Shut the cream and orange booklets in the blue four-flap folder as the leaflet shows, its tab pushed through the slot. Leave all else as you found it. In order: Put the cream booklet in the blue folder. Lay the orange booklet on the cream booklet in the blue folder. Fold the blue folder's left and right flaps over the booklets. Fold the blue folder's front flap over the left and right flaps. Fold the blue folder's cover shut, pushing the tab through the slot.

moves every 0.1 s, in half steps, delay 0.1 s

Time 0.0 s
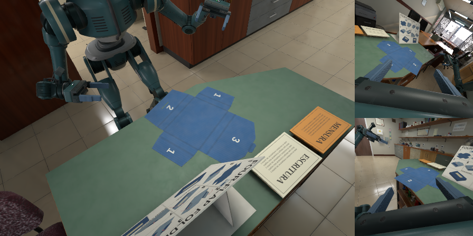C549 R418634405599515502507467406110e339669460 L526612475466525409408472527110e506653559

hold
B501502498
B504507494
B508513488
B512520482
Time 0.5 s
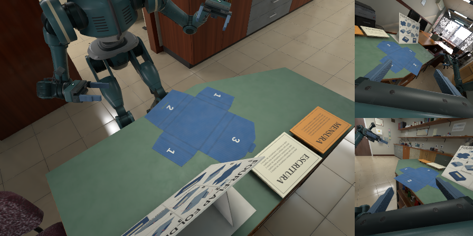C549 R419633405599515500505467406110e341669461 L529612473465525410408472528110e510653557

B516525477
B519530472
B520533470
B521534468
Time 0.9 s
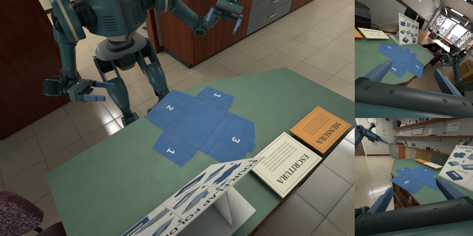C549 R425634404599515493498467406110e351669466 L539612463458525413411472535110e527653549

B521534468
B520532470
B519530472
B516526476
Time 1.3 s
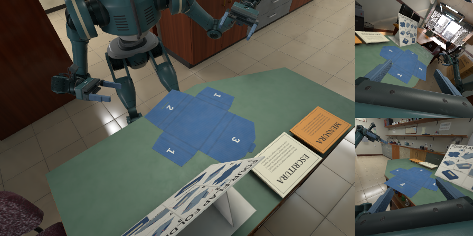C549 R431633402598515484489467406110e363669471 L550612451450525417414472543110e546653537

B513521480
B509515486
B505508492
hold
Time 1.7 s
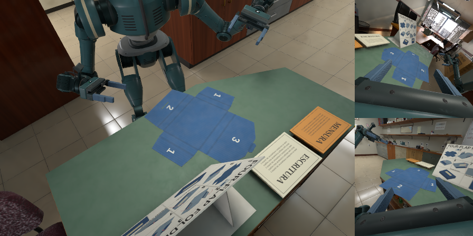C549 R434634401597515479485467407110e369669473 L555612444446525420416472547110e555653531

hold
hold
hold
hold
R541512487514514512500 L496518458497500478460
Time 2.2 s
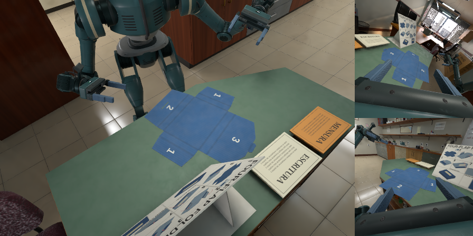C549 R434634401597515479485467407110e369669473 L555612444446525420416472547110e555653531

R579524473528528525500e521500461 L493536418494498458460
R594528467532534530500e541500442 L493542400493498448460
R595526469532536530500e561498431 L493542400491498449460
R593526469532536530500e581494425 L493540400491496449460
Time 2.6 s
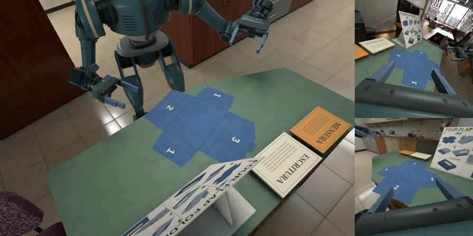C549 R449638396587535467472481406110e377669462 L554619428456536418412499547086e559650523

R593526469532536530500e599488422 L495542400493496446460
R591526472532536530500e607478427 L495538402493496446500
R592524476532536530500e599462424 L495538402491498449500
R592524476532534530500e581444412 L493538400491498449500
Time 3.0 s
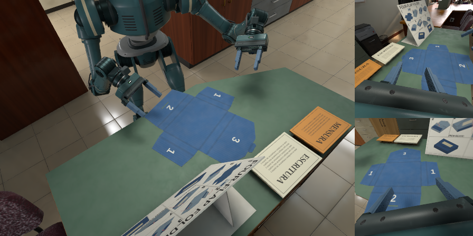C549 R469644389567562458450495413110e398664446 L552627407473546415417535544050e560648511

R590524476532534530500e570428408 L493538400491496449500
R590524476532536530500e577414413 L493536400491496447500
R588522478532534530500e583404426 L495534402493498446500
R582522481530532528500e585402444 L494532408493498450500
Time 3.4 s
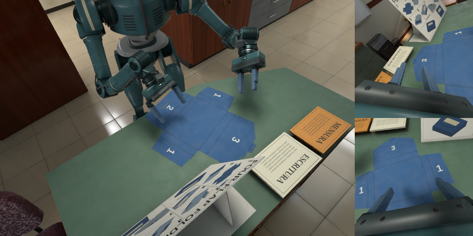C549 R491650383536586463428501431110e415647428 L551637383495547412439569540041e556647496

R575520484528530525500e585400460 L495530414492498457500
R553512489520522517500e566422479 L494530412492498455500
R526504495e531462492 L493530406491496451500
L492524426493498461500
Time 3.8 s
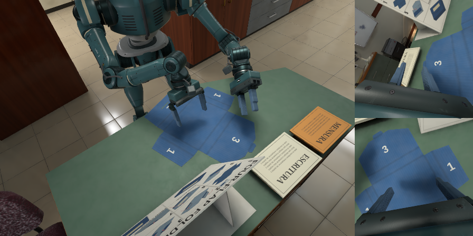C549 R502653380519594472418500443110e428631423 L550643364512541410465587535041e548647483

R500500500 L495512466
hold
R500500500500500500500 L500498500
hold
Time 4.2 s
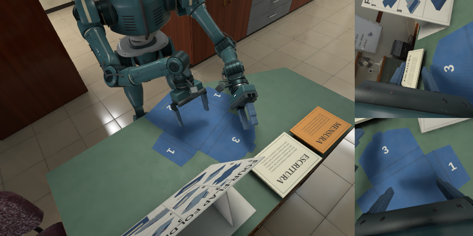C549 R502653380520594472418500443110e428631422 L550645360515539409472590534041e546647480

hold
R496526503e485506496 L512524484
R492554503e471510492 L524550469500504500500
R490566501e466512490 L529562462
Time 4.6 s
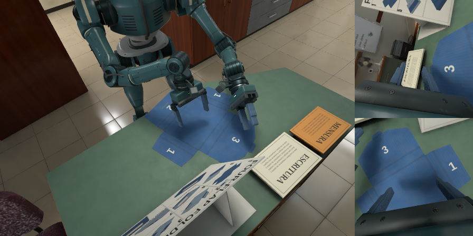C549 R501659381519594472418500443110e425632422 L552650356514539409472590534041e545646479

R494558501e473510494 L527558462500504500500
R496544501e481506494 L527546460500504500500
R498530500e490502497 L529532460500504500500
R500514500e494500499 L529516460
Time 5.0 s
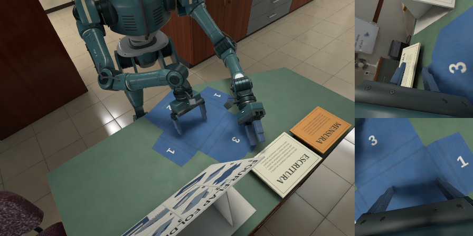C549 R500668381520594472418500443110e421633420 L558659349512539409473590535041e544641472

R494512503 L527506462
R473512512 L519486477
R449512525 L507468493500500498460
R433510529 L502466500500500498460
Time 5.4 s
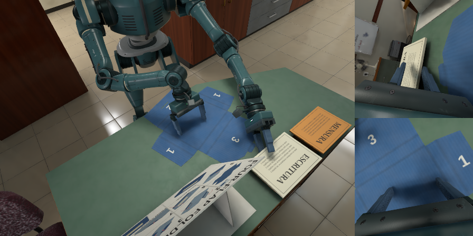C549 R496668383521594471418500443110e415636420 L563657343512539409474590535041e543635467

R437510527e432512491 L502476498500500500460
R458510518e454498490 L502480498
R481502509 L500478498
R492474501 L500460500500500500462
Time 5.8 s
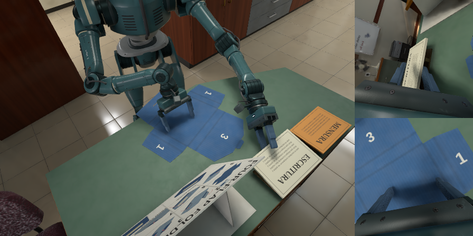C549 R487668387521594471418500443110e406637418 L563653343512539409474590535033e544633467

R493442493500500502460 L498442502
R478438471500494500460 L485438512502498500500
R461458447500488500460 L465452525504496501500
R444474425500486500460 L439472538504494503500
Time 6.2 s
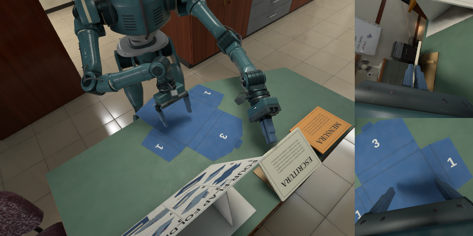C549 R484658383520594473420500440095e403631414 L560642344512540409473590535000e547632468

R441482419500484500460 L424490553505492505500
R437486418500482500460 L415498560505490507500e484552528
R437484418500482500460 L411498560505490505500e501528524
R437484418500482500460 L409498559505490505500e543474517
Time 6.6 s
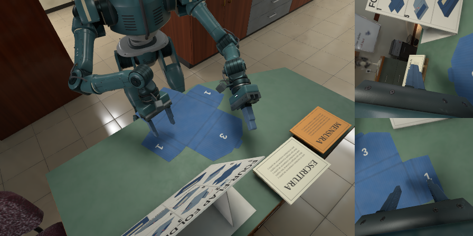C549 R471654366524594475428500431059e394626412 L544639355516543411468587537000e546641474

R436484416500484500460 L411500560505490505500e564434508
R436484416500484500460 L411506562507492507500e552424495
R441484423500484500463 L413506562507492507500e526436484
R463490452498488500500 L411504562507490507500e507450475
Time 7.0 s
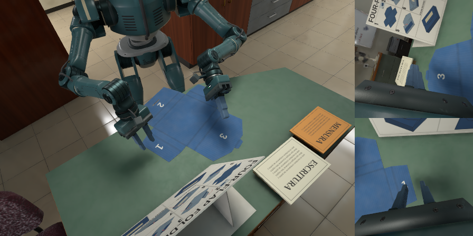C549 R457650348527594479437501422023e391619409 L525638368520547414462585537000e556627474

R488498483498496500500 L411502562507490505500e490464467
L409502561509492505500e477478463
L411500560509492505500e464488460
L409502561507492507500e458484455
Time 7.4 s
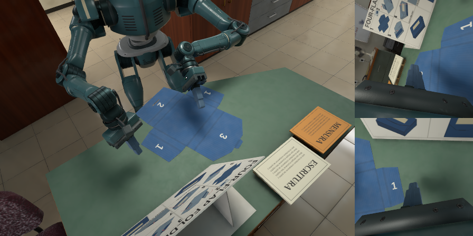C549 R454650344527594479439500420000e391618409 L503638383524552418455581538000e552622467

R500500502 L409500561507492505500e455466450
L411500560507490505500e446450443
L417500558507490505500e442448445
L450502535e461466467
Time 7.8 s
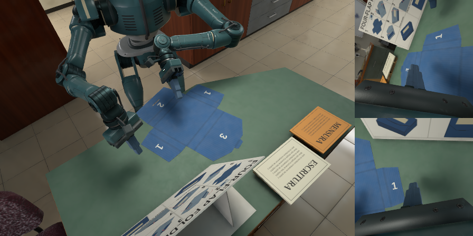C549 R454650344527594479439500420000e390618409 L486638394527556422449578538000e541613456

L482500513
hold
hold
hold
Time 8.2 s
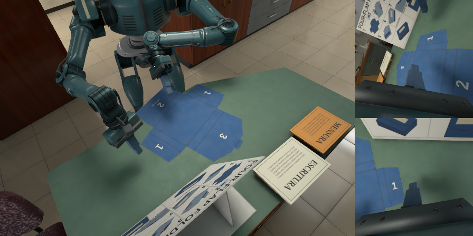C549 R454650344527594479439500420000e390618409 L482638397528557423448576538000e539612454

hold
L541506474497504496536e538464515
L580510449495508495500e567438531
L598508436493510495500e570452543
L593508439495510495500
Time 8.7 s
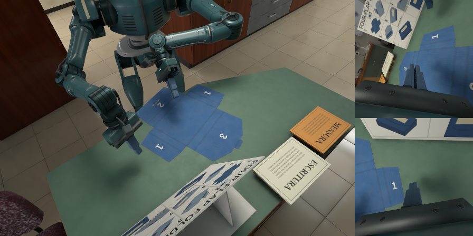C549 R454650344527594479439500420000e390618409 L493640390526555421452579538011e550603460

L593508439495510495500
L597510439495512495500
L595510441493512495500
L593510441493510495500
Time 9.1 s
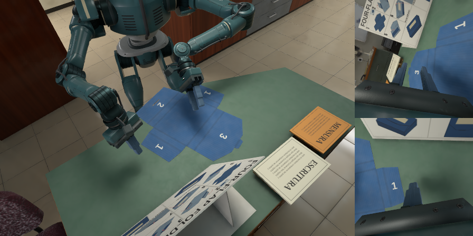C549 R454650344527594479439500420000e390618409 L513641377522551417458582539036e560603469

L595510439495510495500
L595510439495510495500
L595508439493510495500
L593510439493510495500
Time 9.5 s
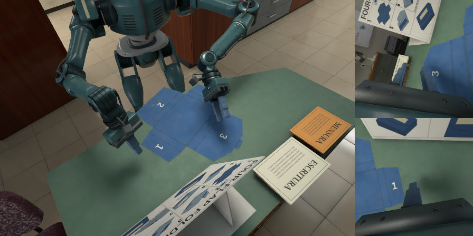C549 R454650344527594479439500420000e390618409 L533643364518546413464585538036e564604473

L591510439493512495500
L591510439495512495500
L591512439495510495500
L587514440495508495500
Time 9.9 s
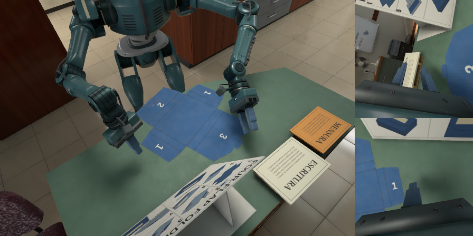C549 R454650344527594479439500420000e390618409 L556646350512541410471588537036e561604470

L568520447496506497500
L548528453
L531534464
L522524467
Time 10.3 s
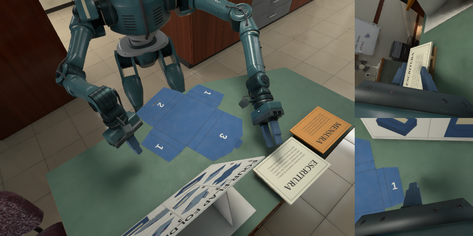C549 R454650344527594479439500420000e390618409 L567651341510539409474590536036e549603459

L509518479e443520465
L499514490
L500516500
hold
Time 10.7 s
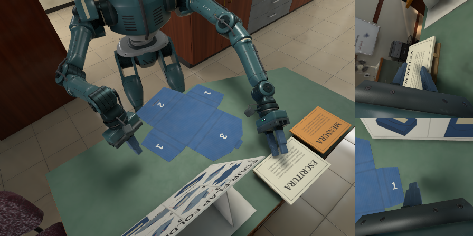C549 R454649344527594479439500420000e390618409 L569654338510539408474590535035e542606454

hold
L498510502
L495508507
L488510516
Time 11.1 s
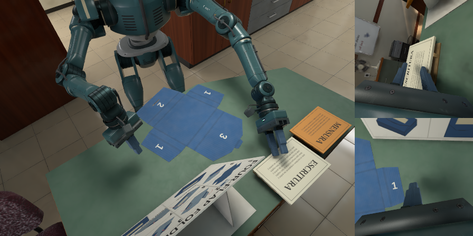C549 R454650344527594479439500420000e390618409 L569654338510539408474590535034e543605455

L479508523
L475508526
L479504525502502500500
L486498518
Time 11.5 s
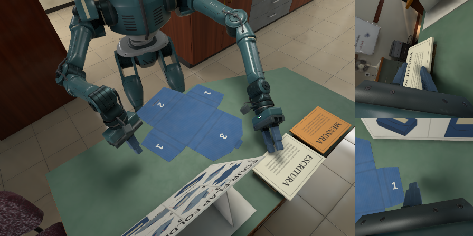C549 R454650344527594479439500420000e390618409 L566654343511539408474590535035e554609464

L487494512502500500506
L467490525
L449490541
L457500538498500500500
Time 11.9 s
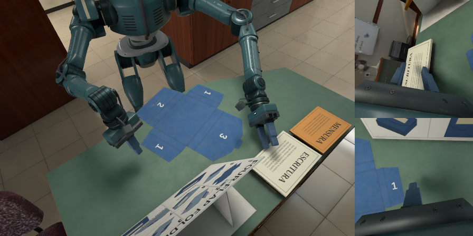C549 R454650344527594479439500420000e390618409 L561653347511540409474590536041e560612470

L471518524
L487540510
L496546499
L501532496
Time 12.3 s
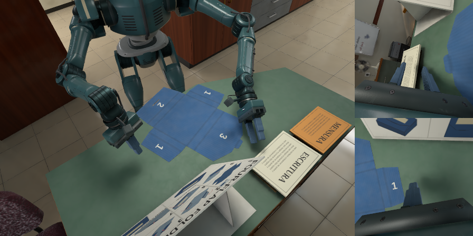C549 R454650344527594479439500420000e390618409 L556659351511539409474590535041e560619473

L502512500
hold
hold
L513500480500498500500e484506486
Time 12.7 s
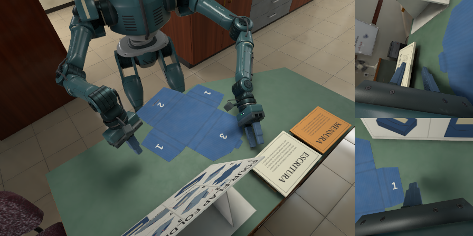C549 R454650344527594479439500420000e390618409 L556661351511539409474590535041e559620473

L529502464500494500500e469504468
L535504457500492500500e460496459
L535498461500492500500
L521478477500494500500
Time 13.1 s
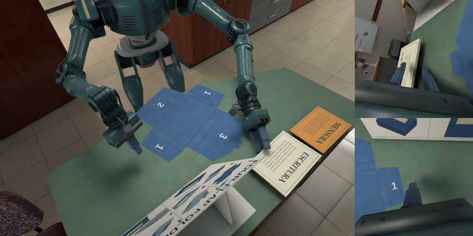C549 R454650344527594479439500420000e390618409 L563661343515539409472590534041e552619465

L509462491500498500481
L504458499
L504462499
L500480500
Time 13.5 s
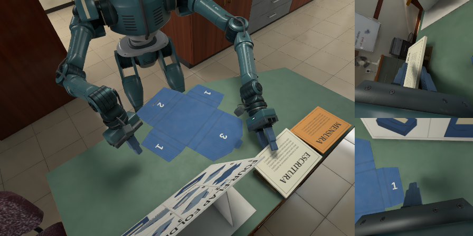C549 R454650344527594479439500420000e390618409 L564654342516539409472590534024e553614464

hold
L500500500
L502498500500498500477
hold
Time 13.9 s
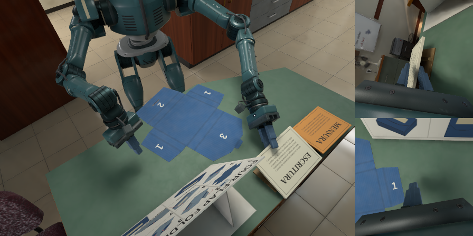C549 R454650344527594479439500420000e390618409 L564652342516539409472590534017e554613464

hold
L498502500
L498496500
L496466503
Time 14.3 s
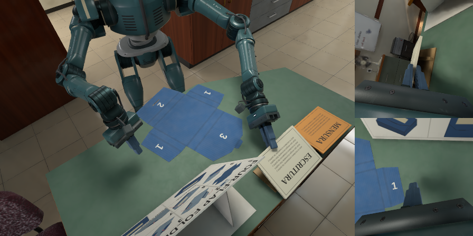C549 R454650344527594479439500420000e390618409 L564652342517539409472590533007e553613464

L491436505
L470434520502498502500
L446458537502496502500
L424478553503494504500
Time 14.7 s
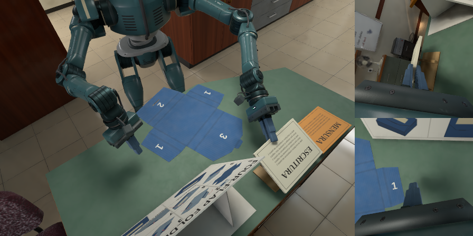C549 R454650344527594479439500420000e390618409 L559641345517541410470589535007e559608469

L411490560505494505500e522506527
L406496563505492505500e512504517
L404498565505492505500e505506507
L404498565505492505500e498510500
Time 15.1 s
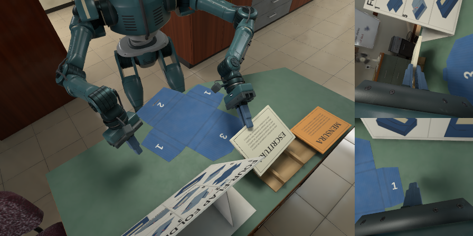C549 R454650344527594479439500420000e390618409 L541639358520545413465586536007e562610473

L404498565505492507500e493510495
L402498566505492507500e486508486
L402498566505492505500
L402498566505492505500
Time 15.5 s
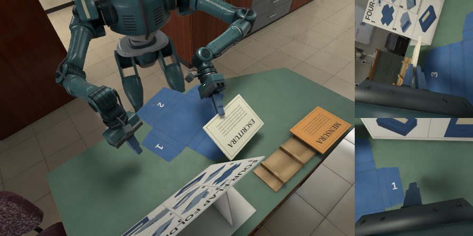C549 R454650344527594479439500420000e390618409 L520639372523550416458583538007e559612470

L404498563505492505500
L406498563505492505500
L402498566505492507500e449496454
L402498566505492507500e444466447
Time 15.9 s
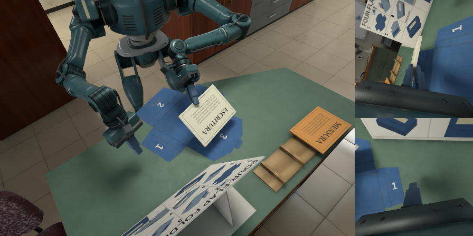C549 R454650344527594479439500420000e390618409 L500639386526554420453579538007e551613462

L409500561505492505500e438454446
L445500538e457466465
hold
L498500500
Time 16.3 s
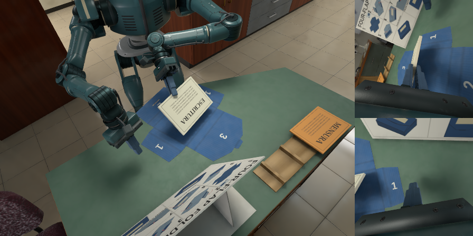C549 R454650344527594479439500420000e390618409 L485639396527557423448577538007e542606455

hold
hold
hold
L500516500e498494498
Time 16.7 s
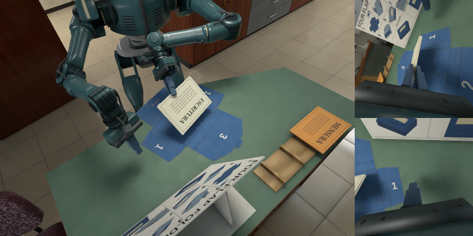C549 R454650344527594479439500420000e390618409 L485639396527557423448576538007e543606455

L498534500e497488496
L498540500e495482495
L500538500500500500540e493486495
L498528502502500500540e493488495
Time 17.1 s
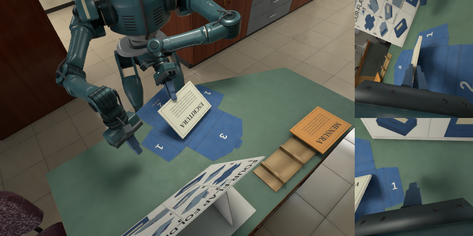C549 R454650344527594479439500420000e390618409 L485646396527557423448577538012e542604454

L495522505502500502540e493490495
L493518507503500504533e491492495
L493520507503500504500e496494497
L493524505503500504500
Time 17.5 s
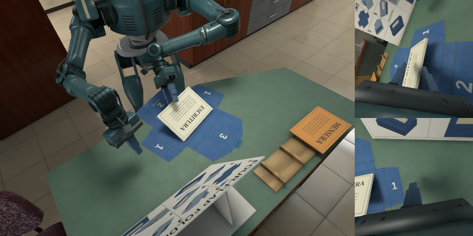C549 R454650344527594479439500420000e390618409 L483651397526559424447575540048e540602453

L493528505505500505500
L493530505505500505500
L495528505505500505500
L497526504505500505500
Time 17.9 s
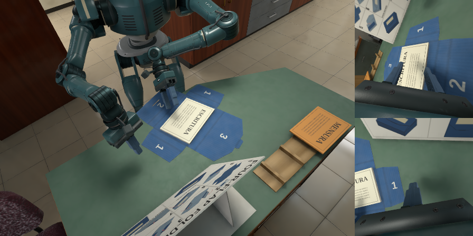C549 R454650344527594479439500420000e390618409 L482658398524563426444571542054e540605453

L495522505503500506500
L478512517
L462496529502500500487
L469464526500500500500e478474485
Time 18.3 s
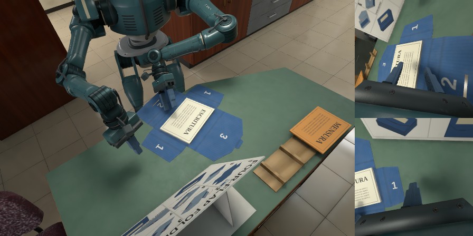C549 R454650344527594479439500420000e390618409 L478660402523564427442570543050e537608452

L494440517500502500500e497438492
L540450501497504496500e534440514
L583474487495506495500
L607490482495506495500
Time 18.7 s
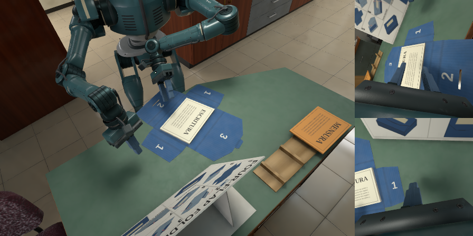C549 R454650344527594479439500420000e390618409 L484650402522562425445571543041e544597455

L612494479493508493500
L612496479493508493500
L614496481493508493500
L614494481493508493500
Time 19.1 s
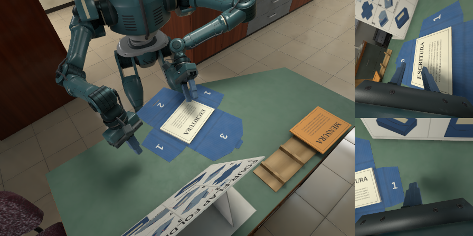C549 R454650344527594479439500420000e390618409 L509649398520557421451576542041e562594471

L612494479493506495500
L612496479495506495500
L614496481495508493500
L612496481493508493500
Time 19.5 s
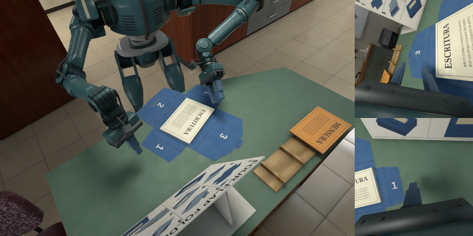C549 R454650344527594479439500420000e390618409 L533648394519553417457580541041e573594488

L612494479493508493500e525498563
L612496479493506493500e517496550
L612494479493506495500e514504547
Re502500500 L612496481493508495500e512520543
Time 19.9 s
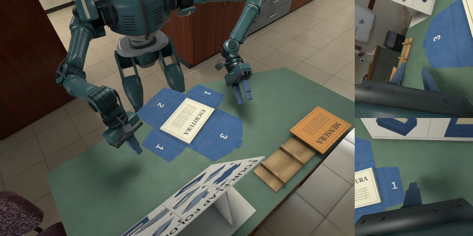C549 R454650344527594479439500420000e390618409 L558647389517547414463584539041e578594500

Re504500499 L614494481493508493500e509526535
Re502500500 L610496481493508493500e505524522
L610496479493508495500e501520508
L612498479495508495500e498502488
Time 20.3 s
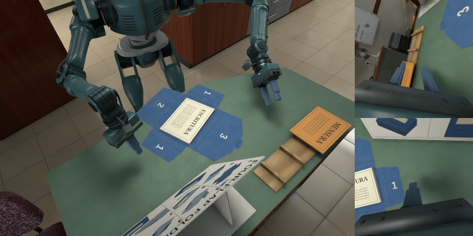C549 R454650344527594479439500420000e391618409 L585646385513542410470588537041e579599505

L602496480495506495500
L567492487495504495500
L524494497
hold
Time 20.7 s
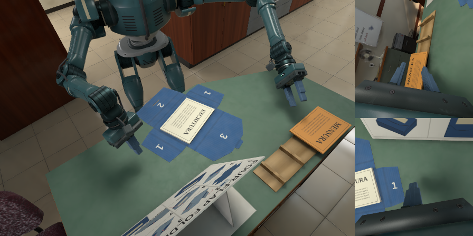C549 R454650344527594479439500420000e391619409 L597645383511539409474590535041e578595501

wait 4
L498500500
hold
hold
hold
R543508522500500500540 L505532493
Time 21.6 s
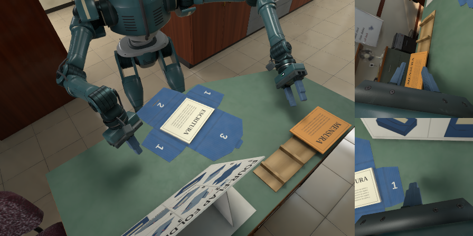C549 R454650344527594479439500420000e391619409 L597645383512539409474590535041e578595501

R585514545500500500540 L509564489
R604518555500500500540 L512578486
R602518555500500500540 L516564484
R602518557500500500540 L521540475
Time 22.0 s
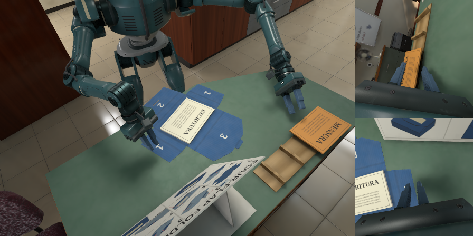C549 R471653353527594479439500421026e401621410 L599657381512540409474590536041e576606495

R600518555500500500540 L526516466
R600518553500500500540 L529500462
R600518555500500500532 L527496464500500500500
R600516555 L517480478
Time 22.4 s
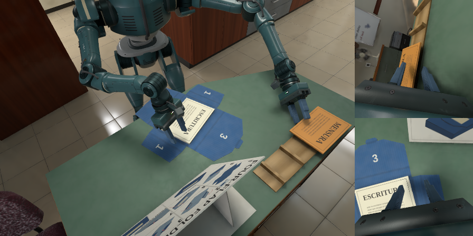C549 R493657365527594480439500421062e416621413 L604661373511539409474590535041e570605483

R598518553e581498534 L507462491500500500480
R579522544 L504456499
R555528535 L502464500500500498460
R529532518 L500478498500500500460
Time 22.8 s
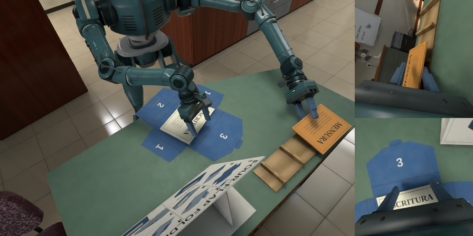C549 R513662376527594480439500421080e431621419 L606653371511539409474590535041e570599482

R507534509 L500486500500500500460
R493526509 L498464500
R486512514 L494436503500500500462
R482502517 L471438508502498500500
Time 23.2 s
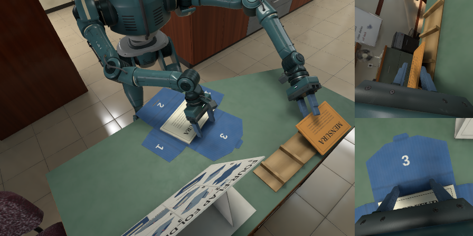C549 R513667378527594479439500421080e430624420 L606647371511539409474590535024e571593484

R482502517 L443458512502496502500
R486502516 L418484517503494504500
R488498514 L400496519505494505500e525534551
R495490507 L392500523505494505500e520544544
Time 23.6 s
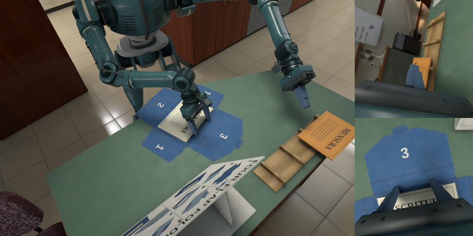C549 R510667381527594479439500421080e425627419 L592640374514541410471589536000e575591494

R501476492500500500460 L394498522504494503500e512534527
R493450477500498500460 L394498522503492504500e505520509
R473432463500500500460 L394500522503492506500
R447440449500500500460 L394500522505492505500
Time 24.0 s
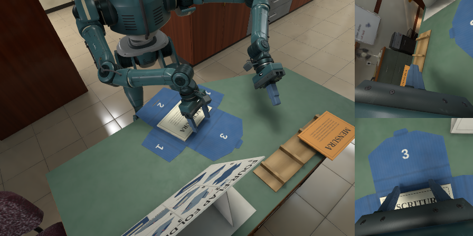C549 R507658377527594479439500420062e424622416 L566639380518545412465586537000e577597497

R430462443500500500460 L394500520504494503500
R415480437500500500460 L394502520504494503500
R409490436500500500460 L396502522505492505500e484498458
R404494434502500500466 L394500522505492505500
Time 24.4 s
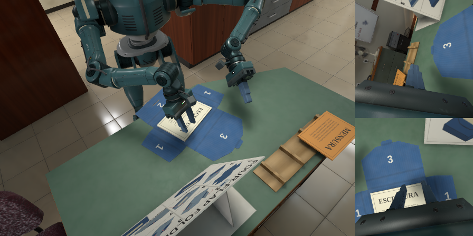C549 R492652366527594479440500420030e411620411 L546639384520548415461584538000e574598491

R405494436 L394500522504494503500
R404492434 L394500522504494503500
R406494434e453494496 L396500522504492503500
R404494434 L394502522505492505500
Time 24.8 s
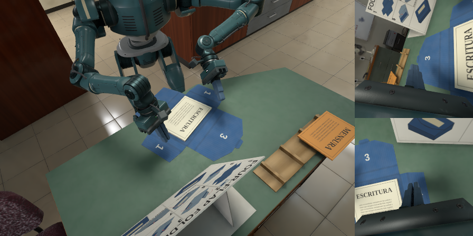C549 R469650350528594480440500420000e399619409 L521639389524552418456581538000e567599477

R409496440 L392502523505492505500
R442496461 L392500523504492503500e433504424
L394498522504494503500e424504427
L396500522504494503500e418502432
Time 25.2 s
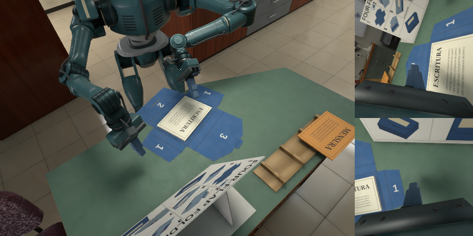C549 R456650342528594480440501420000e394617408 L497639394526555421451578539000e553600462

L404500521504494503500e415482439
L439500512502496502500e442476461
R500500500 L480500503500498502500
hold
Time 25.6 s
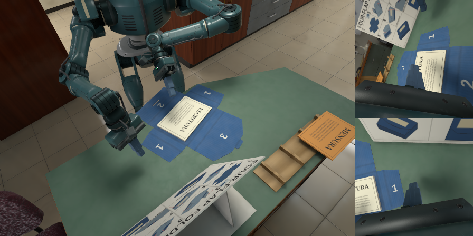C549 R456650342527594480440500420000e394617408 L484639397528557423449577538000e541598453

L500500500
L508500499500500500536
L545502492500502498500
L586506482497504494500
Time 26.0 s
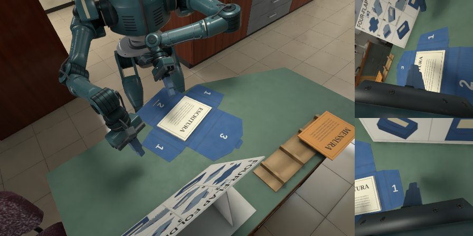C549 R456650342527594480440500420000e394617408 L485639396527557423448577538004e544597455

L608506477497504494500
L608506477497504494500
L608506479497504494500
L608506479497504494500e557494565
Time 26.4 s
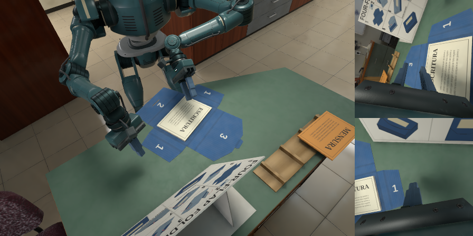C549 R456650342527594480440500420000e394617408 L511641391528554421454580538036e560597469

L606504478497504494500e549492562
L608504477497504494500e540494559
L606506480499502494500
L608506479497502494500
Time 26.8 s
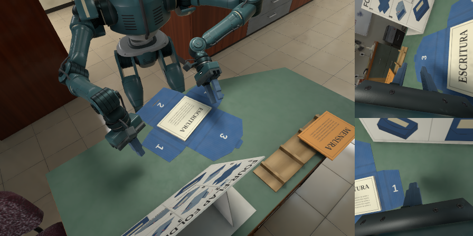C549 R457650342527594480440500420000e394617409 L531642387528552419457582538036e570595482

L608506479497504494500
L608506479497504492500
L606504478497504494500
L604506478497504494500e511496525
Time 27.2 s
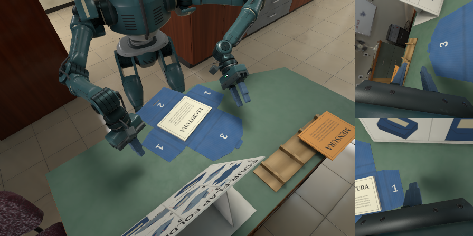C549 R457650342527594480440500420000e394617409 L554643383528549417463585537036e575596491

L606506480497504494500e509496519
L608504479497504494500e506500511
L608506479497504494500e503502504
L608504477497504494500e499500492
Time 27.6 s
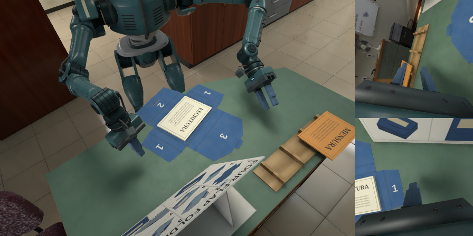C549 R457650342527594480440500420000e394617409 L578644378528546416467587537036e576596494

L604506478497504494500e496504484
L606508478497502494500e491506475
L598512477499502494500e485504462
L587516474499502496500
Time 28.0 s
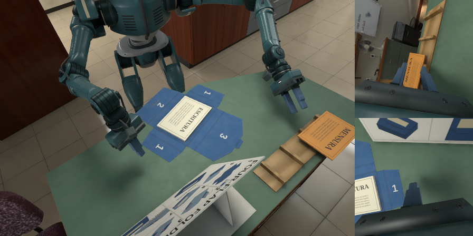C549 R457650342527594480440500420000e394617408 L603646373528543414472589536036e573596488

L563522469
L542524464500500498500
L522528469500500498500
L513528478
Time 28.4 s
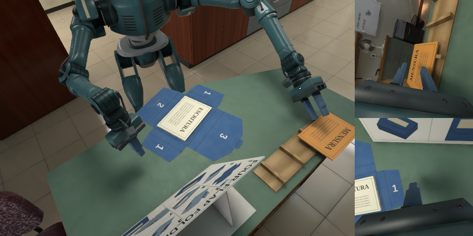C549 R456650342527594480439500420000e394617408 L613650367527542413474590536036e564597473

L507526491
L499518496
L496512503
L493506507
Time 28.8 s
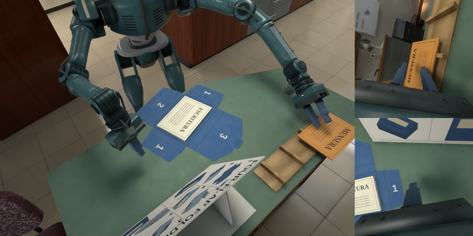C549 R457650342527594480440500420000e394617408 L614655365527542413474590535035e562601470

L488506518
L481506525
L477506527
L479504525
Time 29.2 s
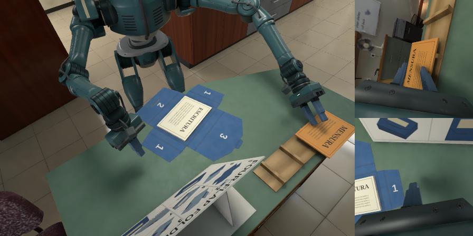C549 R457650342527594480440500420000e394617408 L610655369528542413474590535035e569602480

L488496518
L490490513500502502506
L469484528497512504500
L450486547493522509500
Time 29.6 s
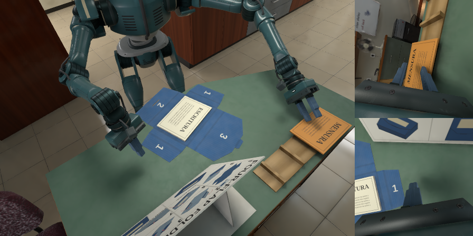C549 R456650342527594480440500420000e394617408 L608653373526542413474590535041e573603489

L453502545493522509500
L466520529495518507500
L481540511499510504500
L496548501
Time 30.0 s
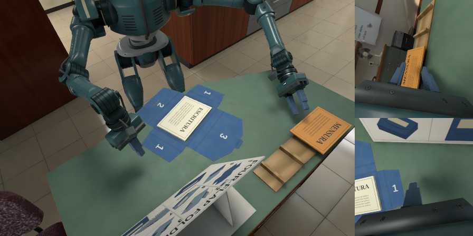C549 R457650342527594480440500420000e394617408 L599655380512539409474590535041e576603496

L499536496
hold
hold
hold
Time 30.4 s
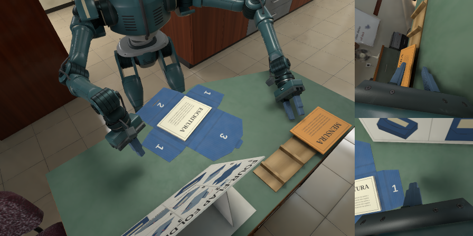C549 R457650342527594480440500420000e394617408 L599661380511539409474590535041e575606495

hold
hold
L502498500
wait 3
L512502484
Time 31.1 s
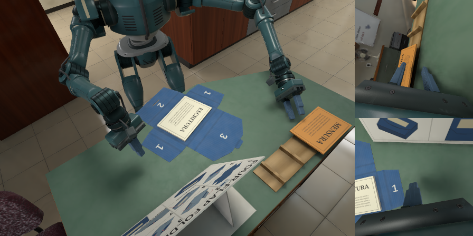C549 R457650342527594480440500420000e394617408 L600660380511539409474590535041e575606495

L526502466
L533500459500498500500
L531496464500498500460
L519486477
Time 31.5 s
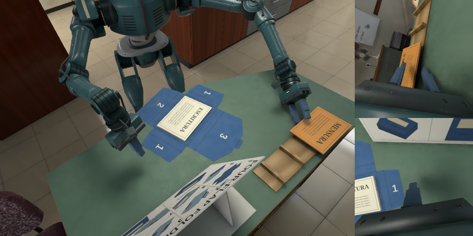C549 R456650342527594480439500420000e394617408 L605661373512539409473590535041e569603481

L507476491
L502482500
hold
hold
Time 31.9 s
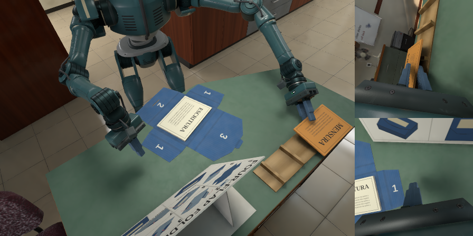C549 R457650342527594480440500420000e394617408 L606657371512539409473590535009e569601480

hold
hold
hold
L498488502
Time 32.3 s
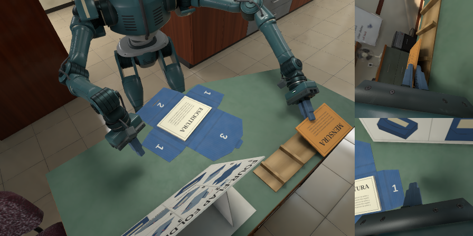C549 R456650342527594480440500420000e394617408 L606656371512538408474590534008e569601481

L500464502
L496442503
L492430503
L469440506502498502500
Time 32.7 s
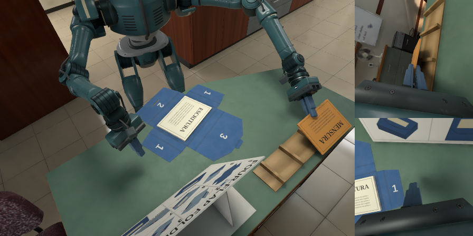C549 R457650342527594480440500420000e394617408 L606647371512539409473590535005e570592483

L441464512504494503500
L413484516507494505500
L398496520507494505500e523522553
L396500520505494505500
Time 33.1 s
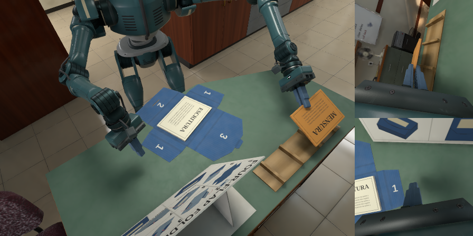C549 R457650342527594480440500420000e394617408 L589641375515544411469587538005e575590493

L396498520505494505500
L398496520505494505500
L394500520507494507500
L394502520507494507500e496500486
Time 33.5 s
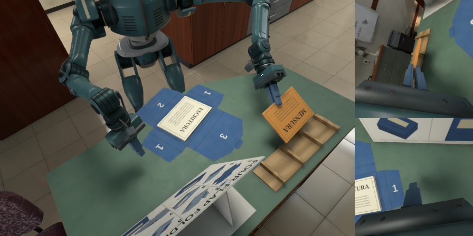C549 R457650342527594480440500420000e394617408 L567640379517548414463584540005e576594496

L394502520507494505500e490498473
L396500520505494505500e488496469
L398506520503494504500
L396502520500494500500
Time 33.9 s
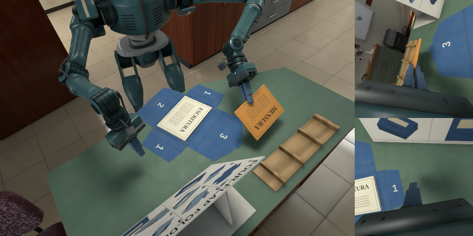C549 R456650342527594480440500420000e394617408 L547641383519552417458581541005e574594489

L398502520498492498500
L395504518498492498500e467508438
L397506518498494498500e456506431
L396504520498494498500e448506426
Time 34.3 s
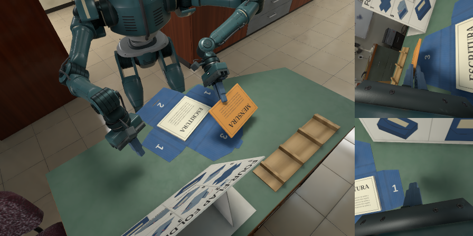C549 R457649342527594480440500420000e394617408 L525641387524551418457582538005e566596476

L398506520497494496500
L396504520497494496500
L398506520500492498500
L398506520500492498500e412500429
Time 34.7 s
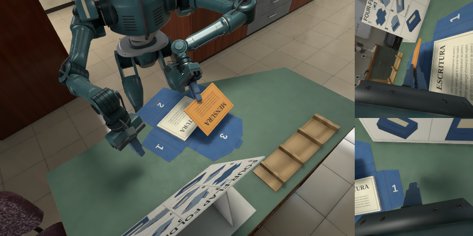C549 R457650342527594480440500420000e394617408 L500643392530550419456583535005e552599461

L404504519498494498500e404476434
L441500512e436478460
L480500505e474490487
L500500500500500500500
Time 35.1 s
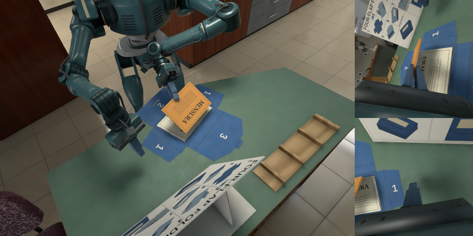C549 R456650342527594480440500420000e394617408 L487644394533549419456584532005e539596452

hold
R503506504 L500502500
R517536520 L502520502e494496497
R531570536500498500500 L504538503e487492494
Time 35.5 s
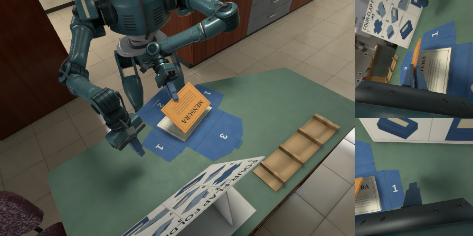C549 R457651343527594479439500420000e394619409 L487644395533549419456584532005e538595452

R527584533 L501544506e479494491
R515572518 L495542509e476494489
R505552507 L489540512e476506489
R502530502 L487538512502500500530
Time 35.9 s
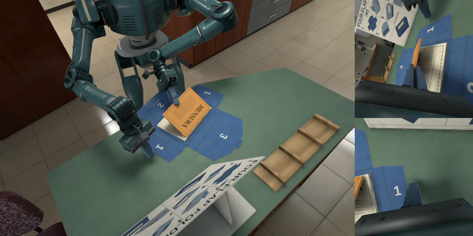C549 R462667349528594480440500420000e394626412 L486653396533547418457585531005e534594449

R500516502 L493534507504500503500
L498522502
L504510497504500503500
L500508500504500503500
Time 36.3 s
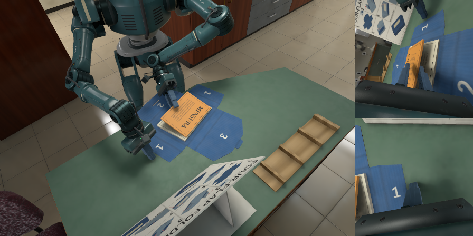C549 R462668349528594479440500420000e394627412 L485658397533549419456584532035e533597449

L483506512
L467498525e468492486
L463474527e464466487
L477452521500498502464e471442492
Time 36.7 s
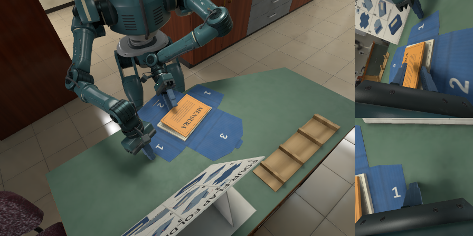C549 R462668349528594479440500420000e394627412 L480657401532550420455583533035e528595447

L505456526500484512500e486442500
L534474530499468522500e509464507
L557494535500456530500e528478512
L568506537499450536500e541496517
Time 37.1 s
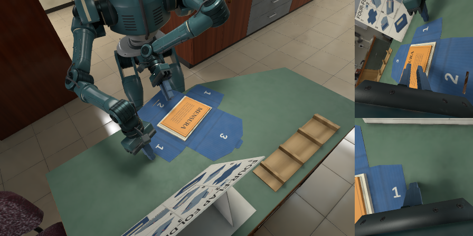C549 R462668349528594479440500420000e394627412 L483650407538553425441577525007e529586448

L570514541499448538500e549500522
L568516543501448538500e552498525
L568514541499448538500e565506534
L566514542499448536500e570518539
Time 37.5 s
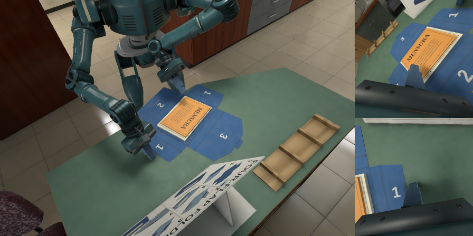C549 R462668349528594479440500420000e394627412 L500653417548567443416553492000e542586454

L566516542501448536500
L564514540499448536500
L562514542499448536500
L562514542499448538500
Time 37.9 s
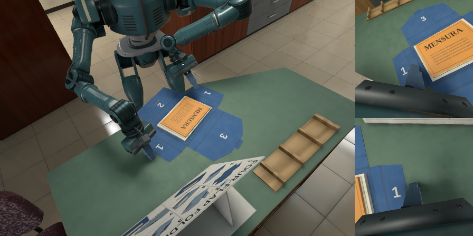C549 R462668349528594479440500420000e394627412 L512656425547578459413532463000e557592466

L562514540499450538500
L560514540501450536500
L556516539501448536500
L549522532499452534500
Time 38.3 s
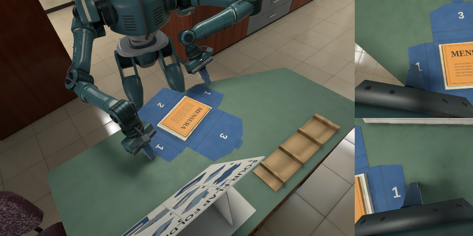C549 R462668349528594479440500420000e394627412 L525659434535590475428509431000e571596485

L531538518499472522500
L513550504501490508500
L502544498
L498530498
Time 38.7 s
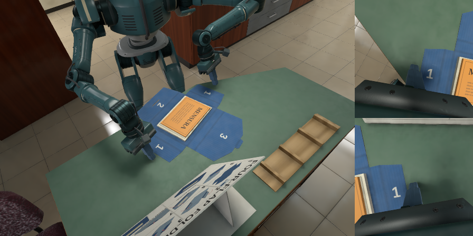C549 R462668349528594479440500420000e394627412 L530668437527594480441500420000e574601491

L500514498
L500510500
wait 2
R503508506 L494506497
R506504511502502502500 L487502494500498500500
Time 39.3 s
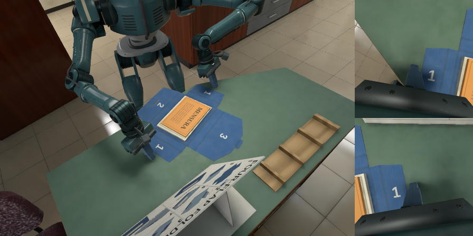C549 R462668349528594479440500420000e394627412 L530668437528594480441500419000e574601490

R508502517 L482500488500498502500
R510502517 L486500486
L493500491
hold
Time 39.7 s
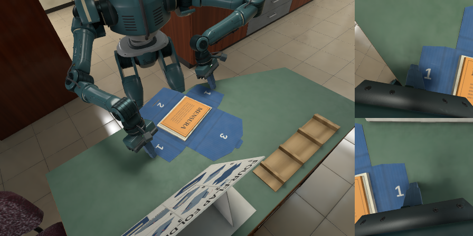C549 R463668351527594479439500421000e394628412 L528668435528594481442501419000e573601487

hold
R503502504 L497500496
R504502503
hold
L497500496
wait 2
R504496503 L497496496
R503492504 L498490498
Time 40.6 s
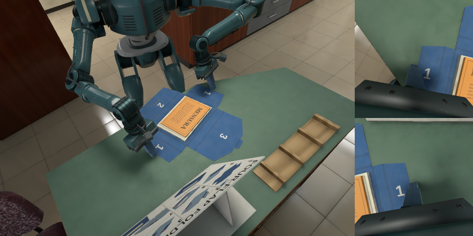C549 R463668351526594479439499421000e394628412 L528668435528594481442501419000e572601487

R503484504 L498484498
R504478503500500498500 L497480496
R507470505 L495472493
R510464511 L492464487
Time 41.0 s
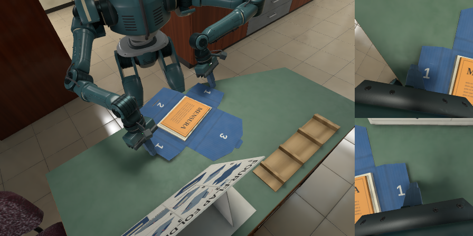C549 R464663352527594479439499421000e393626412 L527663435528594481442501419000e573600487

R517458518 L485456480
R522456525 L480454472
R529462533e504494499 L475462465e481476466
R527472533e514498498 L477472465498500500540
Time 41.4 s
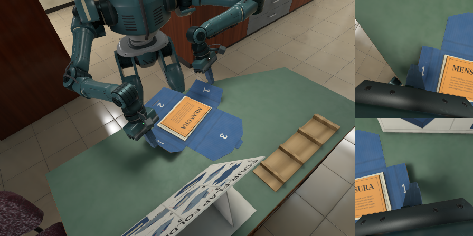C549 R467655356527594479439499421000e394624411 L524655430527594481442500419000e570595482

R509486509 L492484487498500500540
R490498483 L510494511500500500540
R476504473 L519500518500500500540
R474506475502500498500 L517502510499502504540
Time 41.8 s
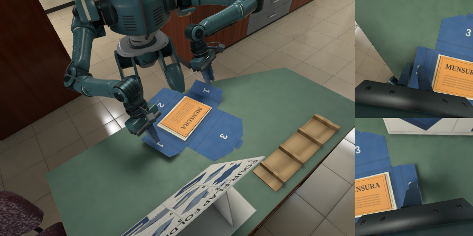C549 R466654355527594479439500420000e394623411 L524653430527594480442500419029e570594483

R472512484504500497500 L514504486497502510540
R471516492506500497500 L513504464498500516540
R471518498505500495500 L510506452496500519540
R473518498505500495500 L510506452496500519540
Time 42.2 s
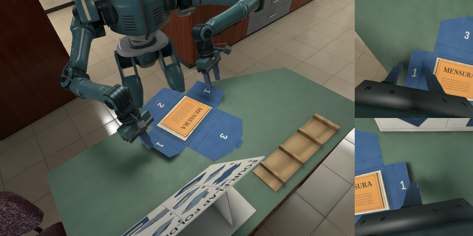C549 R460657353529594482439504421000e390624411 L527654424517596478442492419065e572596486

R480520501 L507512463498502516540
R486520502502500498500 L504522471497502510535
R495522505 L500532484499500506500
R501520504 L497534492
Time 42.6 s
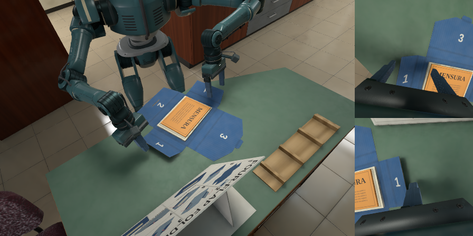C549 R457662353531594484440507421000e387627412 L528659417508597477442486420106e572599486

R502514502 L497522496
hold
hold
hold
R504500501 L503500504 B500500499
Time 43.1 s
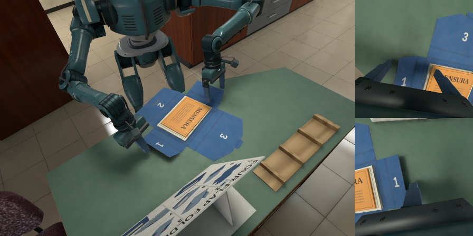C549 R457663354531594484440507421000e387627413 L528661417509597477442486420109e572600485

R511500507500498500500 L506500511500498500500 B502500495
R517500510500496500500 L509500521500496500500 B504501490
R526500513502494500500 L512502527500494500500 B506502486
R530500516500492500500 L514502532500492500500 B507502483
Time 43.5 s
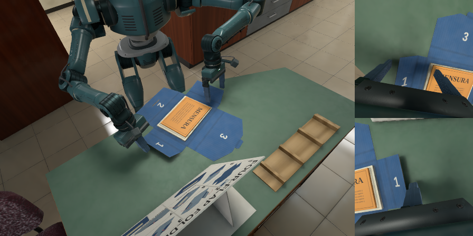C549 R457663354531594484439507421000e387628413 L528661418509597477442486420109e574600484

R531498518500492500500 L517500534500492500500 B508502482
R528500516500494500500 L514500532500494500500 B508502482
R526500513500494500500 L512500527500494500500 B506502485
R517500508 L507500519 B504501489
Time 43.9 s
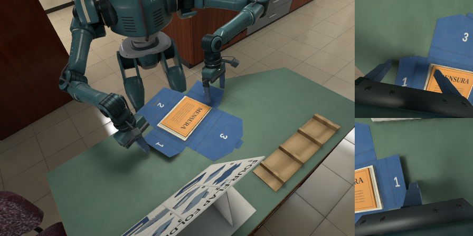C549 R458663354531594484439507421000e387628413 L528661417508597477442486420109e577600481

R509498505500498500500 L503500510
hold
hold
hold
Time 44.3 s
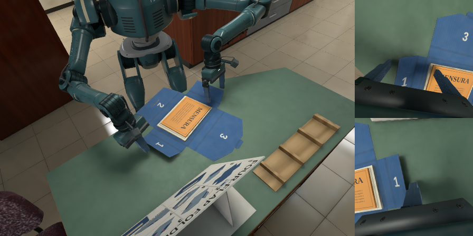C549 R458663354531594485440507421000e387628413 L528661418509597477442486420109e577600481

hold
R507506507 L490496485
R512512515 L482492474
R510508515 L485492478
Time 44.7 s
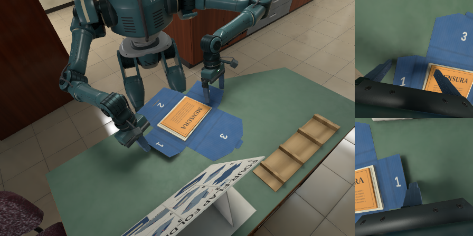C549 R459664355531594484440507421000e387628413 L526661415509597477442486420109e576600478

R505498509 L492492489
R505488507 L495488491
R508482511 L492482489
R514472516498500500500 L488476483502500498500
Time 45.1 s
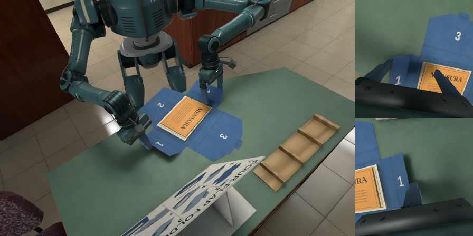C549 R460661358531594484440507421000e387628413 L524657412509597477442486420110e574599475

R517466522498500500514 L485472478
R522466527504500497500 L480470468
R522472529509500495525 L475470463498500502500
R527476533515500488500 L470472458493500505500
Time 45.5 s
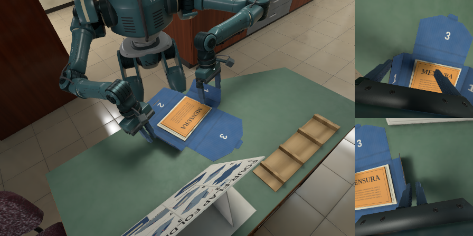C549 R464655363532594486440509421021e389627412 L520652406509597478442487420110e570597468

R527482535520500485521 L466476454489500508500
R527496537524500483500 L463484452489500508500
R527510535524500483520 L465496452489500508500
R524524531522500483500 L468508456487500508500
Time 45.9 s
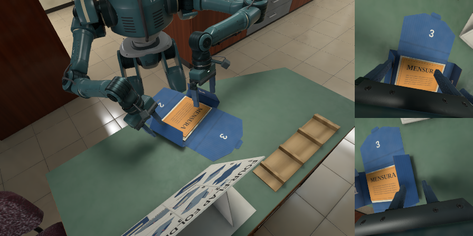C549 R471654371545589503442531425055e390629413 L512648395503595469443476421110e566597462

R520532526522500483507 L473516463487500508500
R517534524518500485500 L478524471e486510484
R517528522513500490492 L483528476e483506482
R515518520500500500500 L487530480509500493500
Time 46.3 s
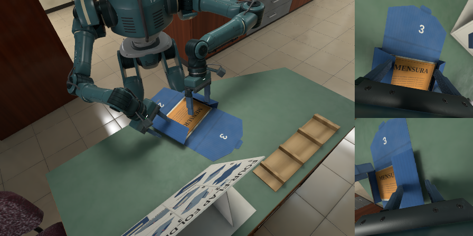C549 R474660376553584513446545429055e391635416 L508653389501594465444471422109e563599458

R512508515489500508489 L492528485518500487500
R507506509485500510500 L495518493515500490500
R505502507487500510500
hold
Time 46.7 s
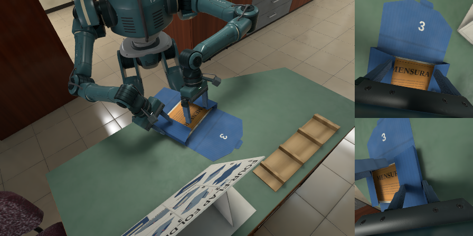C549 R476661378547588504443534425045e391635416 L506657387507596474443483420109e557599453

L500500500500500500500
hold
hold
R502500500
R502500500498500500497
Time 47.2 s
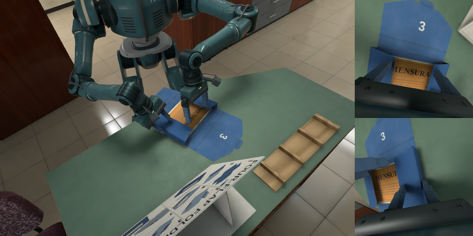C549 R476661378547588505443534425044e391635416 L506657387507596474443483420109e557599453

R502500502496500503500 L497506496505500495500
R500502502495500505500 L495514493511502490500
R500502502495500505500 L493516491513502490500
R500502502495500505500 L495516495513502490500
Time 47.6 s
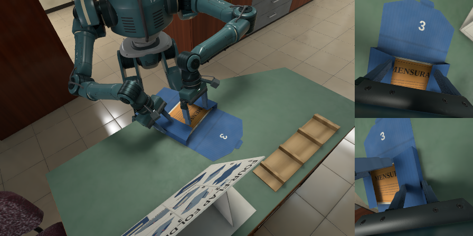C549 R476661379545589502442530424042e392635416 L506658386511597479441490420109e552599449

R500504502495500505500 L496518497511500492500
R500504502495500505500 L498520498507500495500
R500506500 L500522500506500497500
R500500498496500503500 L500522502504500497500
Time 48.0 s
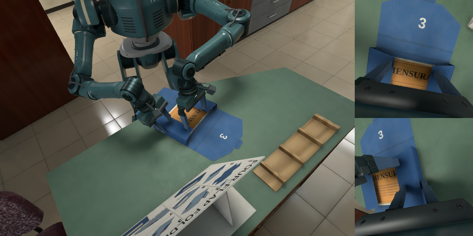C549 R476662379542591498441525423042e392635416 L505662386516598486441498420109e548601446

R497484496
R491464495500500500460
R474456499 L500508502
R457454508498496500500
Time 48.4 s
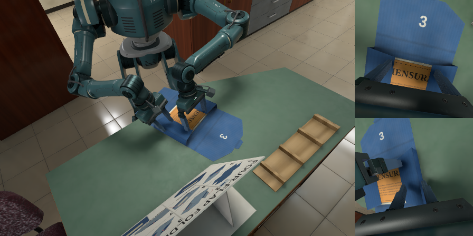C549 R474656378541591497441524423027e390632415 L505664386516598487441499420109e548601446

R448466519494486499500e452502506
R447482527488476498500
R454502534482464498500
R461512540475454497500
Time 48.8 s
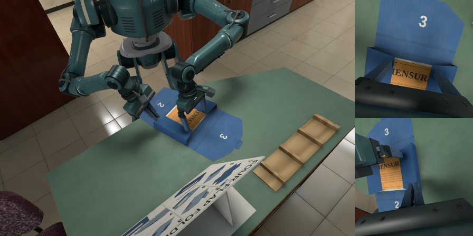C549 R464651383542590496451519415000e379633417 L505664386516598487441499420109e548601446

R465518541475450497500
R465518541475452497500
R465518541475452497500
R465518541473450498500
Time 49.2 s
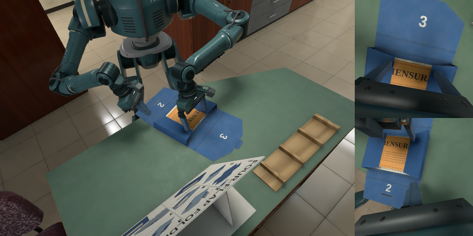C549 R456655392546589494485502401000e366635423 L505664386516598487441499420109e548601446

R465518539473450496500
R465518539475450495500
R465516541475452497500
R465516541475452497500
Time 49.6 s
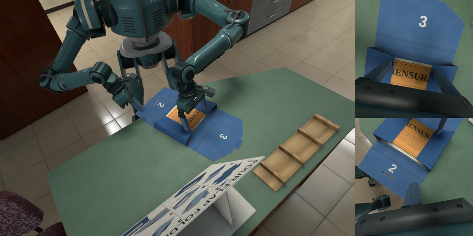C549 R449658401551586495522482404000e353635430 L505664386516598487441499420109e548601446

R465518541475452497500
R465518541475450497500
R463518541473450498500
R465520539475452497500
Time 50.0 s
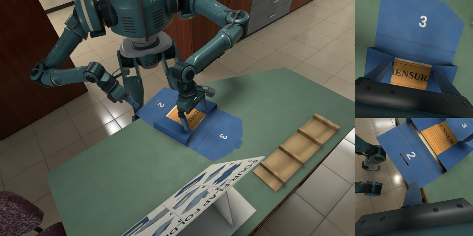C549 R440662411554584498556462427000e342631438 L505664386516598487441499420109e548601446

R476526531477460497500
R490536517483470496500
R510552499489482495500
R522556483493494495500
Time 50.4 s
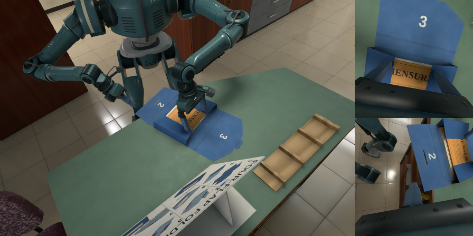C549 R438670415557582499569451447000e337630444 L505664386516598487441499420109e548601446

R518536485
R507512495
hold
hold
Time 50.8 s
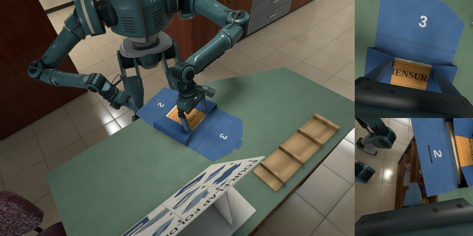C549 R440675413558581499569450448000e339633443 L505664386516598487441499420109e548601446

R511500488
R520500481500502500500
R516492486
R507480495
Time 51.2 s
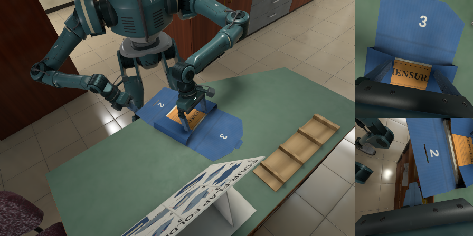C549 R443673411558581498568450447000e342635441 L505664386516598487441499420109e548601446

R505466495503500504500
R507456495507500507500
R513444490510500511500
R520434485512500515500
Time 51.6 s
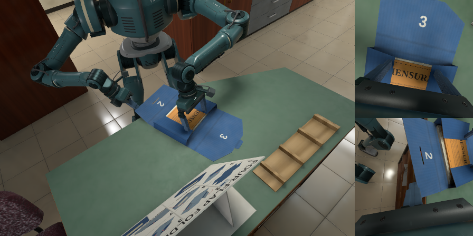C549 R444663410552585503572458445000e346633436 L505664386516598487441499419109e548601446

R531432478517500520500
R540434470519500524514
R546440466519502524500
R548450463515502522526
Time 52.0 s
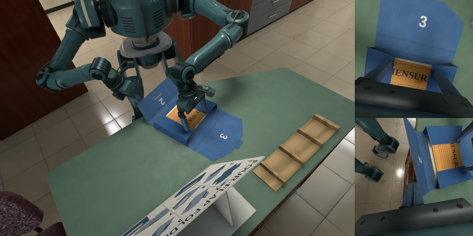C549 R451651405540591513577475441012e364629420 L505664386516598487441499419109e548601446

R551464461508500513500
R551480461500500502521
R548498465497500494500
R542510468495500493519
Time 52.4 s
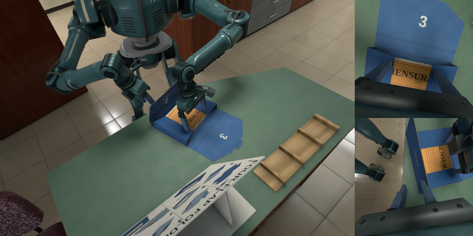C549 R462646396536592516577480440042e378625413 L505664386516598487441499419109e548601446

R537524473493500493500
R531536476493500491519
R522546483493500491500
R515550488492500489506
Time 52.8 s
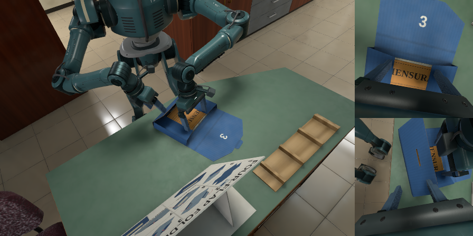C549 R468653391541590511576472441069e381628414 L505664386516598487441499419109e548601446

R509544491488500485500
R507536493488500483488
R507522493495500493500
R507510493505500505478
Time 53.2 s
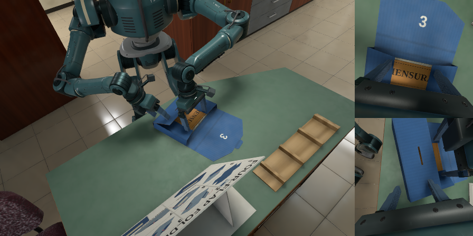C549 R470660390550587505573461443062e378633417 L505664386516598487441499419109e548601446

R506506497508500511500
R502506500508500511493
R500506500510500513500
R500508500512500517500
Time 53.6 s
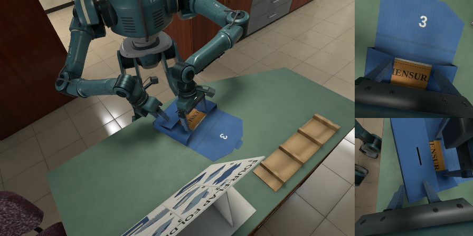C549 R471661389542590511576471442047e382631415 L505664386516598487441499419109e548601446

R500506500510500513500
hold
hold
L506482497502500500460
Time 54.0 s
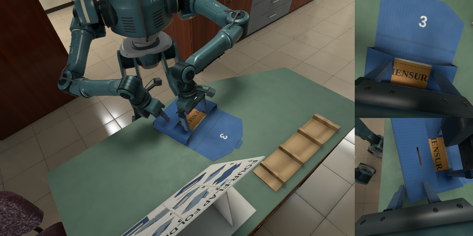C549 R471661389537592514577478441047e385629414 L505663386516598487441499419109e548601446

L513460492502504500460
L535454487500514498460
L554468485498528498460
L574484482496542499460
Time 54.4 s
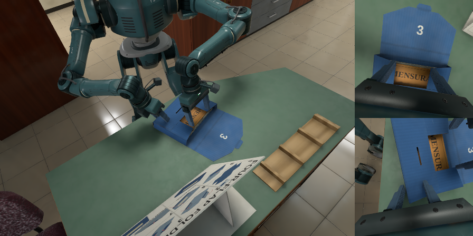C549 R471661389537592514577478441047e385629414 L512656384516598485433499426083e551597448

L586496480494554497460
L592502480492560497460
L592502482494560497460
L592502482494560497460
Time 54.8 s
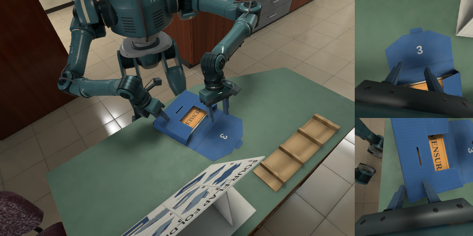C549 R471661389537592514577478441047e385629414 L533655379508596474406498465042e563598458

L592502482494560497460
L592502482492560497462
L586504482492558497500
L567520487494544499500
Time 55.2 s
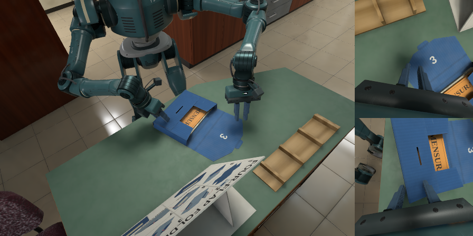C549 R471661389537592514577478441047e385629414 L552656375497594467400499506006e569600466

L539538491498528498500
L514552496498514498500
L500556500
L498546500
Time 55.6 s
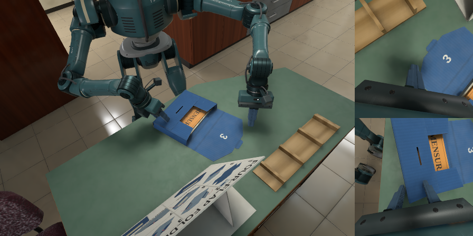C549 R471661389537592514577478441047e385629414 L556667375495594466401500515000e569605467

L498528500
L498512500
hold
hold
L490506503
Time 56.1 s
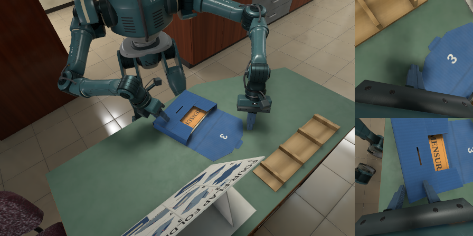C549 R471661389537592514577478441047e385629414 L555668375495594465401500515000e569606467

L482504504
L476502505
L478502503502502502500
L486502502
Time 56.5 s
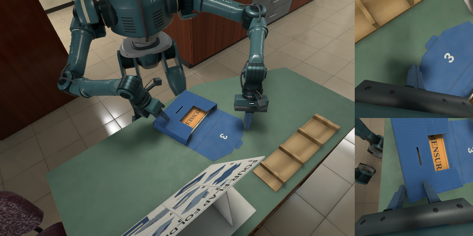C549 R471661389537592514577478441047e385629414 L552668376495594466401501516000e569606467

Le500492498
hold
hold
L496502499
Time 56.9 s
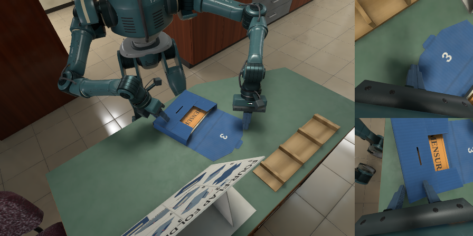C549 R471661389537592514577478441047e385629414 L552668376495594466401501516000e569605466

L494502499
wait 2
L494496501
L494490501
L496484501
L496480501
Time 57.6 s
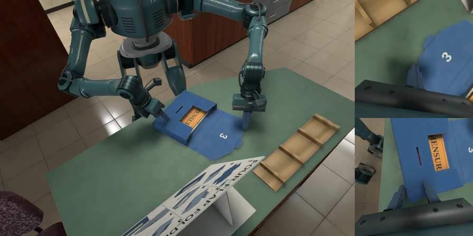C549 R471661389537592514577478440047e385629414 L551666376495594466401501516000e569604467

L494476503
L492470503
L489462506
L483456508
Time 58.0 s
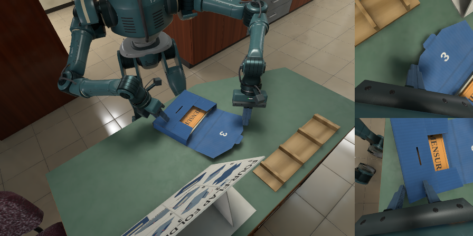C549 R471661389537592514577478440047e385629414 L551660377495594466401501516000e570601467

L476450515
L468446520
L461448525
L463456523
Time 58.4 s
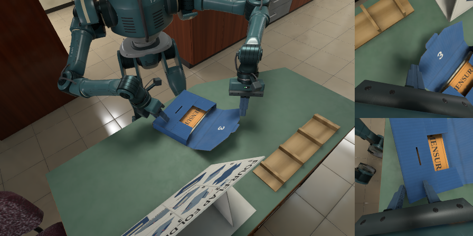C549 R470661389537592514577478440047e385629414 L544648381495594466401501516000e572597470

L500482498500506502500
L539504473500514502500
L541512462499520504500
L519504463495526507540
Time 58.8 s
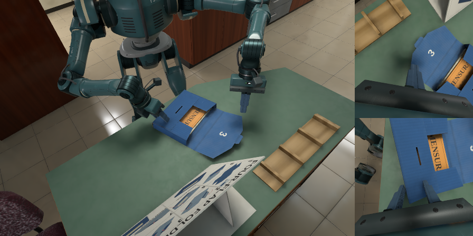C549 R471661389537592514577478440047e385629414 L549648377491594466403499525000e571597468

L495498462491526509540
L479500462491526511540
L471500462494526513540
L471502462494524515540
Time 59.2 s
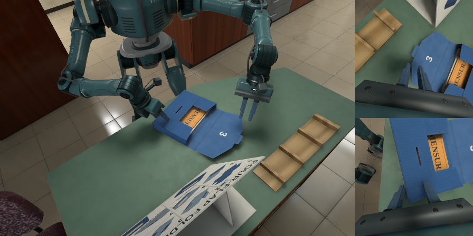C549 R471661389537592514577478440047e385629414 L545648368474590465411493545033e566600463

L470502460494524515500
L473504461494524513500
L478518473495518509500
L485536482499510504500
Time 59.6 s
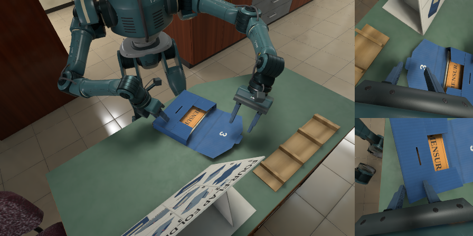C549 R471661389537592514577478440047e385629414 L540650362462586466419488558060e559603455

L488548489501502504500
L489550493
L496532497
L500512498500500500500
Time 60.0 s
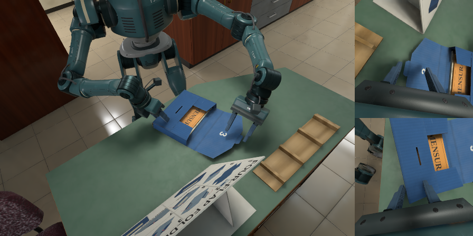C549 R471661389537592514577478440047e385629414 L538659360461586467420486559060e556608453

hold
hold
L498512502502500502500
L497522504
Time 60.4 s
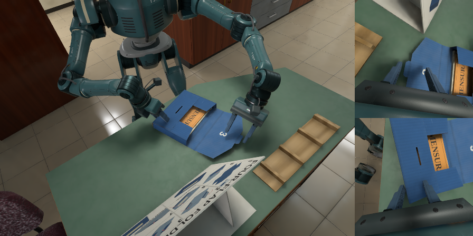C549 R471661389537592514577478440047e385629414 L538660360460586467420485559060e555608453

L495530505503498504500
L497526504503498504500
L493516507
L491504507
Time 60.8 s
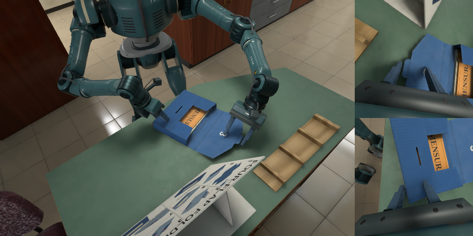C549 R471661389537592514577478440047e385629414 L537665362459585468420483558060e555611453

L493494505
L495484505500500500496
L491470507
L485456510500500500487
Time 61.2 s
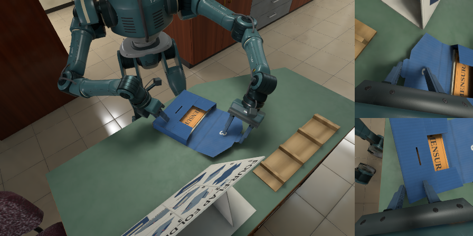C549 R471661389537592514577478440047e385629414 L536659363459585467420484557053e558609455

L480442513500500498500
L472436518500502498481
L466430521497502496500
L461428525497500494500e520458517
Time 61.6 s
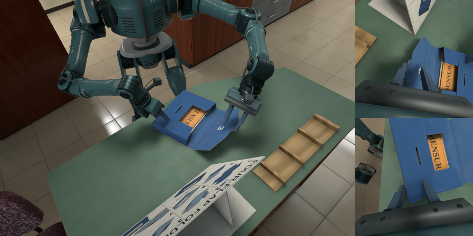C549 R471661389537592514577478440047e385629414 L530645367462586466419487558030e562603458

Re505508505 L456432530495500493500
L454436534493500493486
L454454534493502493500
L458466530495502491500
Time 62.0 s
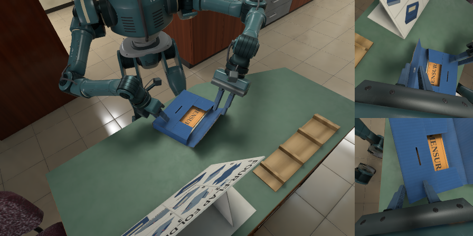C549 R471661389537592514577478440047e386630414 L521634373466586462419494558016e566596463

L459476528495500491500
L463480525495500493500
L476486515
hold
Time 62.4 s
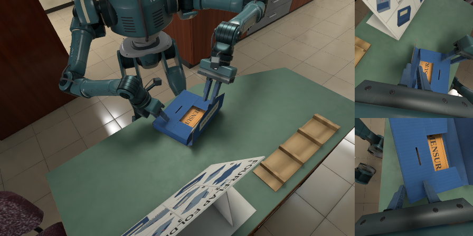C549 R471661389537592514577478440047e386630414 L514630378471587459419500558016e567593464

L498500500
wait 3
L500502500
hold
hold
L504502497500500500484
L507502495
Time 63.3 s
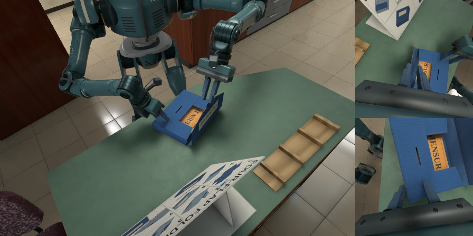C549 R471661389537592514577478440047e386630414 L514630378471587460419500558015e567593464

L507502493
L509504493
L518514485495500493500
L527524478490500485500
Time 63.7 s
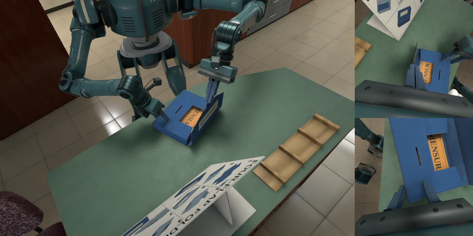C549 R471661389537592514577478440047e386630414 L517631376473587458419503558000e567593464

L526530480485500480500
L518530485480500474500
L518528485480500470500
L524528481478500471500
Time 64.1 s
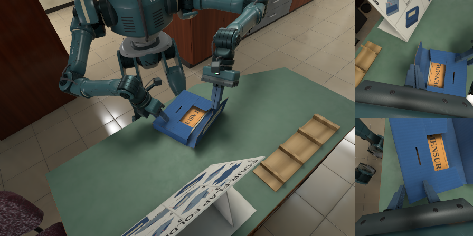C549 R471661389537592514577478440047e386630414 L522636372488584447421525556000e568594464

L533530475478502471500
L538534471478502469500
L540540470478500469500e497510494
L536546471478500469500
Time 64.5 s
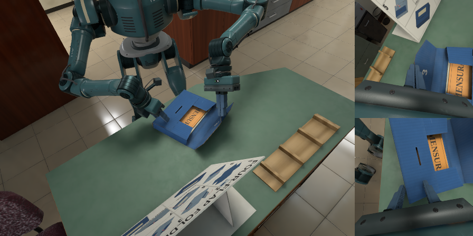C549 R471661389537592514577478440047e386630414 L530642367506574434430551550000e568596465

L531548476477500467500
L526546480478500469500
L518544485478500469500
L513536490478500471500
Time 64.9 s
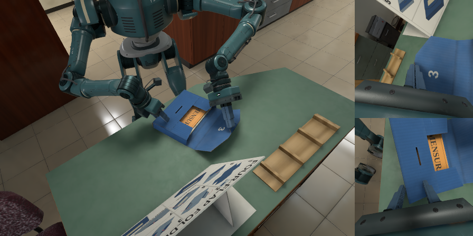C549 R471661389537592514577478440047e386630414 L535651362521561424442571541000e566603463

L507522495485500482500
L504508497495500495522
L498498502
L495492505
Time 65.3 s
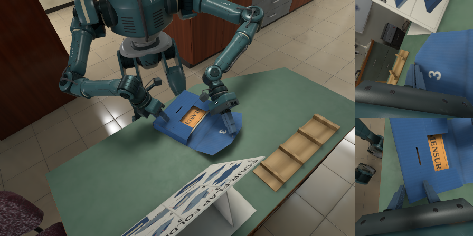C549 R471661389537592514577478440047e386630414 L537655362527552419451580535008e566606463

L493480507507500505500
L495466509514498514500
L497446510526496527500
L499432510535494536500
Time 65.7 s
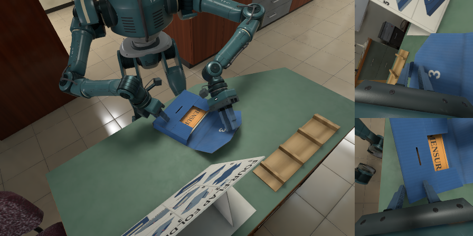C549 R471661389537592514577478440047e386630414 L535648364522563425442570542022e567600464

L509440509541492537500
L525462509545492534500
L545490504547490532500
L553508501546490528500
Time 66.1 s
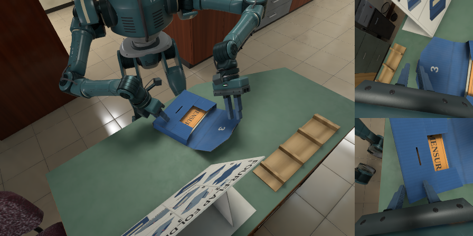C549 R471661389537592514577478440047e386630414 L539638365508584446427542553022e565593462

L534512499531494518500
hold
L502500500
hold
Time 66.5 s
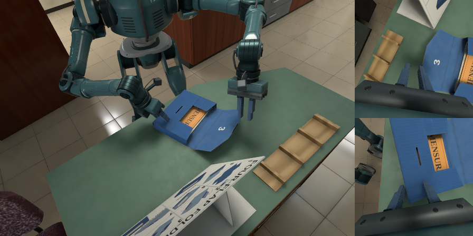C549 R471661389537592514577478440047e386630414 L545640365500592462421524557022e563593458

L504510497500500502500
L513558490510500515500
L520602485517500524500
L509586493515500518500
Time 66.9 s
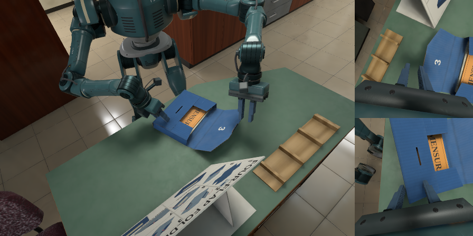C549 R471661389537592514577478440047e386630414 L547648364494594466420515558022e559598455

L494536503
L485494510
L484470514500500500508
L473450522503500504500
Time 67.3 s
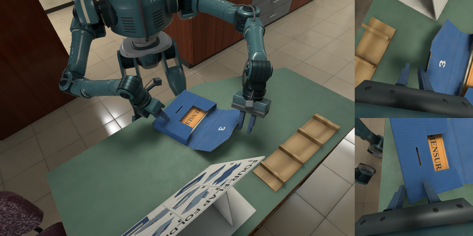C549 R471661389537592514577478440047e386630414 L546654365489595470419509558022e560599455

L456440532505500507517
L430438550508500511500
L408446565510500513518e519472522
L410474565512500517500
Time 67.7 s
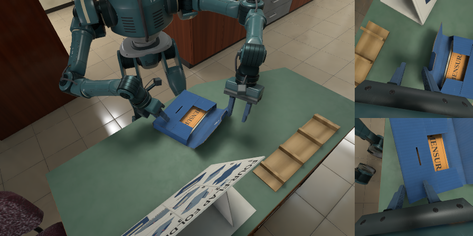C549 R471661389537592514577478440047e386630414 L534641373483595474419502558046e564594460

L426504552515500520520
L441530542517500524500
L450546535520500526520
L461562527522500529500
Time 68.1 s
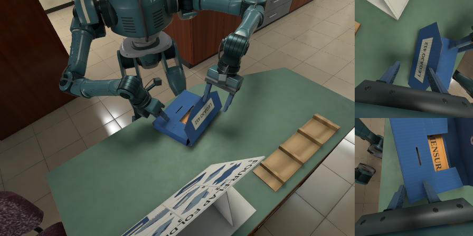C549 R471661389537592514577478440047e386630414 L518644385467593486420480557080e565597461

L469570522525500533514
L480566515522500529500
L487554510517500524487
L496536503
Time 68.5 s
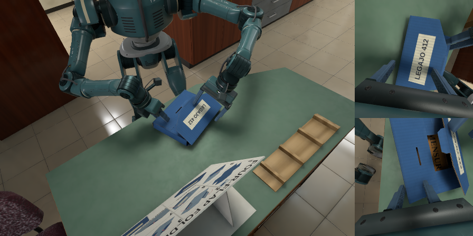C549 R471661389537592514577478440047e386630414 L513656388449586499426457553094e563607460

L504522497500500502470
L503512496497500496500
L502508498497500494468
L502504498495500493500
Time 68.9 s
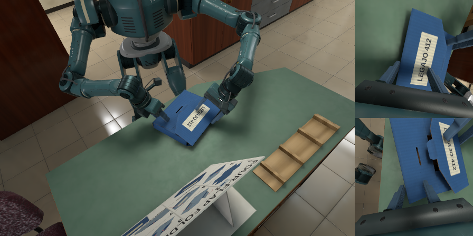C549 R471661389537592514577478440047e386630414 L514661388448585499427456552057e562609459

L500502500493500491500
hold
hold
hold
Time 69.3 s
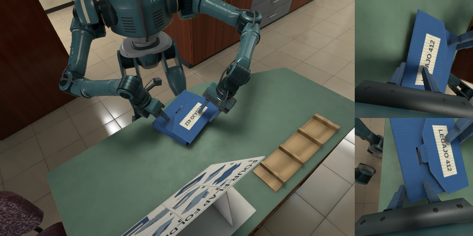C549 R471661389537592514577478440047e386630414 L514661388451587497425460553043e563608460

L498500500495500495500
L496500503493500491500
L494500503495500493500
L494500503497500494500
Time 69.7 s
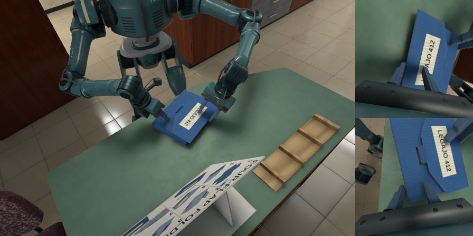C549 R471661389537592514577478441047e386630414 L513661388455589494424465554043e564607461

L493500505495502495500
L493500505495502493500
L493500505495500495500
L493502505495500493500
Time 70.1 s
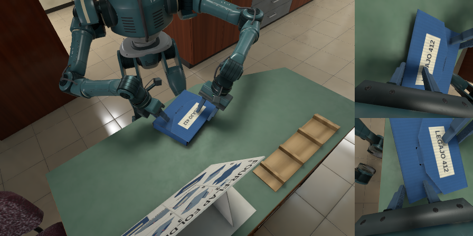C549 R471661389537592514577478440047e386630414 L512661389459591491422471556043e565606462

L493502505492500489500
L493504505490500485500
R502504500 L494504503493500491500
hold
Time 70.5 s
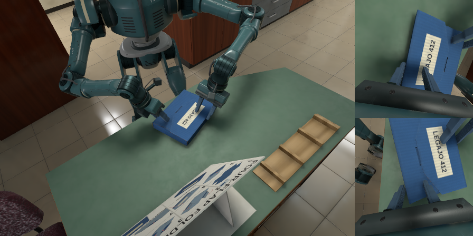C549 R471661389537592514577478441047e386630414 L511660390467593485420481557043e566604462

L498498498
L500490498
L501480496
L501478496
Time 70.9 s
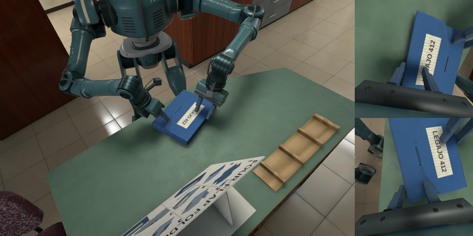C549 R471661389537592514577478441047e386630414 L511659390467593485420481557043e566603462

L502488498
hold
L502500500
hold
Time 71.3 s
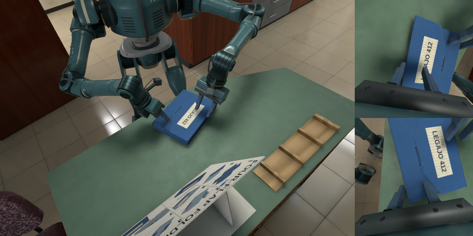C549 R471661389537592514577478441047e386630414 L512657389467593485420481557043e566603462

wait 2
R500496502 L515474506500500498540
R496486503500500500540 L528446514500500498540e517470518
R490472499500500500540 L535430518500500500540e522462525
R483462492500500498540 L535434522500500500540
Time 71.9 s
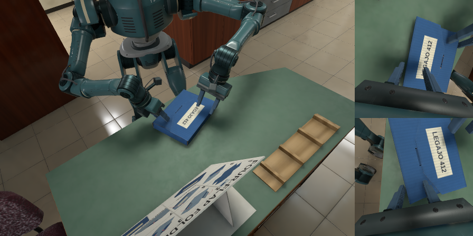C549 R470658390537592514577478440059e385629414 L516647392468593485420482557062e569598466

R474450483500500498540 L538438531500500500540
R464438475500500500540 L542436545500500500539
R457432463500500500533 L547438552
R452436456 L545444550
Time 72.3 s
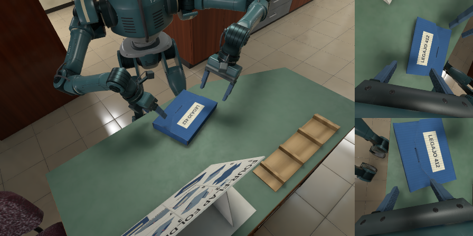C549 R463646384538592514577477440095e382623412 L525634400468593484420482557098e575593475

R449436448 L529466533
R453442448
R469462464 L500500500
hold
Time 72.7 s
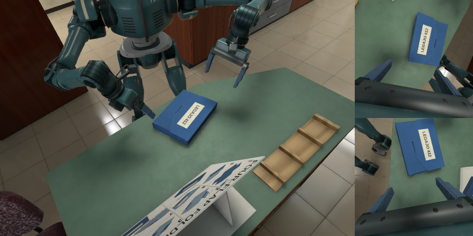C549 R453634375538591514577477441110e379615410 L529629405468593485420482557110e577592480

hold
hold
hold
hold
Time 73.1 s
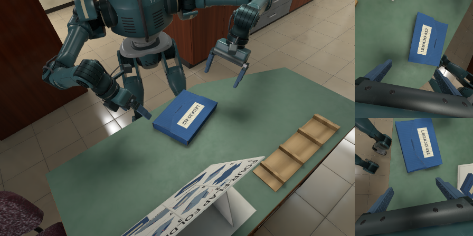C549 R453634374538592514577477441110e379615410 L529629405468593485420482557110e577592480

hold
hold
hold
hold
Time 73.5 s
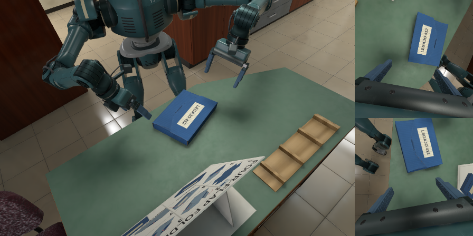C549 R453634375538592514577477440110e379615410 L529629405468593485420482557110e576592480

hold
hold
hold
hold
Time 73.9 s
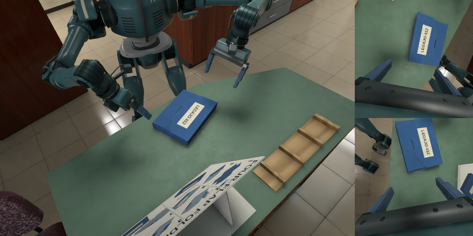C549 R453634375538592514577477440110e379615410 L529629405468593485420482557110e576592480

done
